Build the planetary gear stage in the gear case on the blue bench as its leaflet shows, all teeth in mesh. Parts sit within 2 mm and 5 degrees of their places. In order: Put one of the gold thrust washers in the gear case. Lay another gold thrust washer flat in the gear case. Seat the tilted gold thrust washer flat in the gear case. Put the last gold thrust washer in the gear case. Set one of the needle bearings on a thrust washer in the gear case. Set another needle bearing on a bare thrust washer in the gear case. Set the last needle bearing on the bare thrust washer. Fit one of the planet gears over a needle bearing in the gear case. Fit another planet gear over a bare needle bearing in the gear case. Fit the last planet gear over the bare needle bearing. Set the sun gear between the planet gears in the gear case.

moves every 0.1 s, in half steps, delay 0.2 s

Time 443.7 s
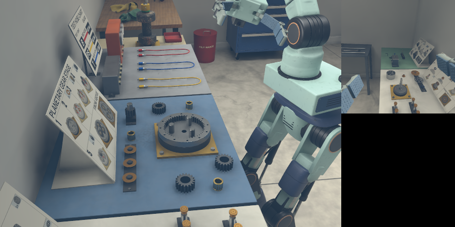C532 R550558425493513401406467502138e597518564

hold
B500502500
B500507500
B500514500
B500521500
B500526500
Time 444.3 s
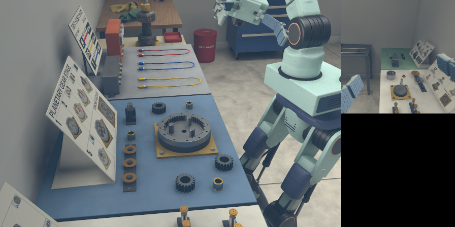C532 R550558422493513401406467502138e598518562

B500530500
B500533500
B500535500
B500533500
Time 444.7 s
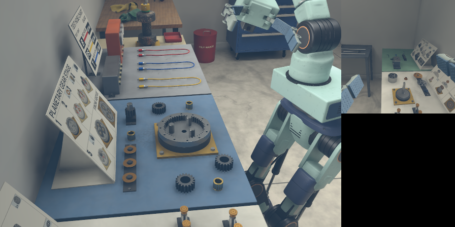C532 R555558410493513401406467502138e603518550

B501531499
B501528499
B500523500
B500517500
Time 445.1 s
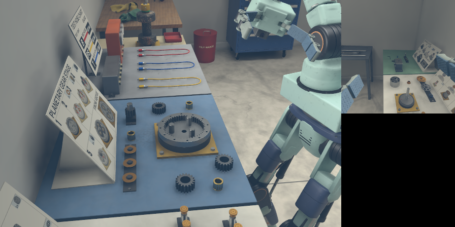C532 R560558397493513401406467502138e607518537

B500510500
hold
hold
B500500500
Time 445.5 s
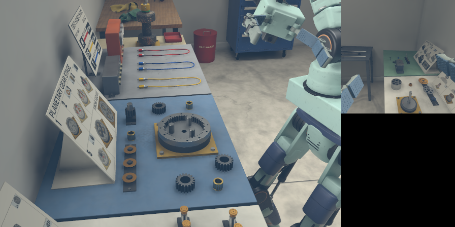C532 R561558392493513401406467502138e609518532

R496500500500502500500
R479500503500506500500
R452502511502514499500e493508508
R418504522504524498500e489514514
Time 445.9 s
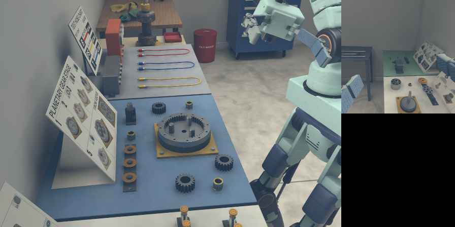C532 R560558393491513401406467504138e609518532

R389510535507532497500e484518518
R365518552511540495500e481522522
R351532569514546492500e478528523
R343550590517550488500e474534525
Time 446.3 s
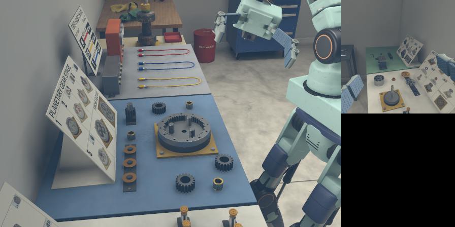C532 R537560401470518406408469524138e605522536

R343570610522552481500e470538527
R358588628525550473500e469538525
R376608639529550467500e473534519
R404626647531546462500e473532514
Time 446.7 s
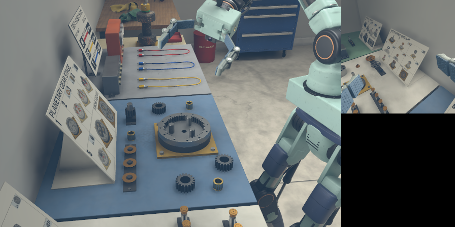C532 R505575423443537427418476551138e598531542

R435636643533540457500e470534511
R467638636532532455500e469534510
R495632621531524453500e469534505
R516620604528520455500e470530502
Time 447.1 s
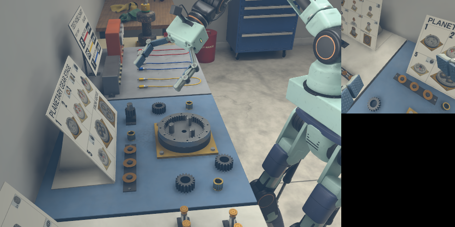C532 R491604453443569455428486569138e591540546

R530602585522514457500e474528501
R533582568518510463500e478522499
R531560550515506471500e479518498
R526540532512502479500e484514498
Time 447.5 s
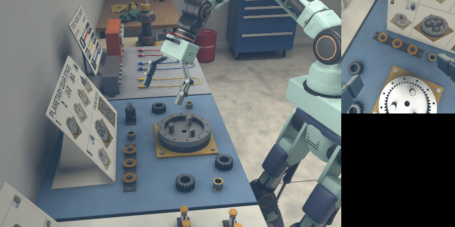C532 R496627472465589472433497574138e586547548

R515522518508502488500e492506497
R506508508e497500497
Re499498498
R500500500
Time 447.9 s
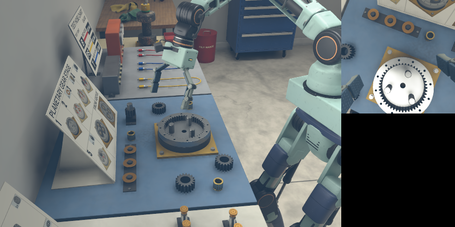C532 R500632477474594478434500575138e584549548

hold
R498502496499500498460
R488508488499500498460
R471518476501502497460
R452532458506504493460
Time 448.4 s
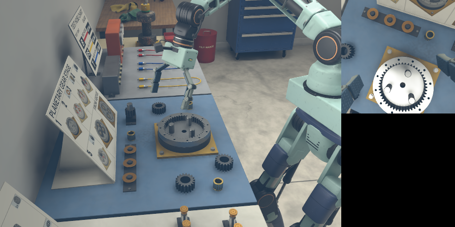C532 R499633476475594478434500575136e583550547

R440542444509508487460
R430546437514510483460
R427548436516512482465
R427552434516514482500
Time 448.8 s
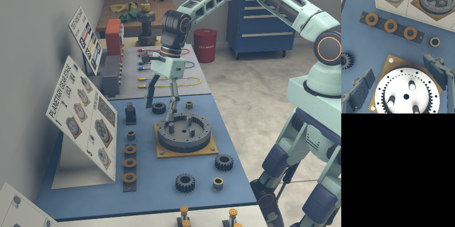C532 R488640467481597483437502578085e564554532

R430556437514514483500
R434562442512512483500
R446564454512508488500
R464554470508506494500
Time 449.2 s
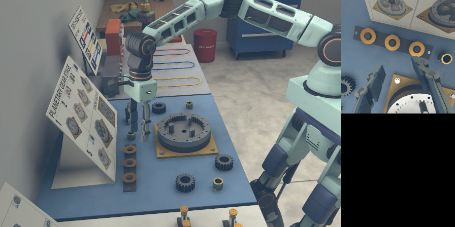C532 R473652453496600494445502584057e545568504

R482540484
R492522497
R496508500
hold
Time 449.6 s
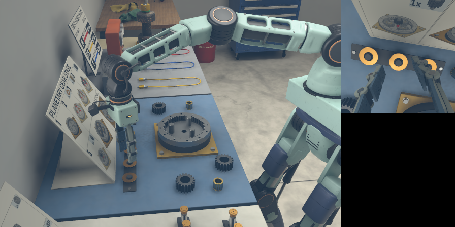C532 R467663447501600499448501586057e541577491

R500502500500500500500
hold
hold
R502514499
R502526499
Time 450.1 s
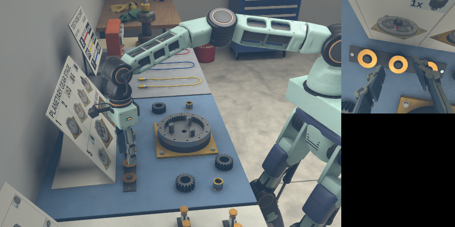C532 R466663447501600499448501586057e541577491

R503532501
R502524499
R502516499
R500510500
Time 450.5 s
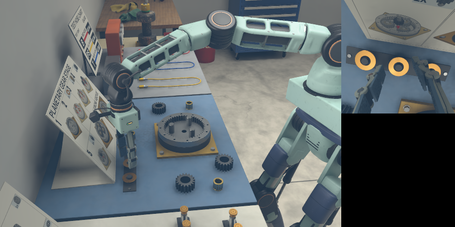C532 R467668447501600499448501586057e541580491

hold
hold
R500500500500500500482
hold
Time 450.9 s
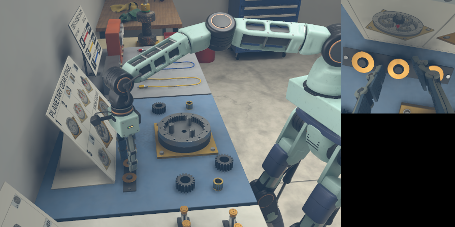C532 R467670447501600499448501586057e541580491

hold
hold
hold
hold
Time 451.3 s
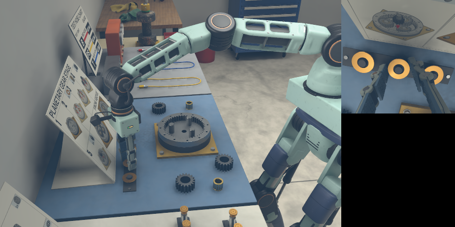C532 R467670447501600499448501586043e541580491

R503484501
R507466506500498500500
R522444519500494500500
R536430536500490500500e519448566
R554434552499480498500e530444585
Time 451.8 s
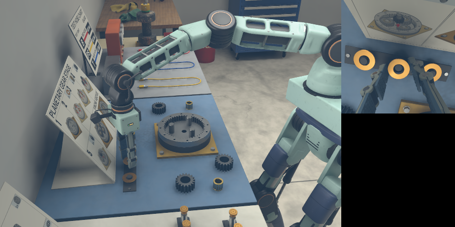C532 R468665448500600499447501585043e542575495

R566448563499474498500e539444592
R575470569499470498500e547454595
R581486573499470498500
R583496577501470497500
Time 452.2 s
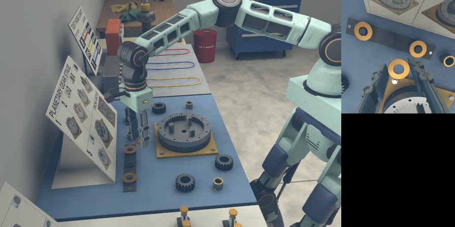C532 R480653459499600499435500576043e551563515

R580500576501470497500
R581502578500468496500
R584502579498470496500e568486579
R579502572499474498500e570490572
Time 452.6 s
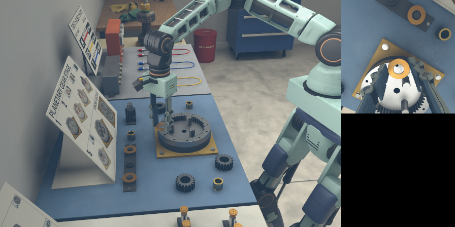C532 R498652475500600499419500559043e565556533

R572504568501480497500e569488561
R553506550501488497500e551492541
R534510531e530498524
R516510515
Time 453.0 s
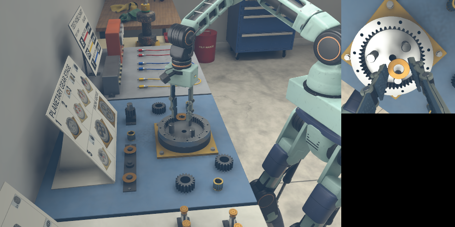C532 R515652491500600499410501544043e579553546

R504506505
hold
hold
hold
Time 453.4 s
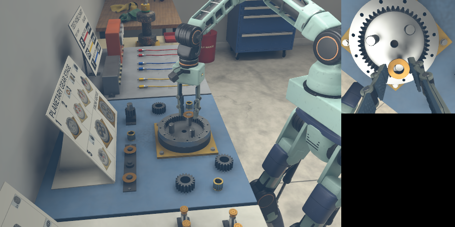C532 R518654493501600499410501543043e580554547

R498510501
R496522502501500502500
R498532501
R500536500
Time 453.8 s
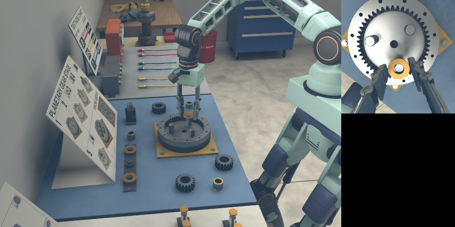C532 R517656493501600499410501543043e580555547

R498534501
R498532501
R498524501
R498516501500498500507
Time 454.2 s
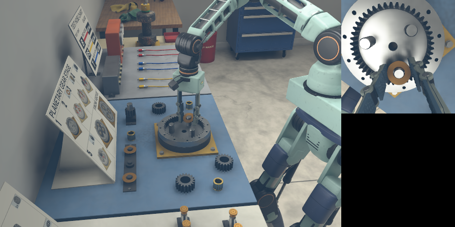C532 R517662493500600500410501543043e578557547

R498508501500500500506
R498506501500500500500
hold
hold
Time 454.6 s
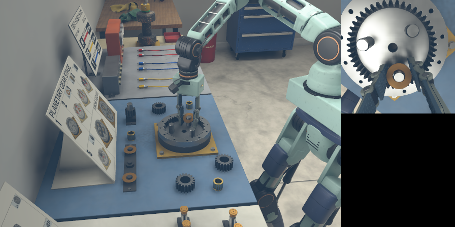C532 R517664493500600500410500543042e577558547

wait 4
R499502503500500500510
R499502503500500500507
hold
hold
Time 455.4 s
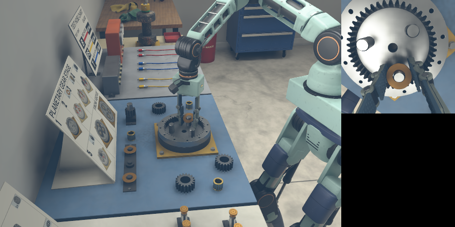C532 R517664493501600500410501543044e577558547

hold
hold
R500484500
R499466498e510488502
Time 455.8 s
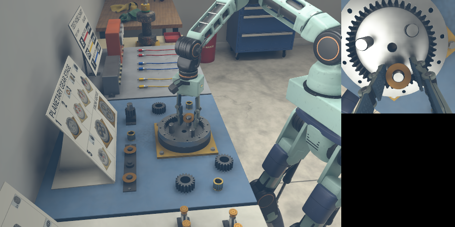C532 R517664494501600500410501543049e577558547

R498448495e511480500
R492442488500502500508e506476493
R474452466500504500500
R455468439500508500500
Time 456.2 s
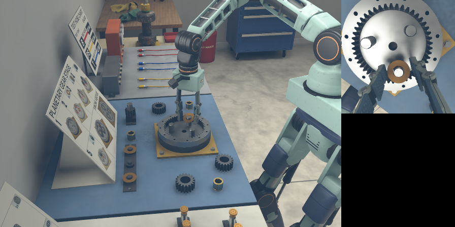C532 R517656493500600499410501543049e579554547

R441488423500514500500
R439500418500518500500
R438506416500520500500
R435506413500522500500e434528427
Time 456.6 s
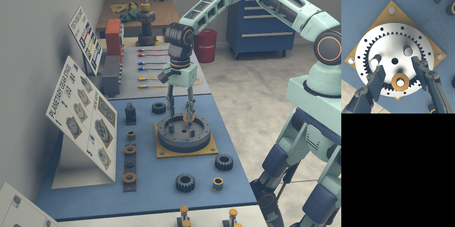C532 R507650480501600500414501550057e567554535

R435506415501522502500
R435506415499520503500
R436504417499520503500
R436506417499522503500
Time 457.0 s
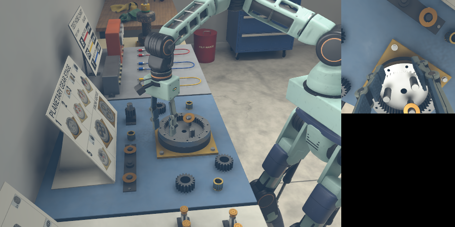C532 R493651461502600500423501564057e553560518

R438510416499522503500
R438516416501520502500
R441528423501516502500
R449540435499512503500
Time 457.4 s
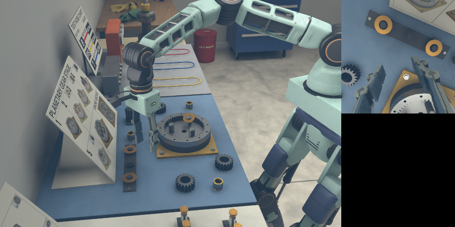C532 R479653443502600499434502575057e543568496

R465540457
R479532479
R490520493
R496512500
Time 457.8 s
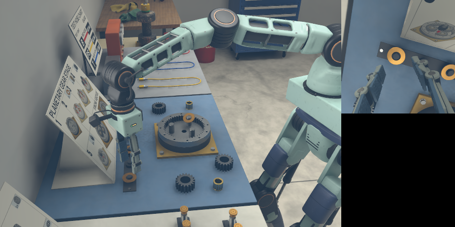C532 R470661431502600499439502580057e540577481

hold
hold
hold
R503512501
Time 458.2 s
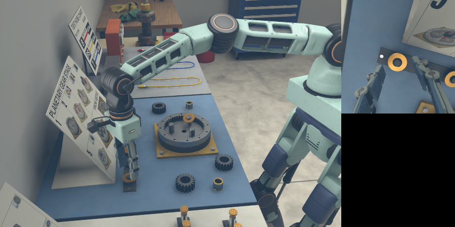C532 R469663431501600499439501579057e540578481

R504526500
R504532500
R503526501
R503516501
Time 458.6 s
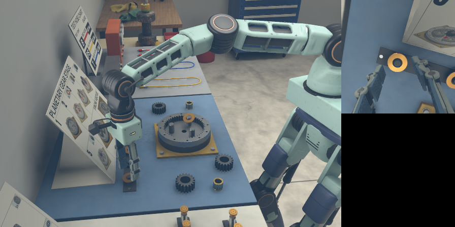C532 R470667431501600499439501579057e540580481

R500510500
R500504500
hold
R500500500500500500483
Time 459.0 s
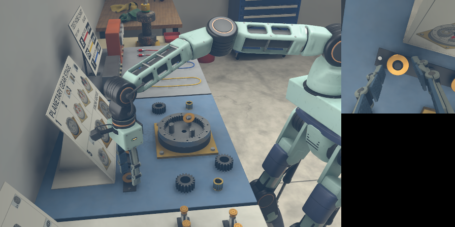C532 R470670431501600499439501579057e540581481

hold
hold
hold
hold
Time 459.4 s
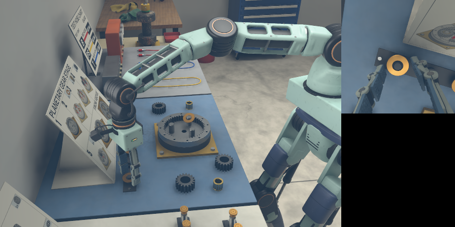C532 R470670431501600499439501579044e540581481

hold
R501486502500500500496
R503470507500502500500
R512448521500506500500
R523436536500510500500
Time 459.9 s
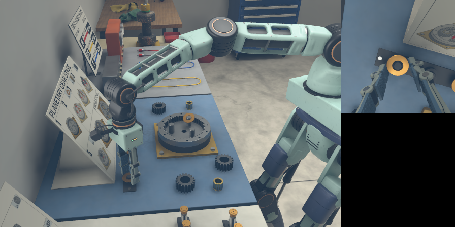C532 R470668431501600499439501579043e540579483

R534434555500518500500
R543446571499526498500e524444588
R550464581501530497500e530454592
R552482586501532497500
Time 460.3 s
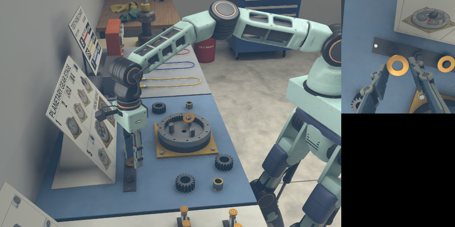C532 R476656440499600499448500585043e544566498

R554494590501532497500
R555500592498532496500
R553500588498530496500
R553500588501530497500
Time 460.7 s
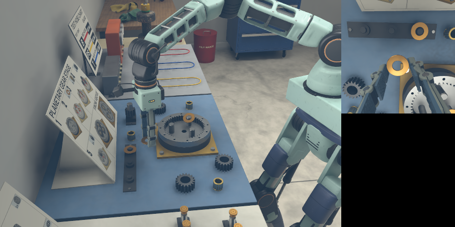C532 R487652459500600499469500595043e553557517

R551502584502526499500
R544504574501518497500
R534506555501510497500
R520508535
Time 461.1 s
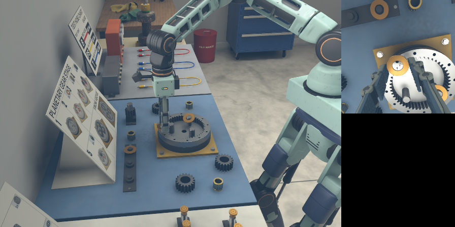C532 R499652477500600499489501599043e565550530

R509510516e507508515
R502508505e501510508
hold
hold
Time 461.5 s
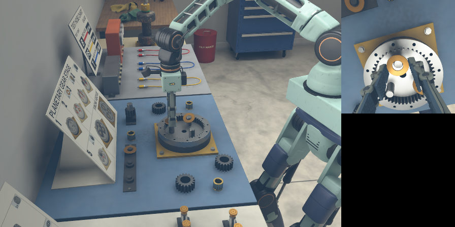C532 R503654484501600499492501600043e567551533

hold
hold
R500510500
R500520500498500501500
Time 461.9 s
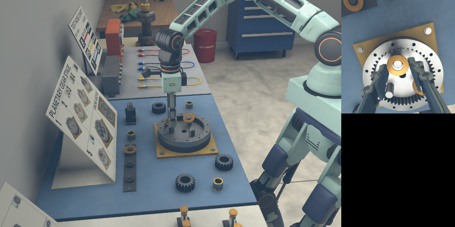C532 R503654484501600500492501600043e567551533

R500530500
R500536500
R500536500
R502532499
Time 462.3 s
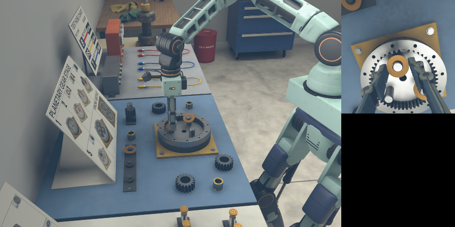C532 R502659484500600499492501600043e566553534

R500522500500500500507
R501514502500500500506
hold
R500506500
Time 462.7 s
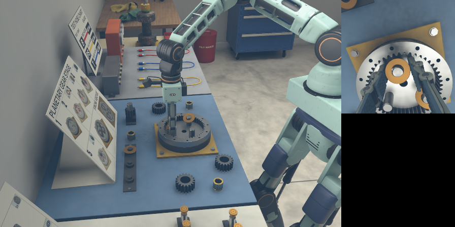C532 R503663483500600499492501600042e565555534

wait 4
R500504500
R500502500500500500510
R500500500500500500506
hold
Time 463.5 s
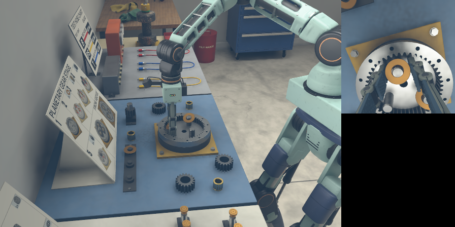C532 R503663483500600499492501600042e565555534

hold
R500498500
R500488500
R500476500
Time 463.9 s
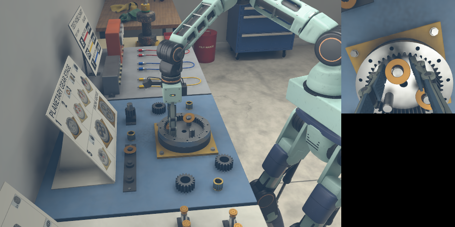C532 R503663483500600499492501600048e565555534

R500472500
R500476500
R500484500
R500492500
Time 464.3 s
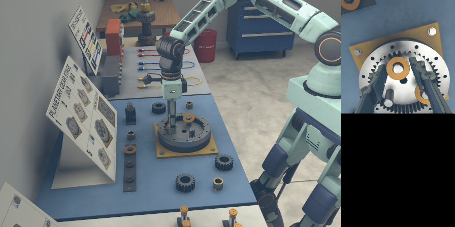C532 R503659483500600499492501600048e567552533

R500496500
hold
hold
hold
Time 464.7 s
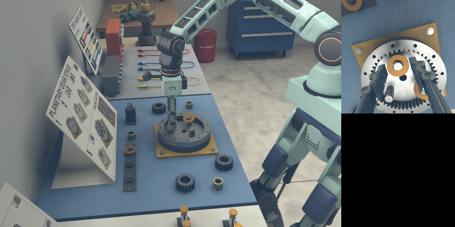C532 R503657483500600499492501600048e567552533

R500500500500500500496
hold
R501500502500500500490
hold
R500500500
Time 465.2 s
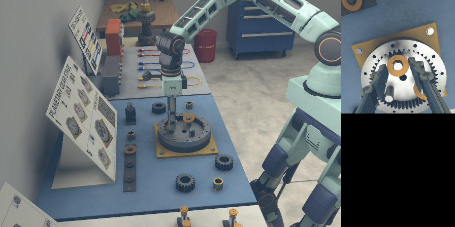C532 R503657484500600499492501600043e567552533

R500500500500500500494
hold
R503500501
hold
R504502500
hold
R505502502501500497500
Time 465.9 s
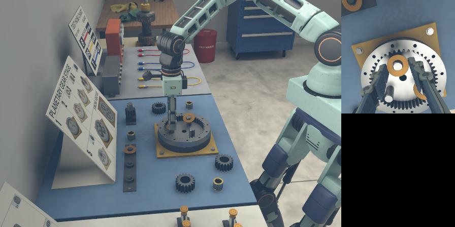C532 R503657484499600499492501600043e567551534

hold
hold
R503500501
R500498500501500497508
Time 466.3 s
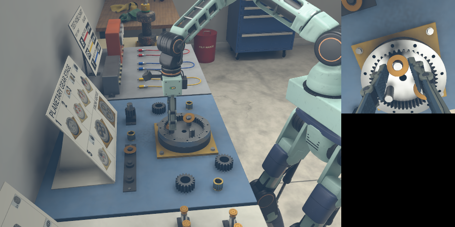C532 R503657484500600499492501600043e567551534

R500496500
R500494500500500500500
hold
R503498501
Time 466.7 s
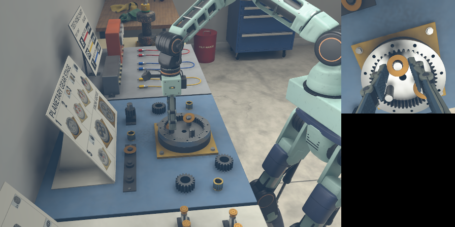C532 R503656484501600499492501600043e567551533

R505504502
R507508501
R507508501
R504506500
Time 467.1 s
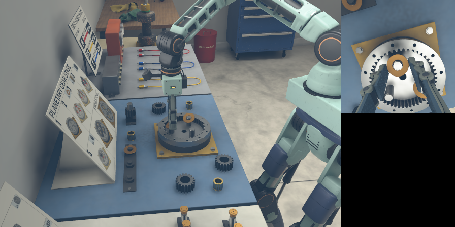C532 R503657484500600499492501600044e567551534

hold
hold
R503502501
hold
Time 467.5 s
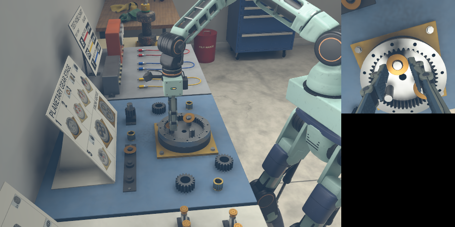C532 R503657484500600499492501600043e567551534

R503502501500500500492
hold
R500502500
R498510501501500497504
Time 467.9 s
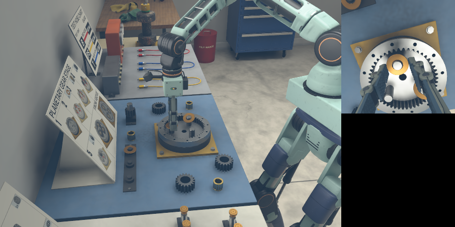C532 R503658484500600499492501600043e567551534

R500520500e490518502
R500526500
R500526500
R500520500
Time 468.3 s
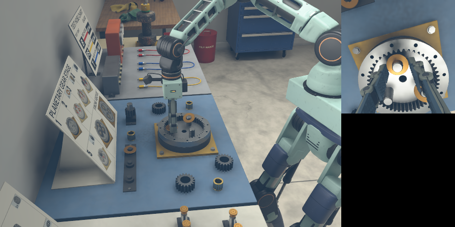C532 R503661484501600499492501600043e566554534

R500512500
hold
hold
R500500500500500500510
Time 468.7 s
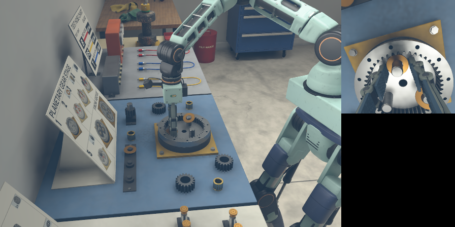C532 R503664484501600499492501600043e565556534

R500500500498500501505
hold
R498500501500500500500
R499498498
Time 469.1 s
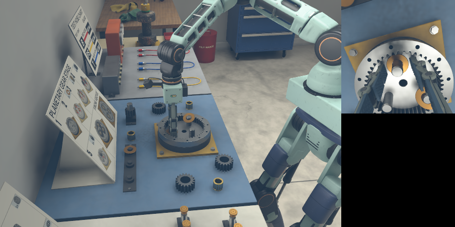C532 R503664484500600499492501600048e565555534

R500484500
R500466500500498500506
R501450502500492500500
R503444501500486500500
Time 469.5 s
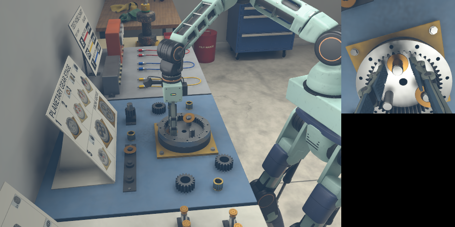C532 R503660484500600499492501600049e566553534

R505456502500476500500
R506474504500468500500
R510486507500464500500e511506515
R512488508500462500500
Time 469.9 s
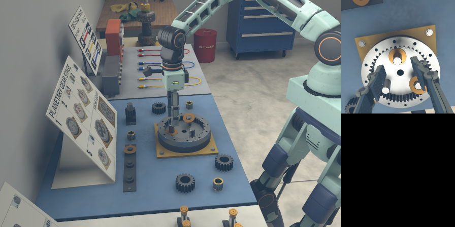C532 R504651484500600499475501597054e570549535

R513492509500464500500
R513492509500464500500
R516496510501464497500
R516498510502464499500
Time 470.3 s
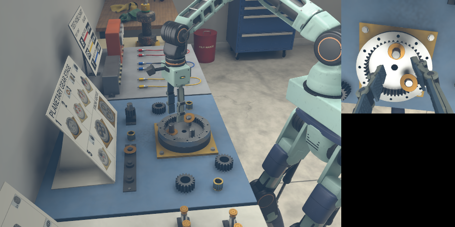C532 R507649486500600499450501586054e573550538

R514498511500464500500
R514498511500464500500
R516500510500464500500
R518502510500464500500e513510518
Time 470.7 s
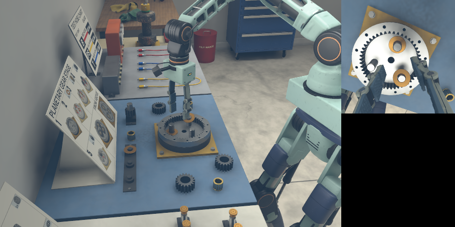C532 R510648488500600499428501569054e575550541

R519504513499464498500e514514520
R520506515499466498500e515512519
R523516516500478500500e515510519
R523528516500490500500
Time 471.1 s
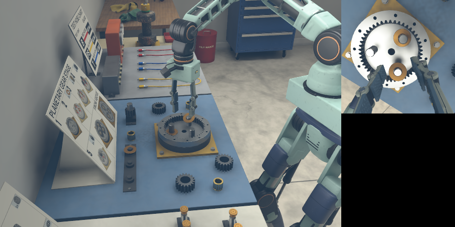C532 R514649491501600499412501547054e579553545

R515534513
R504528505
R500518500
R500512500
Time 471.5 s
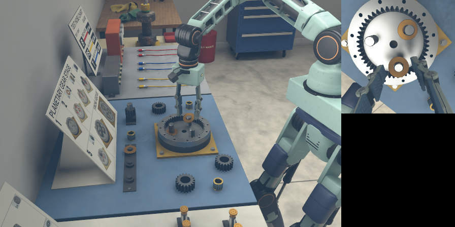C532 R517655493501600499410501543054e580555548

R500508500
hold
R500502500
hold
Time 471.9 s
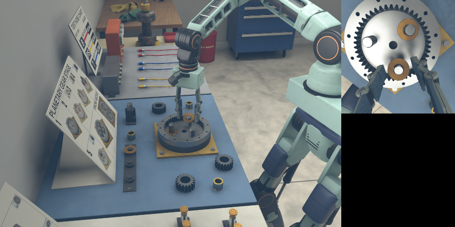C532 R517657493501600499410501543054e579556548

hold
hold
R500504500500500500495
R500506500500500500487
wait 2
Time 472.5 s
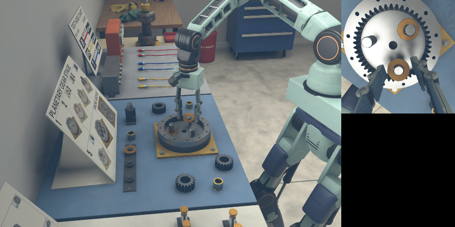C532 R517658493501600499410501543045e579556548

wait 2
R500496500
R500494500
R501494502
R502498504
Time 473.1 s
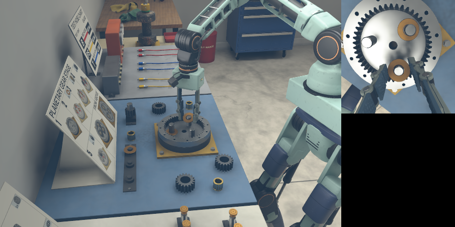C532 R517658493501600499410501543043e579556548

R502502504
R504506505
hold
R502506504
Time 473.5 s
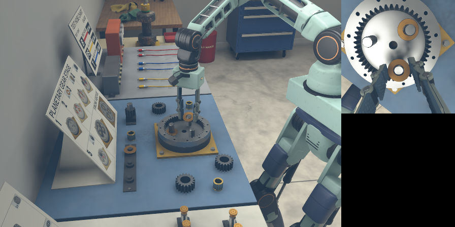C532 R517657494501600499410501543043e580556548

hold
hold
hold
R500500500502500499493
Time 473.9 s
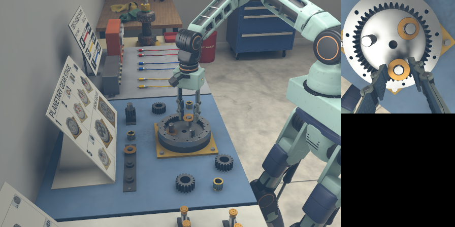C532 R518658494501600499410501543043e580556548

R500502500
R500510500500500500500
R500518500
R500522500
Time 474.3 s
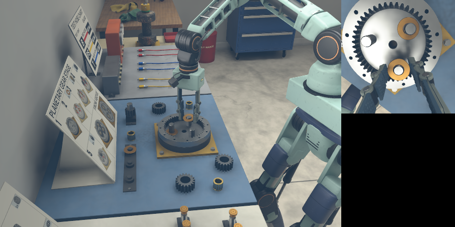C532 R518659494501600499410501543043e579556548

R500522500
R500516500
R500510500
hold
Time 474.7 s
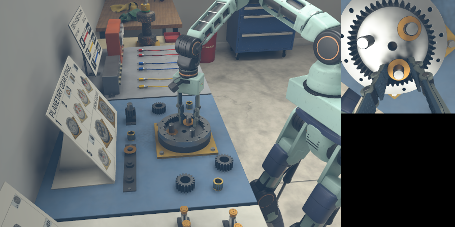C532 R518664494501600499410501543042e578559548

hold
R500500500500500500510
R500500500500500500506
hold
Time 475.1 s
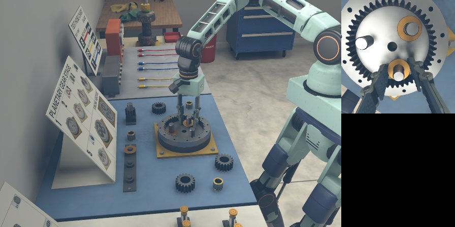C532 R518664494501600499410501543043e578559548

hold
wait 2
R500484500e505498502
R499464498e510488502
R494446496e509476496
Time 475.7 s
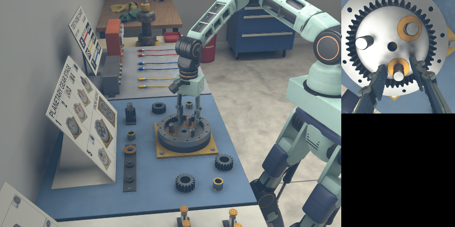C532 R518664494501600499410501543049e578558548

R483440492500498500508e501476488
R457456478500492500500e476492476
R430472461500488500500e446510458
R414492451500484500500e430524446
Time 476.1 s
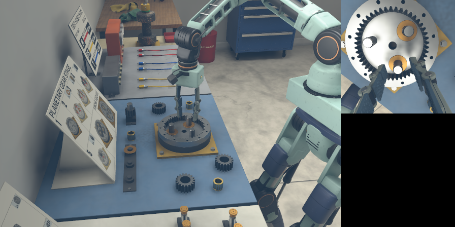C532 R515652493500600499409501542054e578555546

R405504446500480500500e424536438
R404510449500478500500e426542433
R402510448501478502500e430542426
R402512448502478504500e436542421
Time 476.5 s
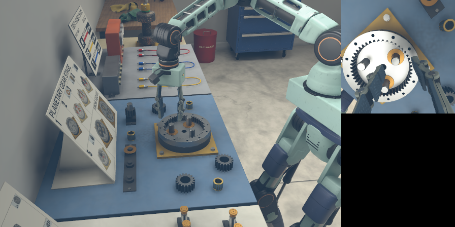C532 R496651482502600499405502530057e562562533

R404516449502478504500
R413530454499480503500
R422542458499484503500
R446544474
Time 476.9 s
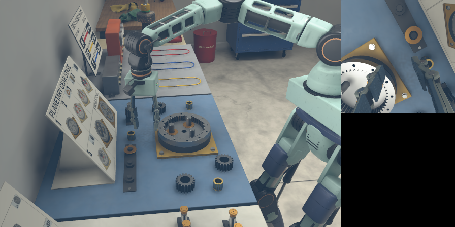C532 R476654471502600499401502514057e548572514

R472536486502496504500
R488522497
R496510500
R498504501
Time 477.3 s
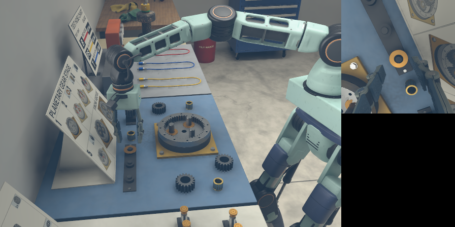C532 R466662466502600499400502508057e543579505

hold
R500500500
hold
R500502500
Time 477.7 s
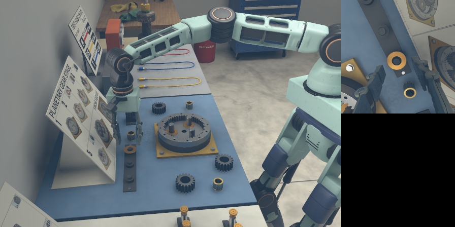C532 R466663466501600499400501508057e544579505

R500514500
R502526499
R502530499
R502524499
R500516500
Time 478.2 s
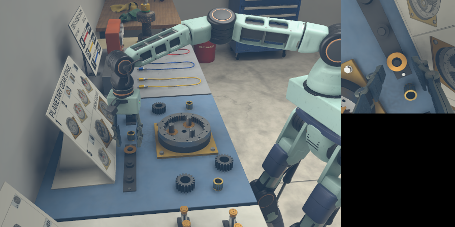C532 R466667466501600499400501508057e543581505

R500510500
hold
hold
R500500500500500500460
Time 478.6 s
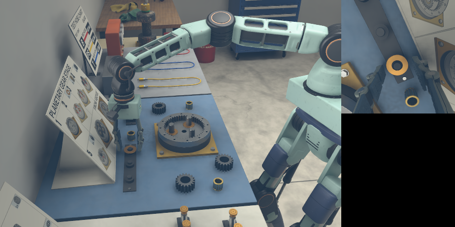C532 R466670466501600499400501508057e543582505

R500500500500500500460
R500500500500500500460
R500500500500500500460
R500500500500500500490
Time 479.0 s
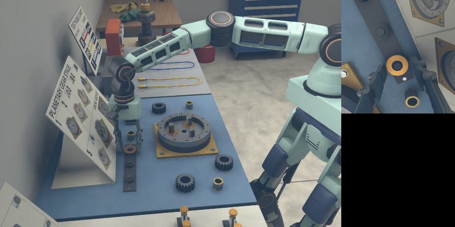C532 R466670466501600499400501508043e543582505

R500500500500500500490
R500500500500500500490
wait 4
R503486501
R507470501
R522452505500494500500
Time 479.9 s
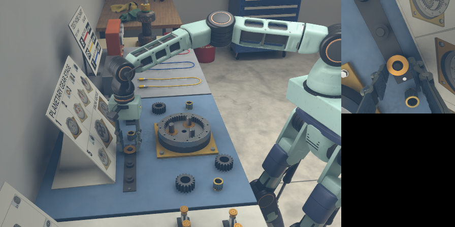C532 R466670466501600499400501508043e543582505

R539440509500486500500
R555440510499476498500
R567448512499468498500
R576466514499466498500e539466566
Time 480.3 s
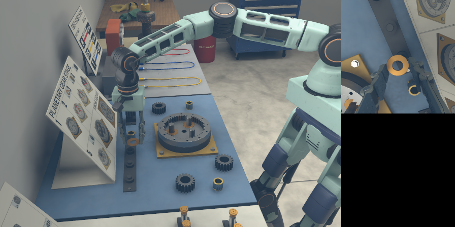C532 R472659467500600500400500501043e548572514

R584478517499464498500e541474567
R586490516498464496500e541480561
R584498517500464496500e540484554
R584500517501464497500
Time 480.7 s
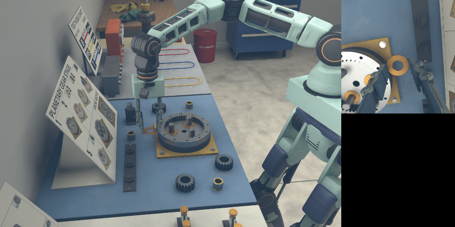C532 R489652470499600499403499475043e557565528

R587502518499466498500
R586502516499470498500
R579504515501476497500e540490541
R560508510501486497500
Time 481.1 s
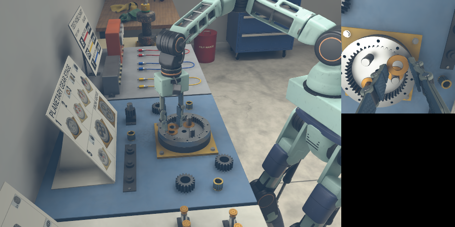C532 R507652474500600499413499452043e567561539

R538510507499494498500
R519508503
R504506500
R500504500
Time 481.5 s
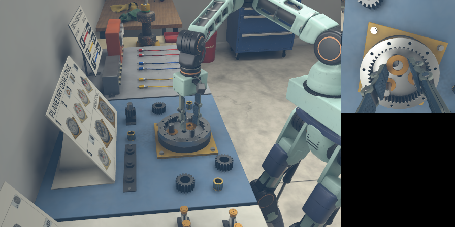C532 R519653476500600499418500443043e571560543

hold
hold
R501502502
R503504503
R503506503
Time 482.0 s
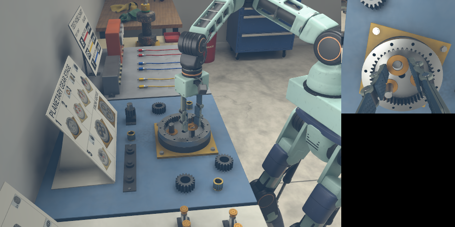C532 R519654476500600499418500443043e571561543

R501506502
R498506501
R499508498
R499510498
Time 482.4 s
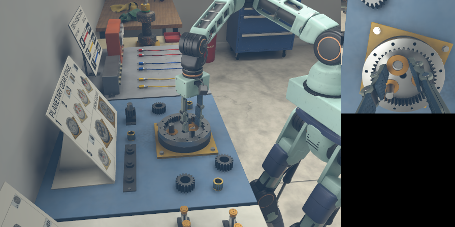C532 R520655476500600499417500444043e571561544

R500508500
hold
hold
R500500500
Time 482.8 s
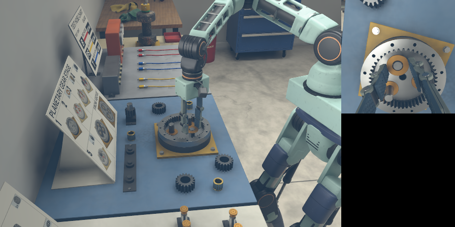C532 R519657476500600499418500443043e571562543

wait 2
R500504500
R500508500
R500514500
R500520500
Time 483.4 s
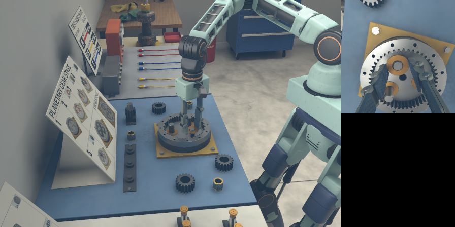C532 R519658476500600499417500444043e571562543

R500524500
R500524500
R500516500e496516502
R500510500
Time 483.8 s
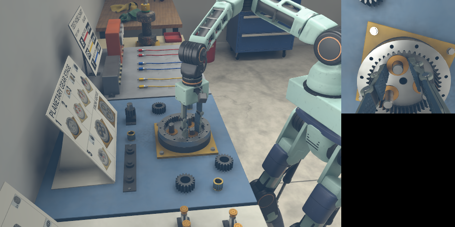C532 R519663476500600499417500444043e570564543

hold
hold
hold
R500500500500500500510
R500500500500500500506
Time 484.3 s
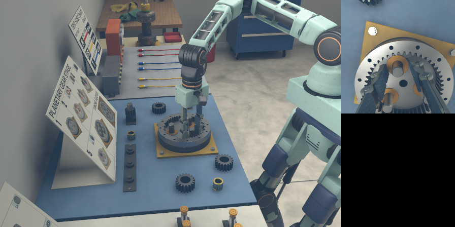C532 R519664476500600499417500444043e569566543

hold
hold
hold
hold
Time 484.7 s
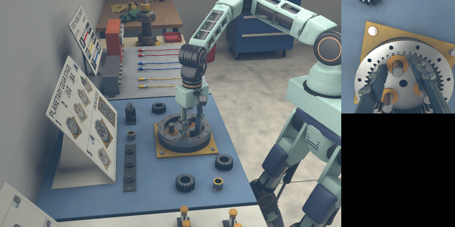C532 R519664476500600499417500444049e569566543

R500484500
R500464500
R502446495500502500500
R507442486497506499500
R511452466491514500500
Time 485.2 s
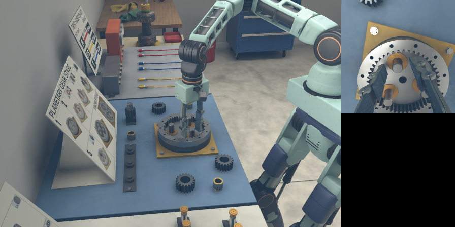C532 R519657476500600499417500444049e571562543

R515472451485522500500e504500505
R515488450482528499500
R514496454479532498500
R513502457480532500500
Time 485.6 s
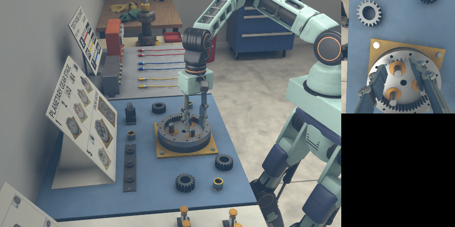C532 R522650467499599490410495457049e572560544

R513502457480532500500
R513502457480532500500
R513504457478532501500
R514504458478532501500
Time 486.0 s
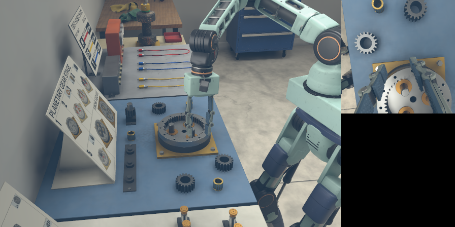C532 R525650457495597476402491482049e574561546

R514504458480532500500e508516514
R516504458480530500500e507512510
R516502458478530501500
R516502458478532501500
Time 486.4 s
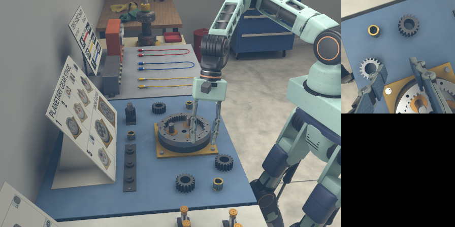C532 R528651448487593464401489507049e576563548

R514504458480534500500
R514506458480532500500e496508500
R516506458479532498500e490528502
R515506456479532498500e485546505
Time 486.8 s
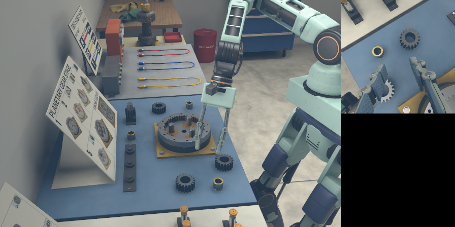C532 R531652439477586456406491532049e576563548

R515510456480532500500e479566503
R517518451480532500500
R516524449483528501500
R512528457487518501500
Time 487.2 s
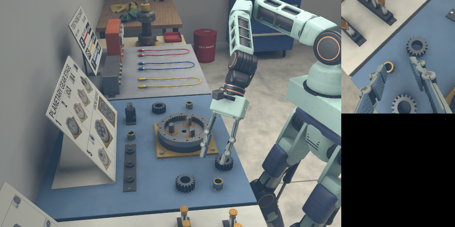C532 R534654429466580450416498554049e572577548

R507526473494510501500
R505518487
R503510497
hold
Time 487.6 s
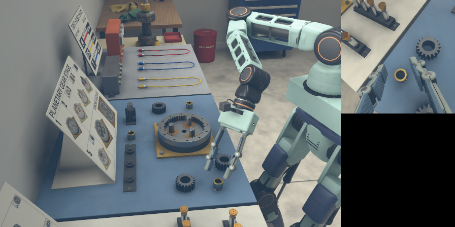C532 R536660422461577449421501562049e566590545

hold
hold
R501512502
R501526502
R501528502e505530506
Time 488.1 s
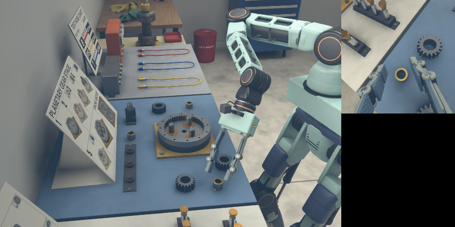C532 R537660422461577449421501562049e566591545

R501524502
R501516502
R500510500
hold
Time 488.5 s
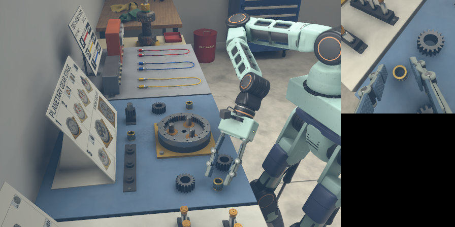C532 R537666423461577449421501562049e567596545

hold
R502500499500500500460
R500500500500500500460
R500500500500500500460
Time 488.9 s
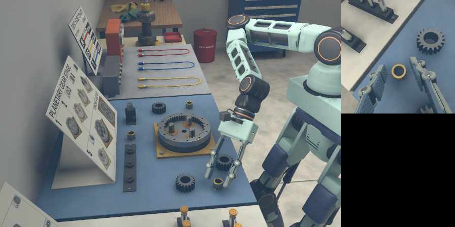C532 R537667423461577449421501562049e567596545

R500500500500500500460
R500500500500500500470
hold
hold
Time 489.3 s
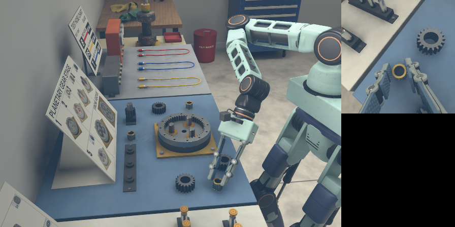C532 R537667423461577449421501562029e567596545

hold
R495484504
R489462509
R478436519500506500500
R466420533500514500500e521436517
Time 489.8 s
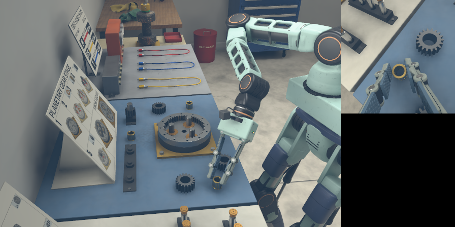C532 R536663424461577449421501562029e568592546

R454424554500520500500e538440531
R450440573500524500500e552448538
R452466588500526500500e563470546
R458488600500526500500e572488549
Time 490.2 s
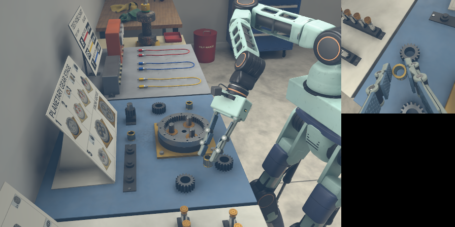C532 R527648435455577455431501572029e575578552

R470498608500526500500e582492551
R481502609500526500500e588492548
R492502609501522502500e594492543
R500502601503518501500e592490538
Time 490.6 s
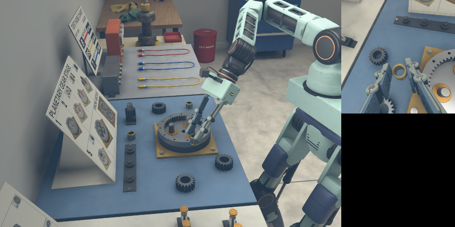C532 R520646458447577464446501584029e593576562

R503504575502512499500e566492521
R501508550
R500508524
R500506509
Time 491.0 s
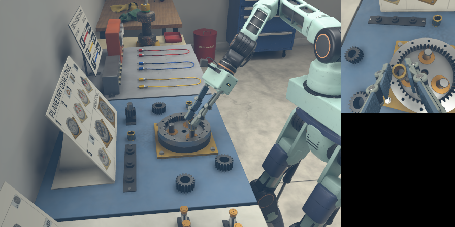C532 R521647475444577469453501588029e608575567

R500504500
hold
hold
hold
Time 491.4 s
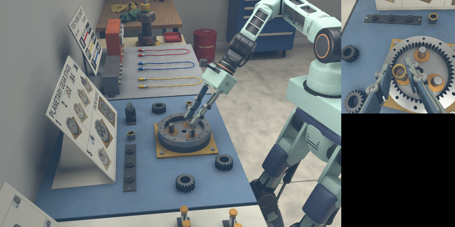C532 R521648476444577470453501588029e609575567

R501502502
R499504503498500501500
R499506503
R500506500
R500508500
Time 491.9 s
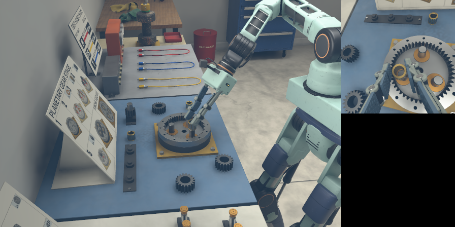C532 R520649476444576469453501588029e610576568

R500510500
hold
hold
R500500500
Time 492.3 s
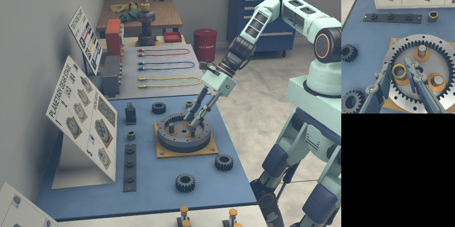C532 R520651476443576469453501588029e610577568

hold
R500502500
R500510500
R500520500
R500528500
R500528500
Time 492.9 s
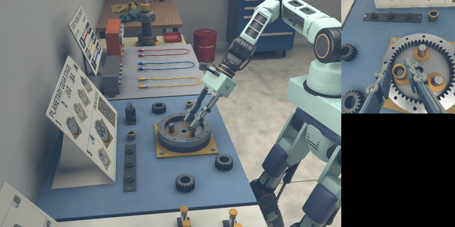C532 R520652476443576469453501588029e609579568

R500520500
R500512500
hold
hold
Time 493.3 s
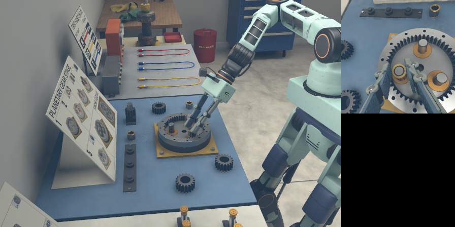C532 R520657476443576469453501588029e609583568

hold
R500500500500500500511
hold
hold
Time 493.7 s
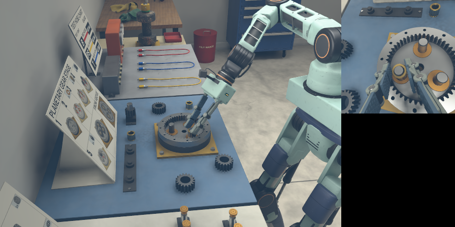C532 R520657476443576469453501588031e609583568

hold
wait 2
R497484499e499494498
R492468501500502500508
R468462506500506500500
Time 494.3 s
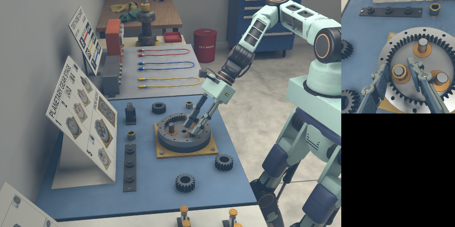C532 R520657476444577469453501588040e609582568

R439468510501510502500
R413484515499514503500e451500485
R403496518499518503500e444520483
R395504519500522504500e435526477
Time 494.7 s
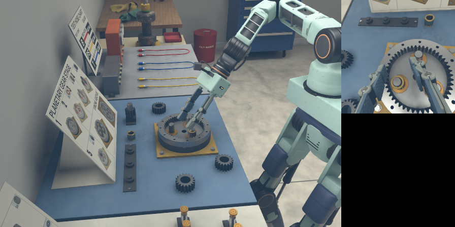C532 R511650478442576472458501591048e602578566

R393508520500522504500e436528474
R396512518500522504500e436530470
R399514519500522504500e440528470
R403522518500520504500e444532468
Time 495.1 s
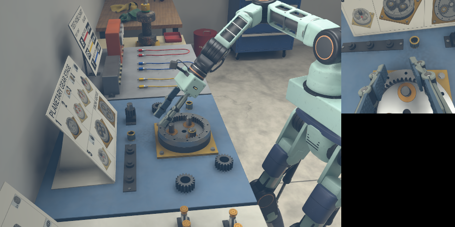C532 R489651482437575481472501596048e588583560

R415530516500516504500
R441534511499510503500
R466528507
R486520504
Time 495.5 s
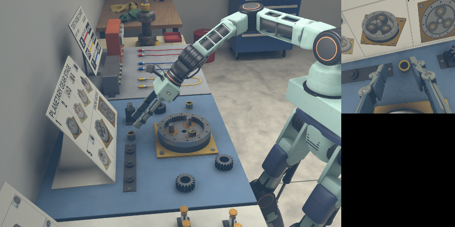C532 R469657486434574489485501599048e577589554

R496512502
hold
hold
hold
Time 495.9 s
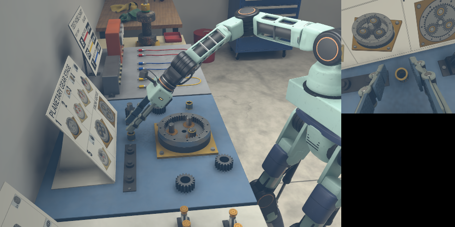C532 R467660486433574489486501599048e576591553

R500514500
R500526500
R499530498
R499524498
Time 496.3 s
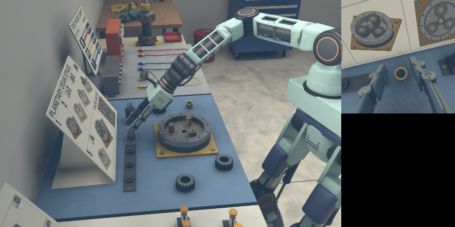C532 R467663486433574490486501599048e576593553

R500516500
R500510500
hold
hold
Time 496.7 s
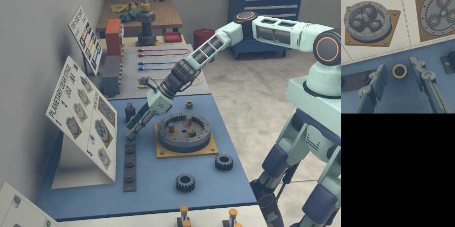C532 R466667486433574489486501599048e576595553

R500500500500500500460
R500500500500500500460
R500500500500500500460
R500500500500500500460
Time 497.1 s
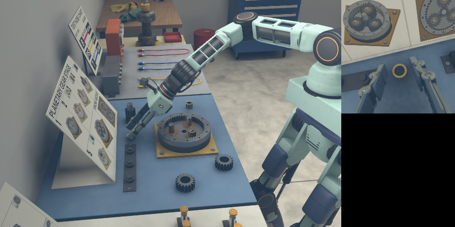C532 R466667486433573489486501599042e576595553

R500500500500500500469
hold
hold
hold
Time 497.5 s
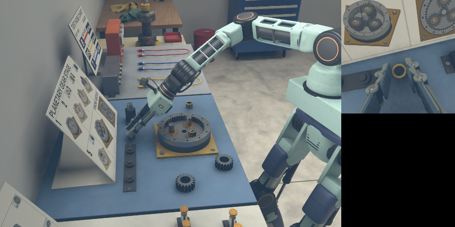C532 R466667486433574489486501599029e576595552

R504486500e503502501
R511470500e507488506
R523448498e515466513
R537434499e522456519
R556430499e535454524
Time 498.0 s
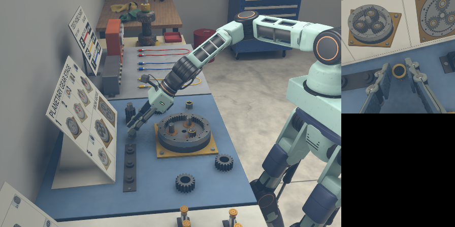C532 R469661486433573490486501599029e578592554

R571440497e539458524
R583458495e548470529
R590474495e549482526
R590490495e548494524
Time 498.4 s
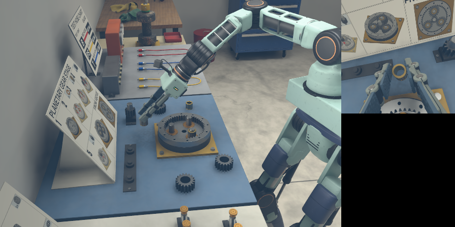C532 R484648485433573490486501599029e586584560

R583502495e545500521
R562506496e533502516
R539510498
R519510498
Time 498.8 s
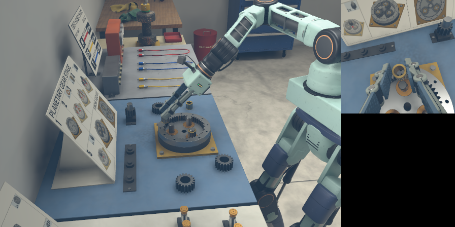C532 R501647484432573490486501599029e596584564

R504508500
R500504500
hold
hold
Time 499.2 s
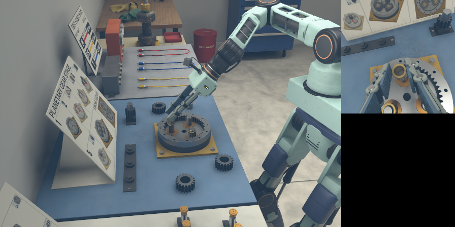C532 R503649484433573489486501599029e597584565

R500502500
R501504502
R501510502
R500518500
R500526500
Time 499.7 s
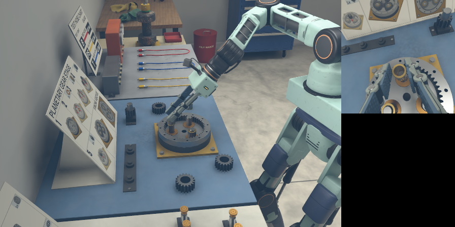C532 R503650484433573489486501599029e597585565

R500532500
R500528500
R500522500
R500514500
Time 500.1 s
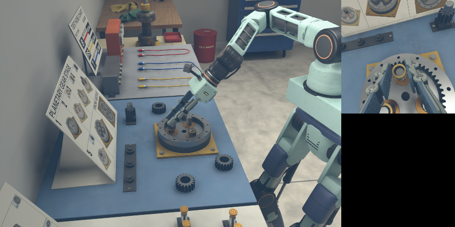C532 R503656484433573490486501599029e597589565

R497510499
hold
hold
hold
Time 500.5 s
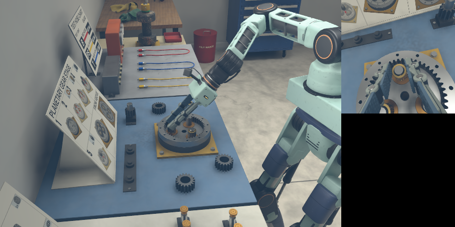C532 R503658484433574490486501599029e596590564

R500500500500500500511
hold
hold
R498500501
hold
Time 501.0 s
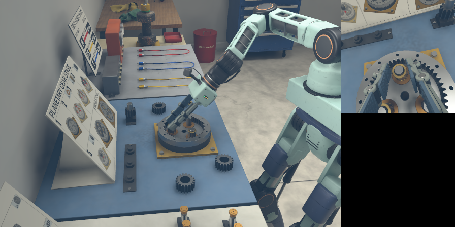C532 R503658484433574490486501599040e596590564

hold
hold
R501482502e506496504
R504466509500502500508
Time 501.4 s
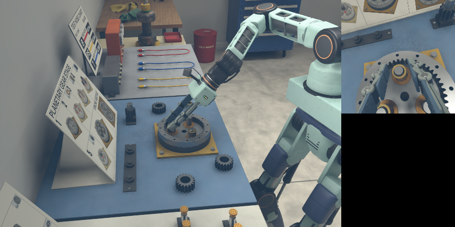C532 R503658484433574490486501599040e596590564

R513462534499508498500
R521468561499512498500
R530480585500520496500
R534496599499526494500e574484519
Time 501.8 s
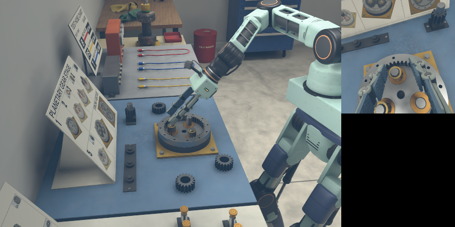C532 R506651491433574493491501600048e603585567

R534506601499528494500e573494515
R535510603501528493500e569492513
R534512605501528493500e564490506
R533514603501528493500e564492506
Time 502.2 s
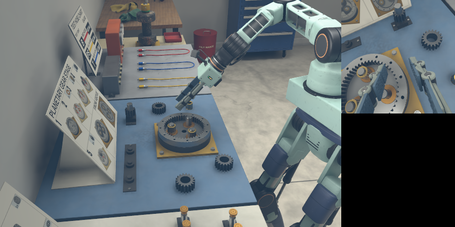C532 R513651513436577505511502599048e619582570

R534522599499526494500e561498503
R530530585500520496500e551504501
R519534562501512497500e536512501
R511530534501506497500e518516501
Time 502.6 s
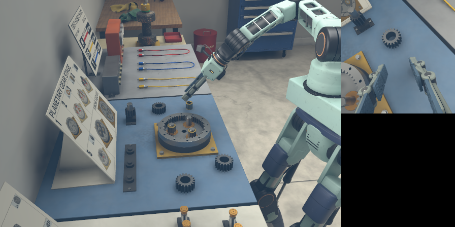C532 R521656533442580516529501596048e633581571

R504518514
R502510504
hold
hold
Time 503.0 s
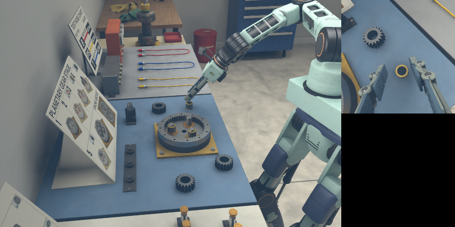C532 R522660538443580518531501595048e635584571

hold
R496514502
R495526502
R495528502
R498524501
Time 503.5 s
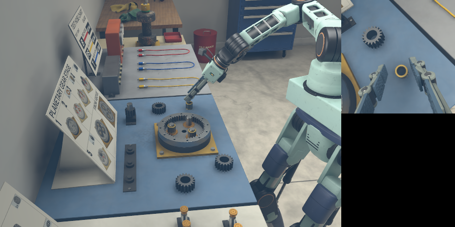C532 R522662538443580518531501595048e635586571

R498516501
R498510501
R501504502
hold
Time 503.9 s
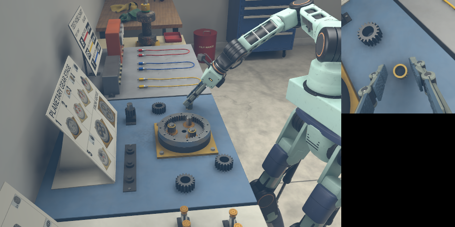C532 R521667539443580518531501595048e634588571

R500500500
R500500500500500500460
R500500500500500500460
R500500500500500500460
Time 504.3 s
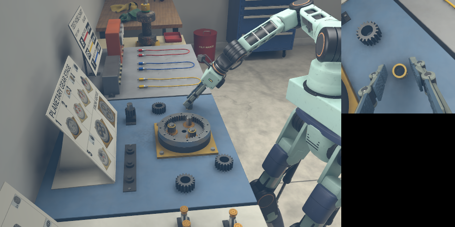C532 R521667539443580518531501595048e634588571

R500500500500500500460
hold
hold
hold
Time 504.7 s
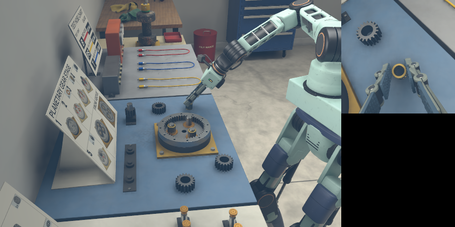C532 R521667539443580518531501595029e634588571

hold
R500484496
R499464487e496480500
R498440470e484468498
R497424451e472458497
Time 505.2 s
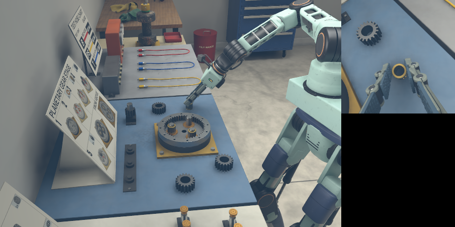C532 R521665538443580518531501595029e634586571

R497426429e452458495
R495442412e434468495
R493464398e410484490
R495484391e391494481
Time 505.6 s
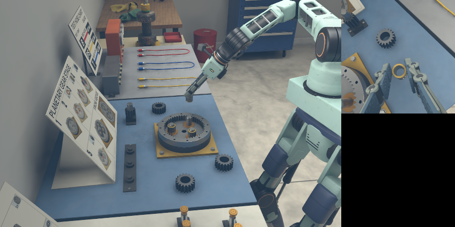C532 R521650526443580518531501595029e624578570

R494496393e386504475
R494500404
R497506425
R497508451
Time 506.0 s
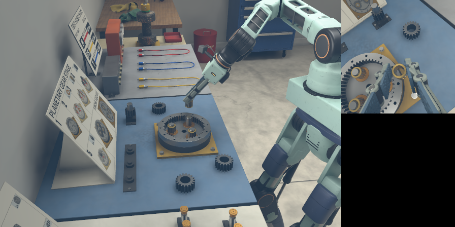C532 R519646503443580518531500595029e600577565

R499508478
R499506494
hold
hold
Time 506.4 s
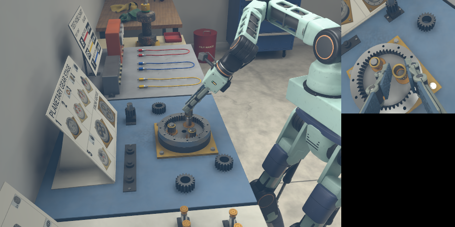C532 R519648494443580518531500595029e592578562

hold
R501502502
R501504502499500503500
R501512502
R502520499
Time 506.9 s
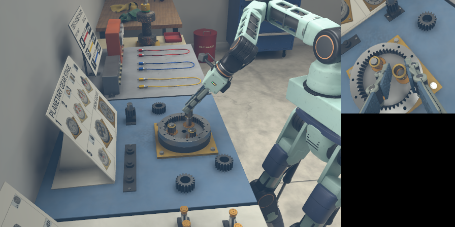C532 R519648495443580518531501595029e593579562

R499526498
R500532500e496524500
R500530500e498524501
R500524500e497518499
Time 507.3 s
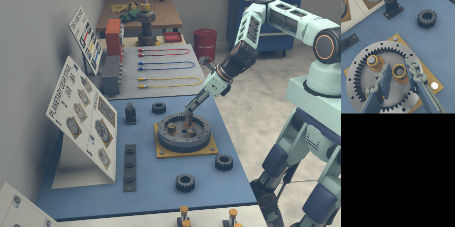C532 R519653495442580518531501595029e592582562

R500514500
R500508500
hold
hold
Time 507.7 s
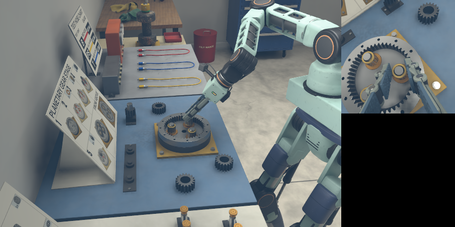C532 R519658495442580518531501595029e592585562

R500500500
hold
R500500500500500500511
hold
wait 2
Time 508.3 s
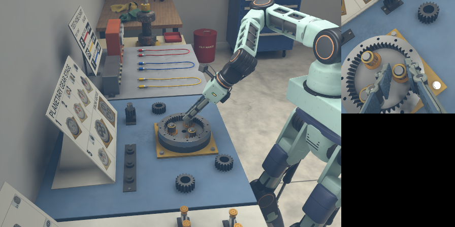C532 R519658495442580518531501595033e592585562

hold
hold
R499482503
R493466510500500500534
R477462532501498502500
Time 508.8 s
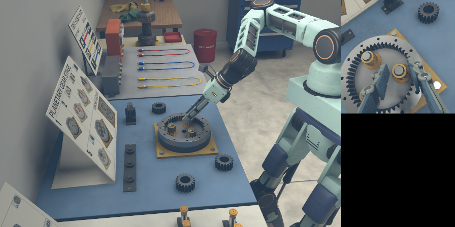C532 R519658495442580518531501595040e592584562

R457468556502498504500e545480517
R443484578502498504500e553494520
R437500588502498505500e550504519
R434510591501498506500e542510514
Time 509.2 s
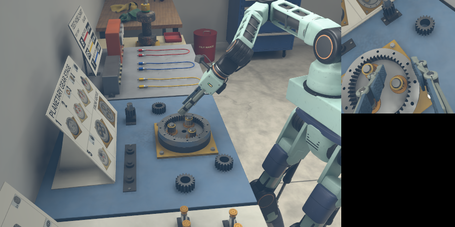C532 R512650503441579518530501595067e600579565

R434514591501498508500e534514511
R438524587e524520509
R443534578502498505500e514526507
R457536556e503528503
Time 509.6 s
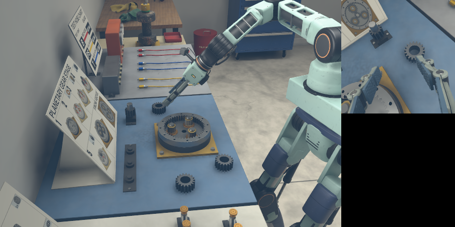C532 R499653523438576518529501596074e607582568

R477532532
R491522513
R497512503501500502500
hold
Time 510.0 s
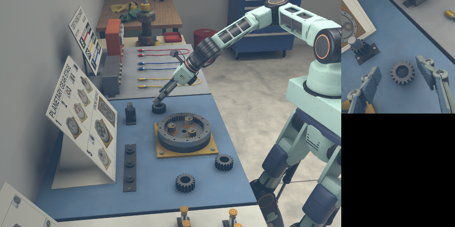C532 R491659534436575518528501596074e608586568

hold
hold
R497514499
R496526500
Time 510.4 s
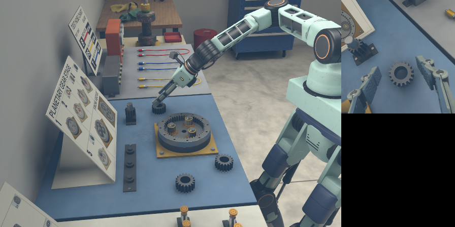C532 R491660534436574518528501596074e608587568

R496530500500498500500
R498524501
R500516500
R500510500
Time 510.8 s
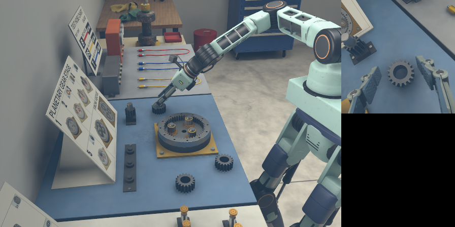C532 R490665534436575518527501596074e607590568

hold
hold
R500500500500500500460
R500500500500500500460
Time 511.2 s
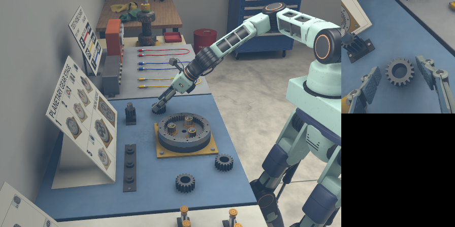C532 R490667534436574518527501596074e607591568

R500500500500500500460
R500500500500500500460
R500500500500500500490
R500500500500500500490
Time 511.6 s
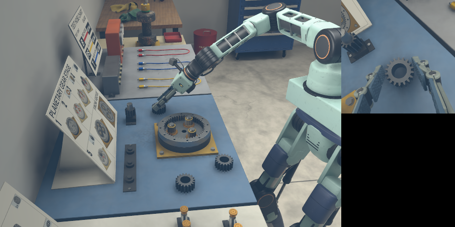C532 R490667534436574518527501596058e607591568

R500500500500500500490
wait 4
R502486495
R503466488
R506440473500498500500e500466500
R512422457500494500500e499456498
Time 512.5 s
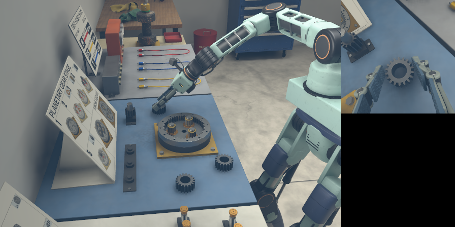C532 R490665533436575518527501596058e606589568

R517424440500492500500
R520436423501490502500
R523460411500488500500
R526476403500488500500e468490488
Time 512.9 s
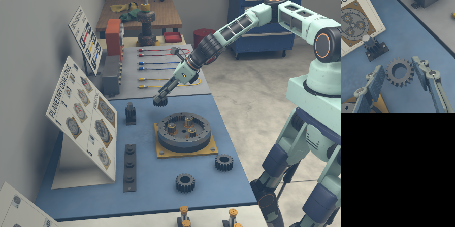C532 R493651523435575515523501597058e605579567

R525490401498488501500e460506485
R526498398498488501500e452508480
R526500403500490500500e443508475
R524502412500492500500e445508475
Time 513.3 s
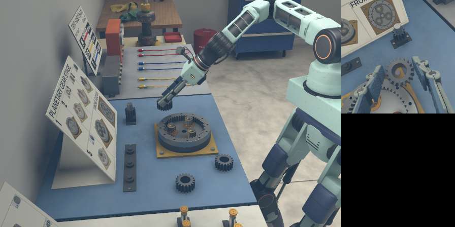C532 R498646502434575509514501599058e596579564

R518504433
R511508460
R504508480
R502506495
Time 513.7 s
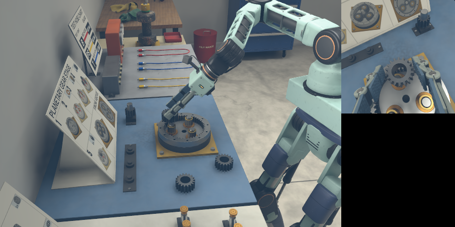C532 R503647485434574506510501599058e586580559

hold
hold
hold
R502500499500498500500
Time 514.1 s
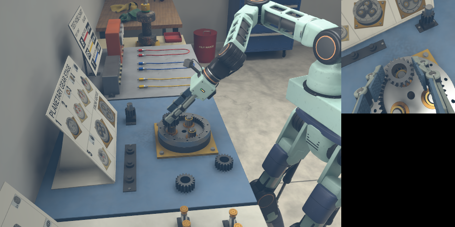C532 R503648484434575506510501599058e585581559

R504502498
R504510498
R502518499
R500526500
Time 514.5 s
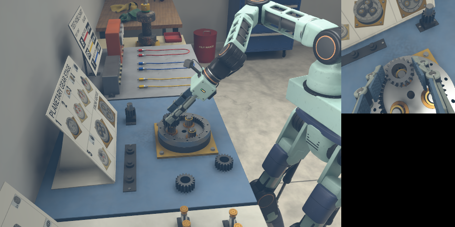C532 R503650483434575505509501600058e585581559

R501530502
R500528500
R502522499
R500512500
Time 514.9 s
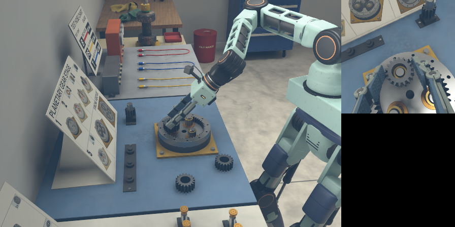C532 R503656483434575506509501600058e585585559

R500508500
hold
hold
hold
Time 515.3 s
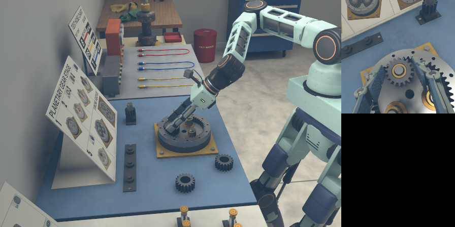C532 R503658483434575506509501600058e584586558

R500500500501500502510
hold
hold
hold
hold
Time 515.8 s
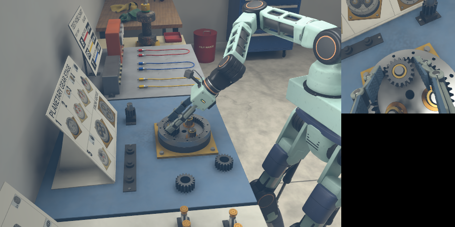C532 R503658483433574506509500600068e584586558

hold
R501482497e500494500
R503464488499498498506e500486500
R508462459499494498500e477478484
R512468429500492500500e452484467
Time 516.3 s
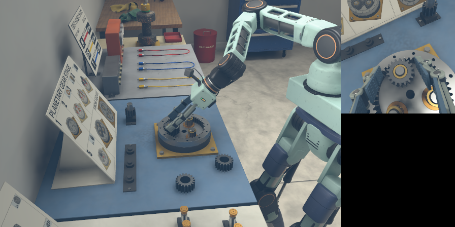C532 R503654482433574505509501600071e584585558

R514480406500488500500e435492453
R518502395499484498500e431508445
R518508389500482500500e429512440
R518508389500482500500e431514430
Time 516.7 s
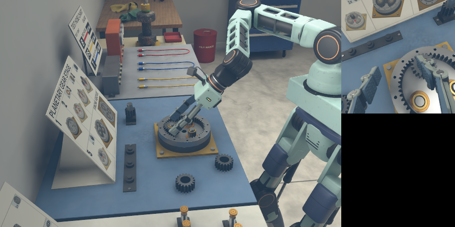C532 R507650464434575499500501600074e572583549

R518508389499480498500e437514428
R518512389499480498500
R516520394500484500500
R516532405499486498500
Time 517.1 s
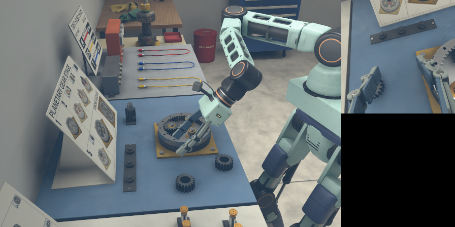C532 R510652440435575490486501599074e557586534

R513534431
R507528462498496501500e484528470
R504520485
R501510497
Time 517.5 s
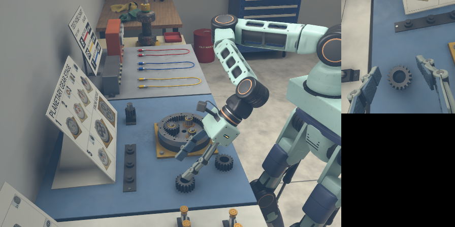C532 R513659424436576486480501598074e549591521

hold
hold
R500500500
hold
R500502500
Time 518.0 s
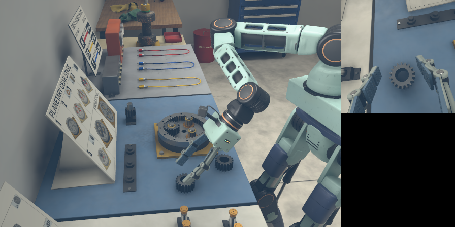C532 R513660424436576486479501598074e549592520

R503514501
R503526501
R503528501
R503524501
R501516502
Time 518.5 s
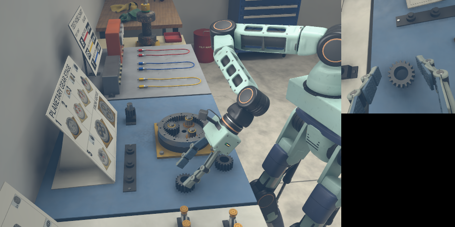C532 R513665424436576486479501598074e549594520

R500508500
R500504500
hold
hold
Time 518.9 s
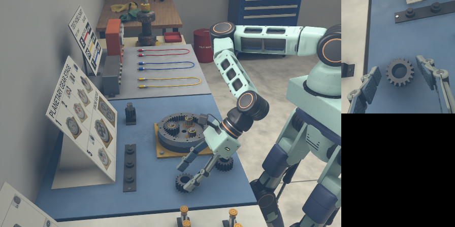C532 R513667424436576486479501598074e549596520

R500500500500500500460
R500500500500500500460
R500500500500500500460
R500500500500500500460
R500500500500500500460
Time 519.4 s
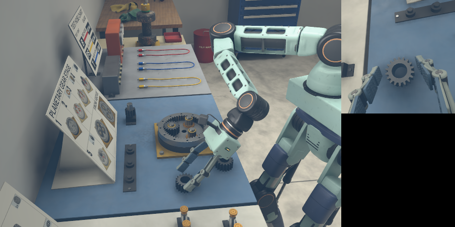C532 R513667424436576486479501598062e549596520

R500500500500500500490
R500500500500500500490
R500500500500500500490
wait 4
R499486503
R497468508
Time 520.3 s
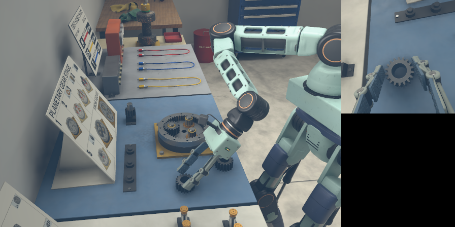C532 R513667424436576486479501598058e549596520

R495442522
R492422536500498500500e523456547
R491422557
R490434575
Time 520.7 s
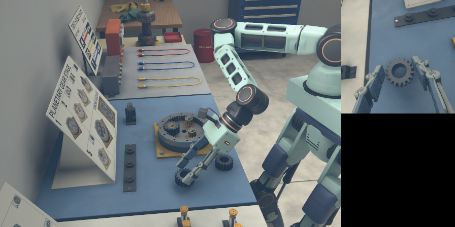C532 R513659427436576486479501598058e552589526

R492458589
R496478598501498502500e583482592
R501492600e593494594
R504496601500498500500e602492586
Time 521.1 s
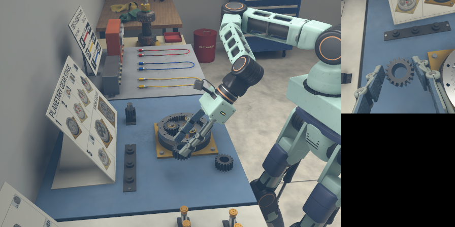C532 R511647444437576485478501598058e567581544

R508500601e606486575
R514502603e614488567
R517498602503500501500e616486557
R522500602502498499500
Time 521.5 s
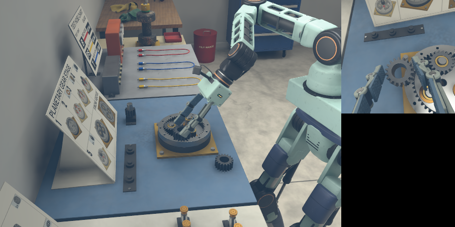C532 R512646466437576483476502597058e590579561

R524500597
R522500587
R516504565
R511508539
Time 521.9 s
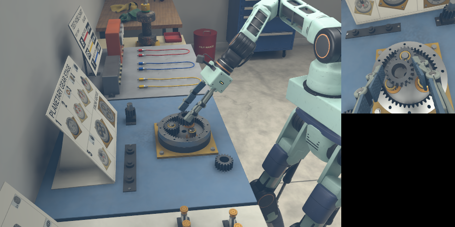C532 R517646487437576483475501597058e616574569

R506508517
R501506506
hold
hold
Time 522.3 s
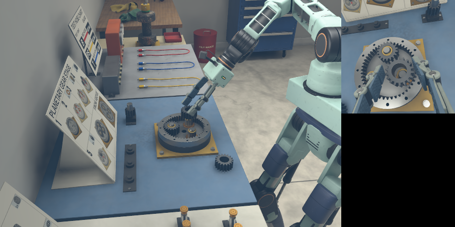C532 R519648495437576483475501597058e622574569

hold
R501500502e506512504
R501502502499498503500e510514502
R501510502e508514503
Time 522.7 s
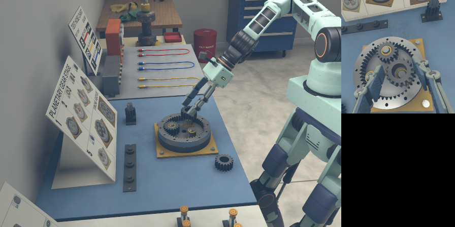C532 R519648495437576483475501597058e622575569

R502516499e501516502
R500524500e496524502
R500530500
R502526499
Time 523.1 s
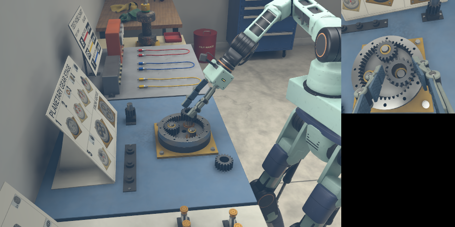C532 R519651495436575482475501597058e622579570

R502520499
R500512500
R500506500
hold
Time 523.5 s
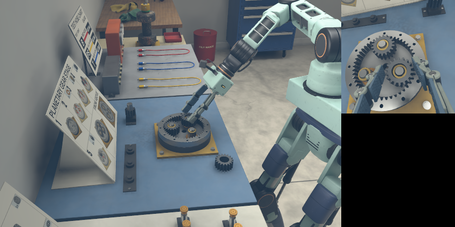C532 R519657495436575483475501597058e622583570

R502500499
hold
hold
R500500500500500500510
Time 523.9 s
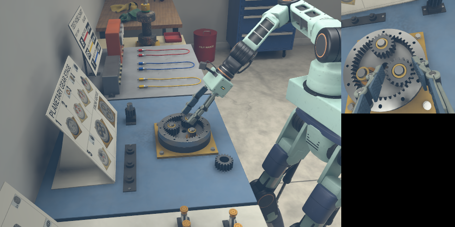C532 R519658495436575483475501597058e622583570

hold
hold
hold
hold
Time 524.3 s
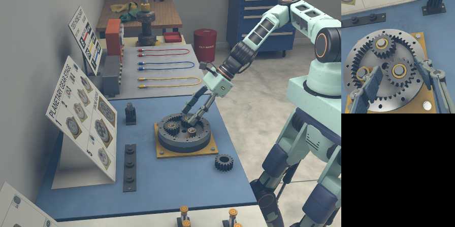C532 R519658495436575483475501597068e621583570

hold
R497486499
R494472496500498500506
R497464479500492500500
R502464462500486500500e484464494
R510478445500476500500e479470492
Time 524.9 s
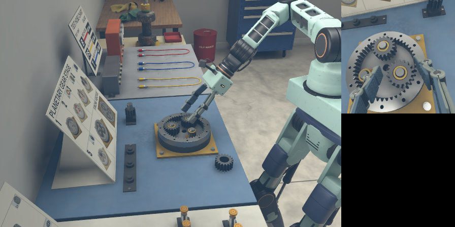C532 R518654494437575482473501596072e620578570

R519492435500466500500e479474492
R527502433500462500500e481476493
R532506435500460500500e481472491
R535506436500460500500e477470488
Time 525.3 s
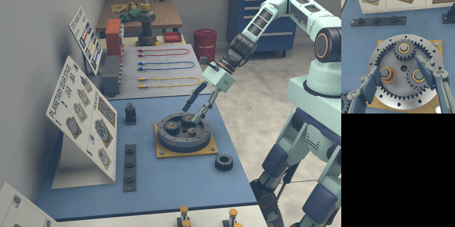C532 R521650482442575470455501589074e616572568

R537506437501462497500e469468485
R540506438501462497500e465462481
R541506440500462500500e467460480
R544508443500460500500e467462480
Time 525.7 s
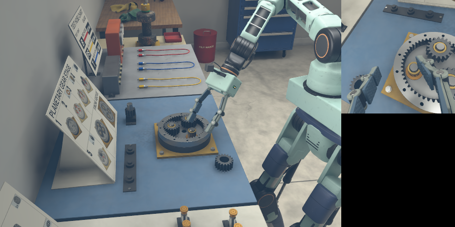C532 R529651468453576455431500572074e609565565

R547510444499460498500e461472478
R546518442499464498500e454492481
R544528443500470500500
R533532457500480500500
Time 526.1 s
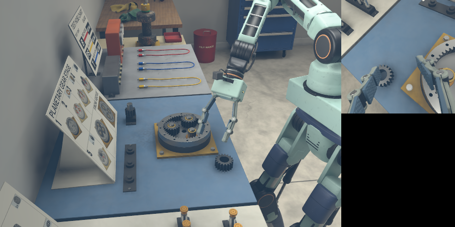C532 R538653455468576443413500550074e601560561

R520530471
R509520487
R503510497
R500504500
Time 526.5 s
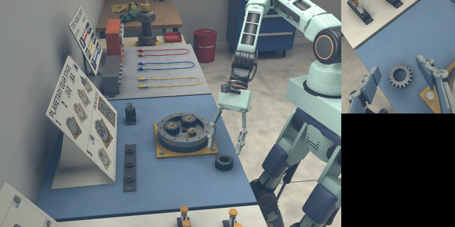C532 R544659447475576440408500539074e594567561

hold
R500500500500498500500
hold
hold
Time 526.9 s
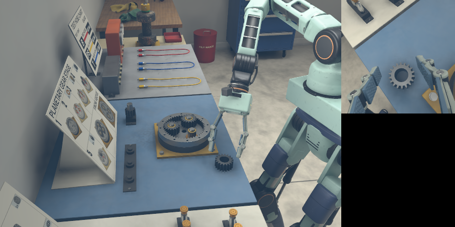C532 R544660447475576440408500539074e594567560

R501512502
R500526504
R500528504e500534509
R501522502e502534510
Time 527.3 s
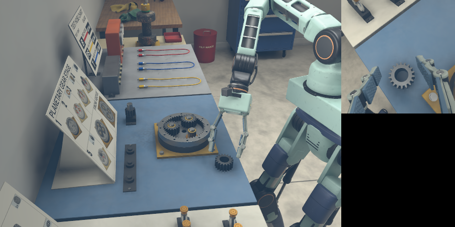C532 R544662447475576440408500538074e594569561

R501514502e499518503
R501510502e497506499
Re500504500
hold
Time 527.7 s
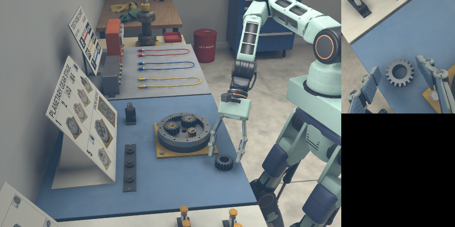C532 R544666448475576440408500538074e594574562

hold
R500500500500500500460
R500500500500500500460
R500500500500500500460
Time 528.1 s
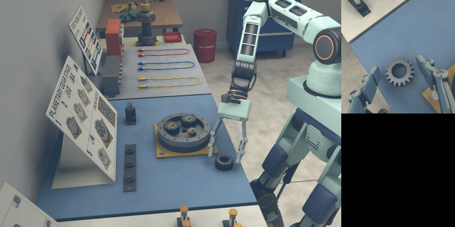C532 R544667448475576440408500538074e594574562

R500500500500500500460
R500500500500500500490
R500500500500500500490
R500500500500500500490
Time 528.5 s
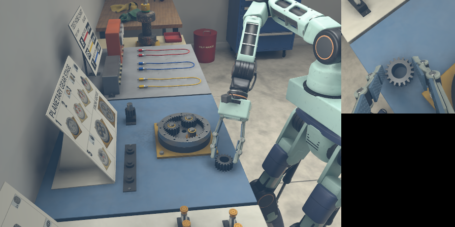C532 R544667448475576440408500538058e594574562

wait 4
R494488501
R488472503500502500500
R477450508500510500500
R469438514500518500500e525460502
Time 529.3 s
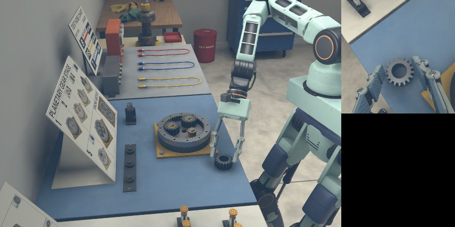C532 R543664448475576440408501539058e593570561

R458434523500528500500
R451438529498532501500
R445450534498534501500
R442464542498534501500e521500508
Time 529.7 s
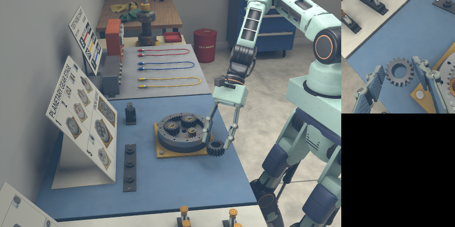C532 R535651453465576446417501555058e599562561

R442480552500536500500e518514511
R449492562500534500500
R465498568501528502500
R481500570501524502500
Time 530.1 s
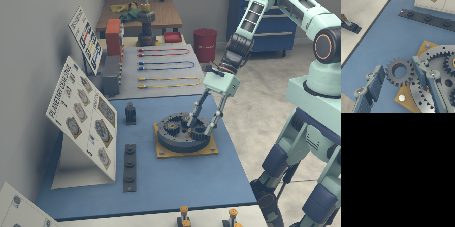C532 R523646463453577456433501575058e603563563

R492504554500516500500e537510514
R496508535e524510509
R498508516e511506504
R501506506e503504501
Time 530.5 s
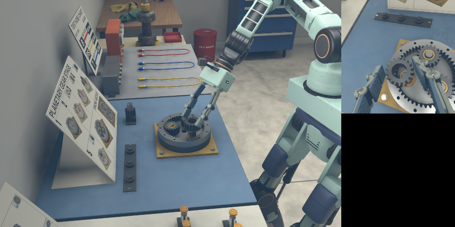C532 R520647475448576462443501582058e610564565

Re500502500
hold
hold
hold
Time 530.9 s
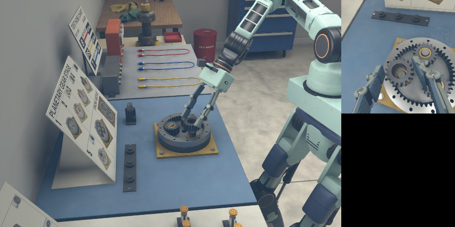C532 R520648476448577463443501582058e611565565

R502500499
R503504501
R503510501
R500516500
R500524500
R500530500
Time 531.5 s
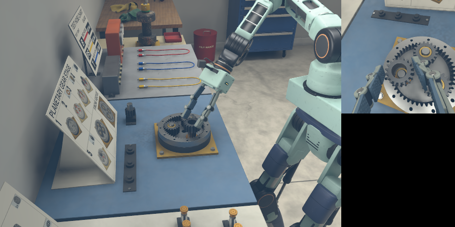C532 R521650476448576462443501582058e610567566

R500526500
R502520499
R500512500
R500506500
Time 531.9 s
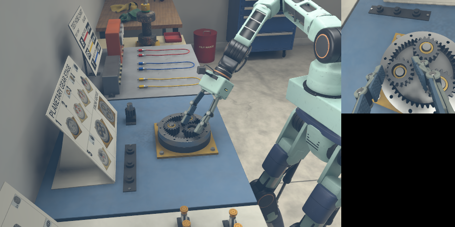C532 R520656476448577462443501582058e609572567

R500502500
hold
hold
R500500500498502501510
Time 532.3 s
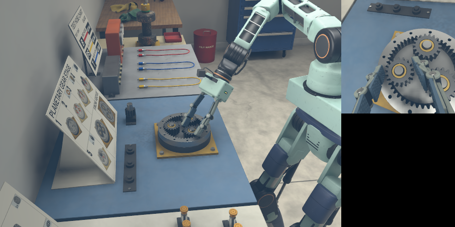C532 R520657476448577463443501582058e609573567

hold
R500500500500500500500
hold
hold
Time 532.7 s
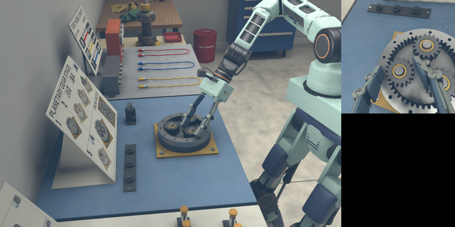C532 R520657476447576462443501582068e609574567

hold
R499484503
R492466506500502500480
R470458520502506499500e497452488
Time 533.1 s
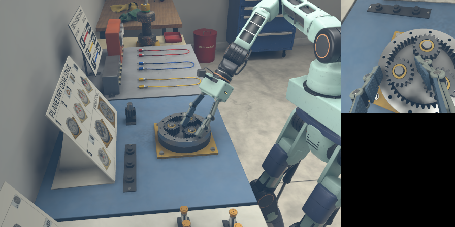C532 R520657476447576462443501582068e609572567

R445458538502510499500e494452487
R427468553501516497500e484462485
R417482559500522496500e472482486
R410490563502524495500e464494488
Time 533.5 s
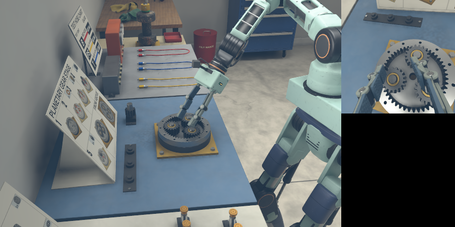C532 R512648482446577466448501585048e608563564

R410494563503524497500
R412492564503526497500
R411492564503526497500e455502483
R411494564503526497500e452510482
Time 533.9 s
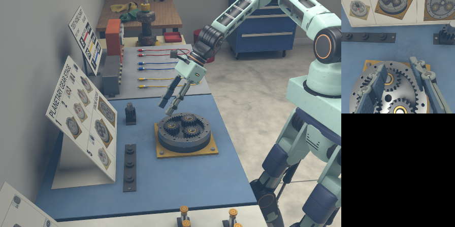C532 R493646496444579476463502593048e599561561

R411496564503526497500
R413498561502522499500
R420502556502516499500
R441508544
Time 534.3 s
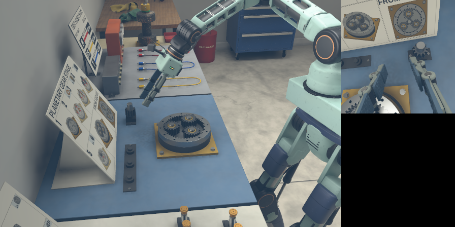C532 R474645509444582488481502598048e588564556

R462512528503504501500
R483510512
R495506504
R500504500
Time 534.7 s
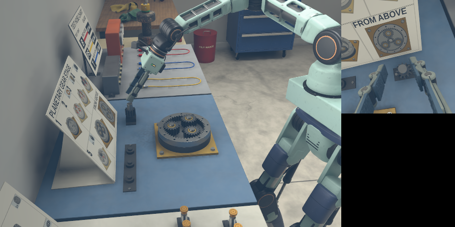C532 R463647518444582491487501599048e582567554

Re502508504
hold
hold
R498516501
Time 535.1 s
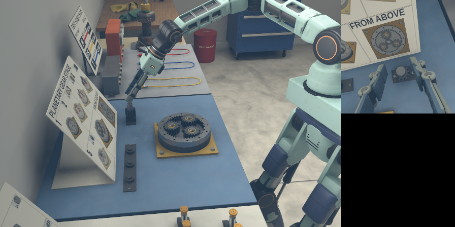C532 R463648518443582492487501599048e582568555

R496534500
R496540500
R500534500
R500522500
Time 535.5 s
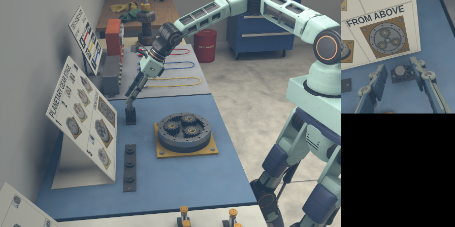C532 R462652518443582492487501599048e581571554

R500512500
R500506500
hold
hold
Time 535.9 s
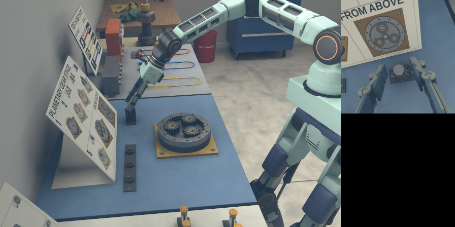C532 R462657518443582492487501599048e580572554

R500500500500500500460
R500500500500500500460
R500500500500500500460
R500500500500500500460
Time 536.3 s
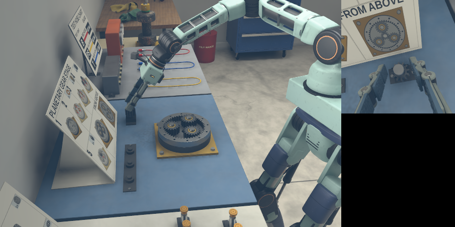C532 R462657518443582492487501599042e580572554

R500500500500500500470
hold
hold
hold
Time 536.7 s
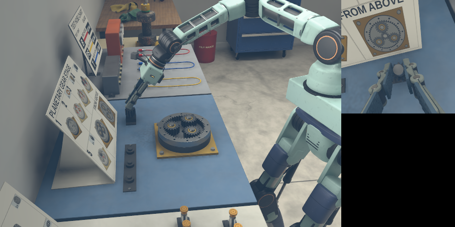C532 R462657518443582492487501599021e580572554

R500482500
R502464499
R509448496
R519444489500502500500e520470504
R540436473500506500500e530452504
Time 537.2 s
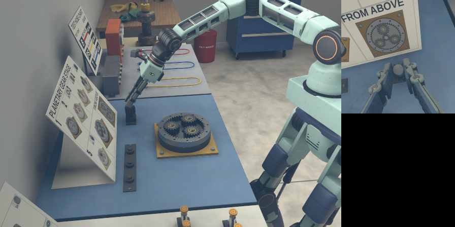C532 R463652518444582492487501599021e582569554

R563438459500510500500
R580452449500514500500
R591472444499516498500e534440493
R594488440499516498500e528454494
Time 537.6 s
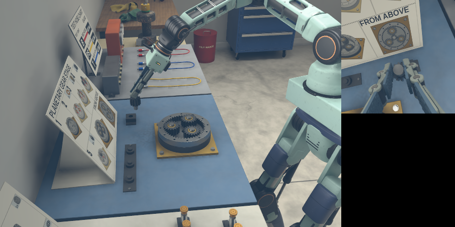C532 R473640511443582495493500600021e589556554

R596498439499516498500e520462491
R594500440500516500500e512468488
R596502441499516498500
R593502443497512499500
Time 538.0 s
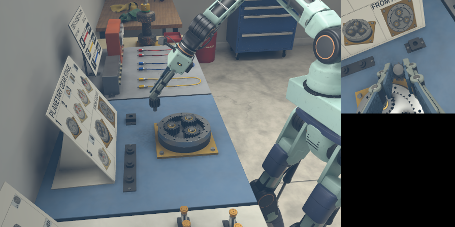C532 R493637498443582503505500600021e594547552

R584506447497508499500
R558516463e488502492
R532526479
R515534489499500498500
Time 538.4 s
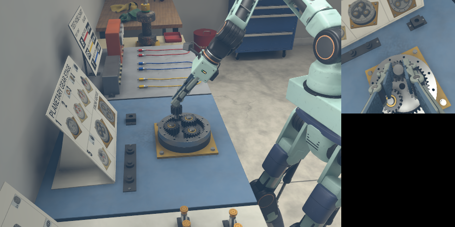C532 R511638486443582507513501599021e593543549

R505534496
R502522499
R500510500
hold
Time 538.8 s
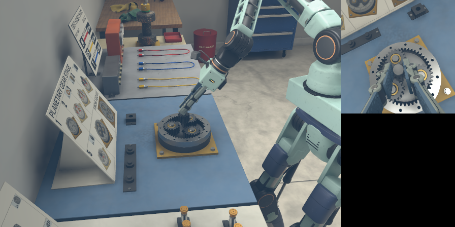C532 R514645484443582507513501599021e589548550

hold
hold
R500504500
R501508502501500502500
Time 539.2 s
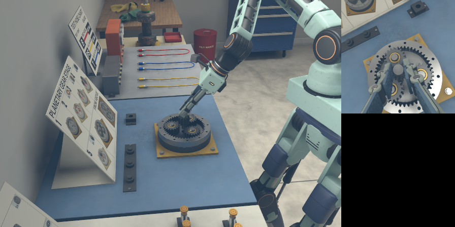C532 R514646484444582506513501599021e589548550

R501508502
R502506499
R502506499
R500506500
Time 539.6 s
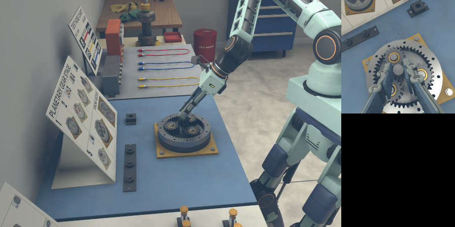C532 R514648484443582507513501599021e588549550

hold
hold
hold
R502508499
R502518499
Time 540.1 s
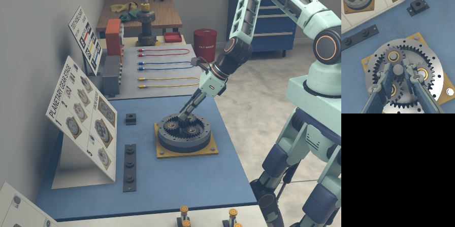C532 R514649484443582507513501599021e587550550

R500520500
R500520500
R500514500e493518503
R502508499
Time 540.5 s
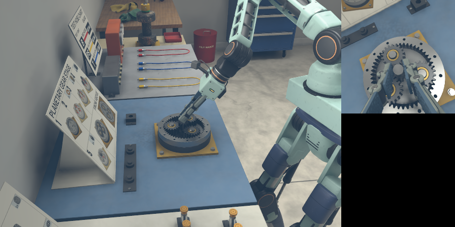C532 R514653484443582507513501599021e585553550

hold
hold
R500502500499500498513
hold
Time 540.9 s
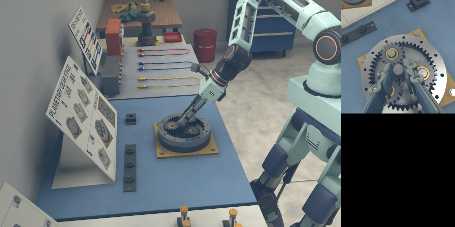C532 R514654484443582507513501599021e584555551

R500500500500500500500
hold
hold
hold
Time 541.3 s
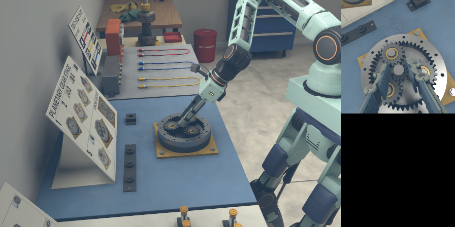C532 R514654484443582507513501599034e584555551

R500480500500500500540
R504456500500500500540
R517428499500500500540e543442494
R530414498500500500540e558432493
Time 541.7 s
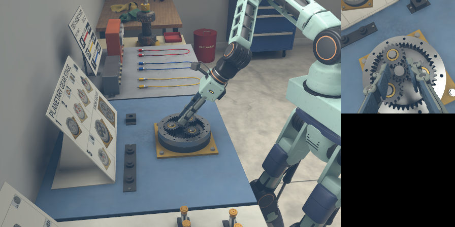C532 R514650484443582507513501599045e587551550

R530424498502500499540e554442493
R523450496502500499539
R510476498
hold
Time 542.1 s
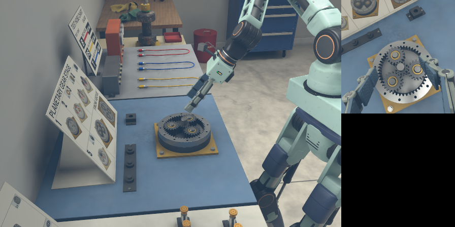C532 R520634484443582507513500599099e598539549

hold
hold
hold
hold
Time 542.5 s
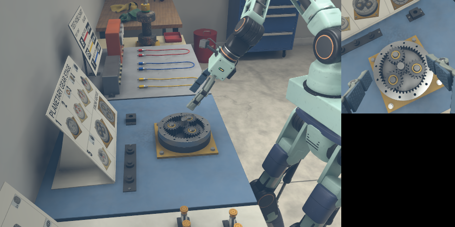C532 R520633484443582507513500599110e598538548

hold
hold
hold
hold
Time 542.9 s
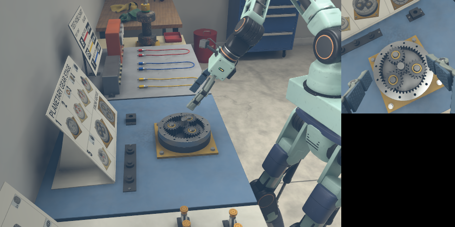C532 R520633484443582507513500599110e598538548

hold
hold
hold
hold
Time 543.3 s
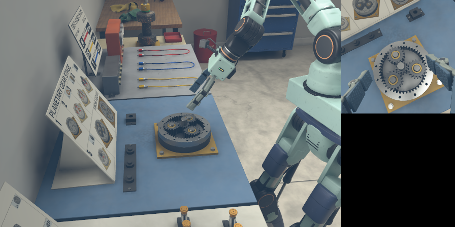C532 R520633484443582507513500599110e598538548

done
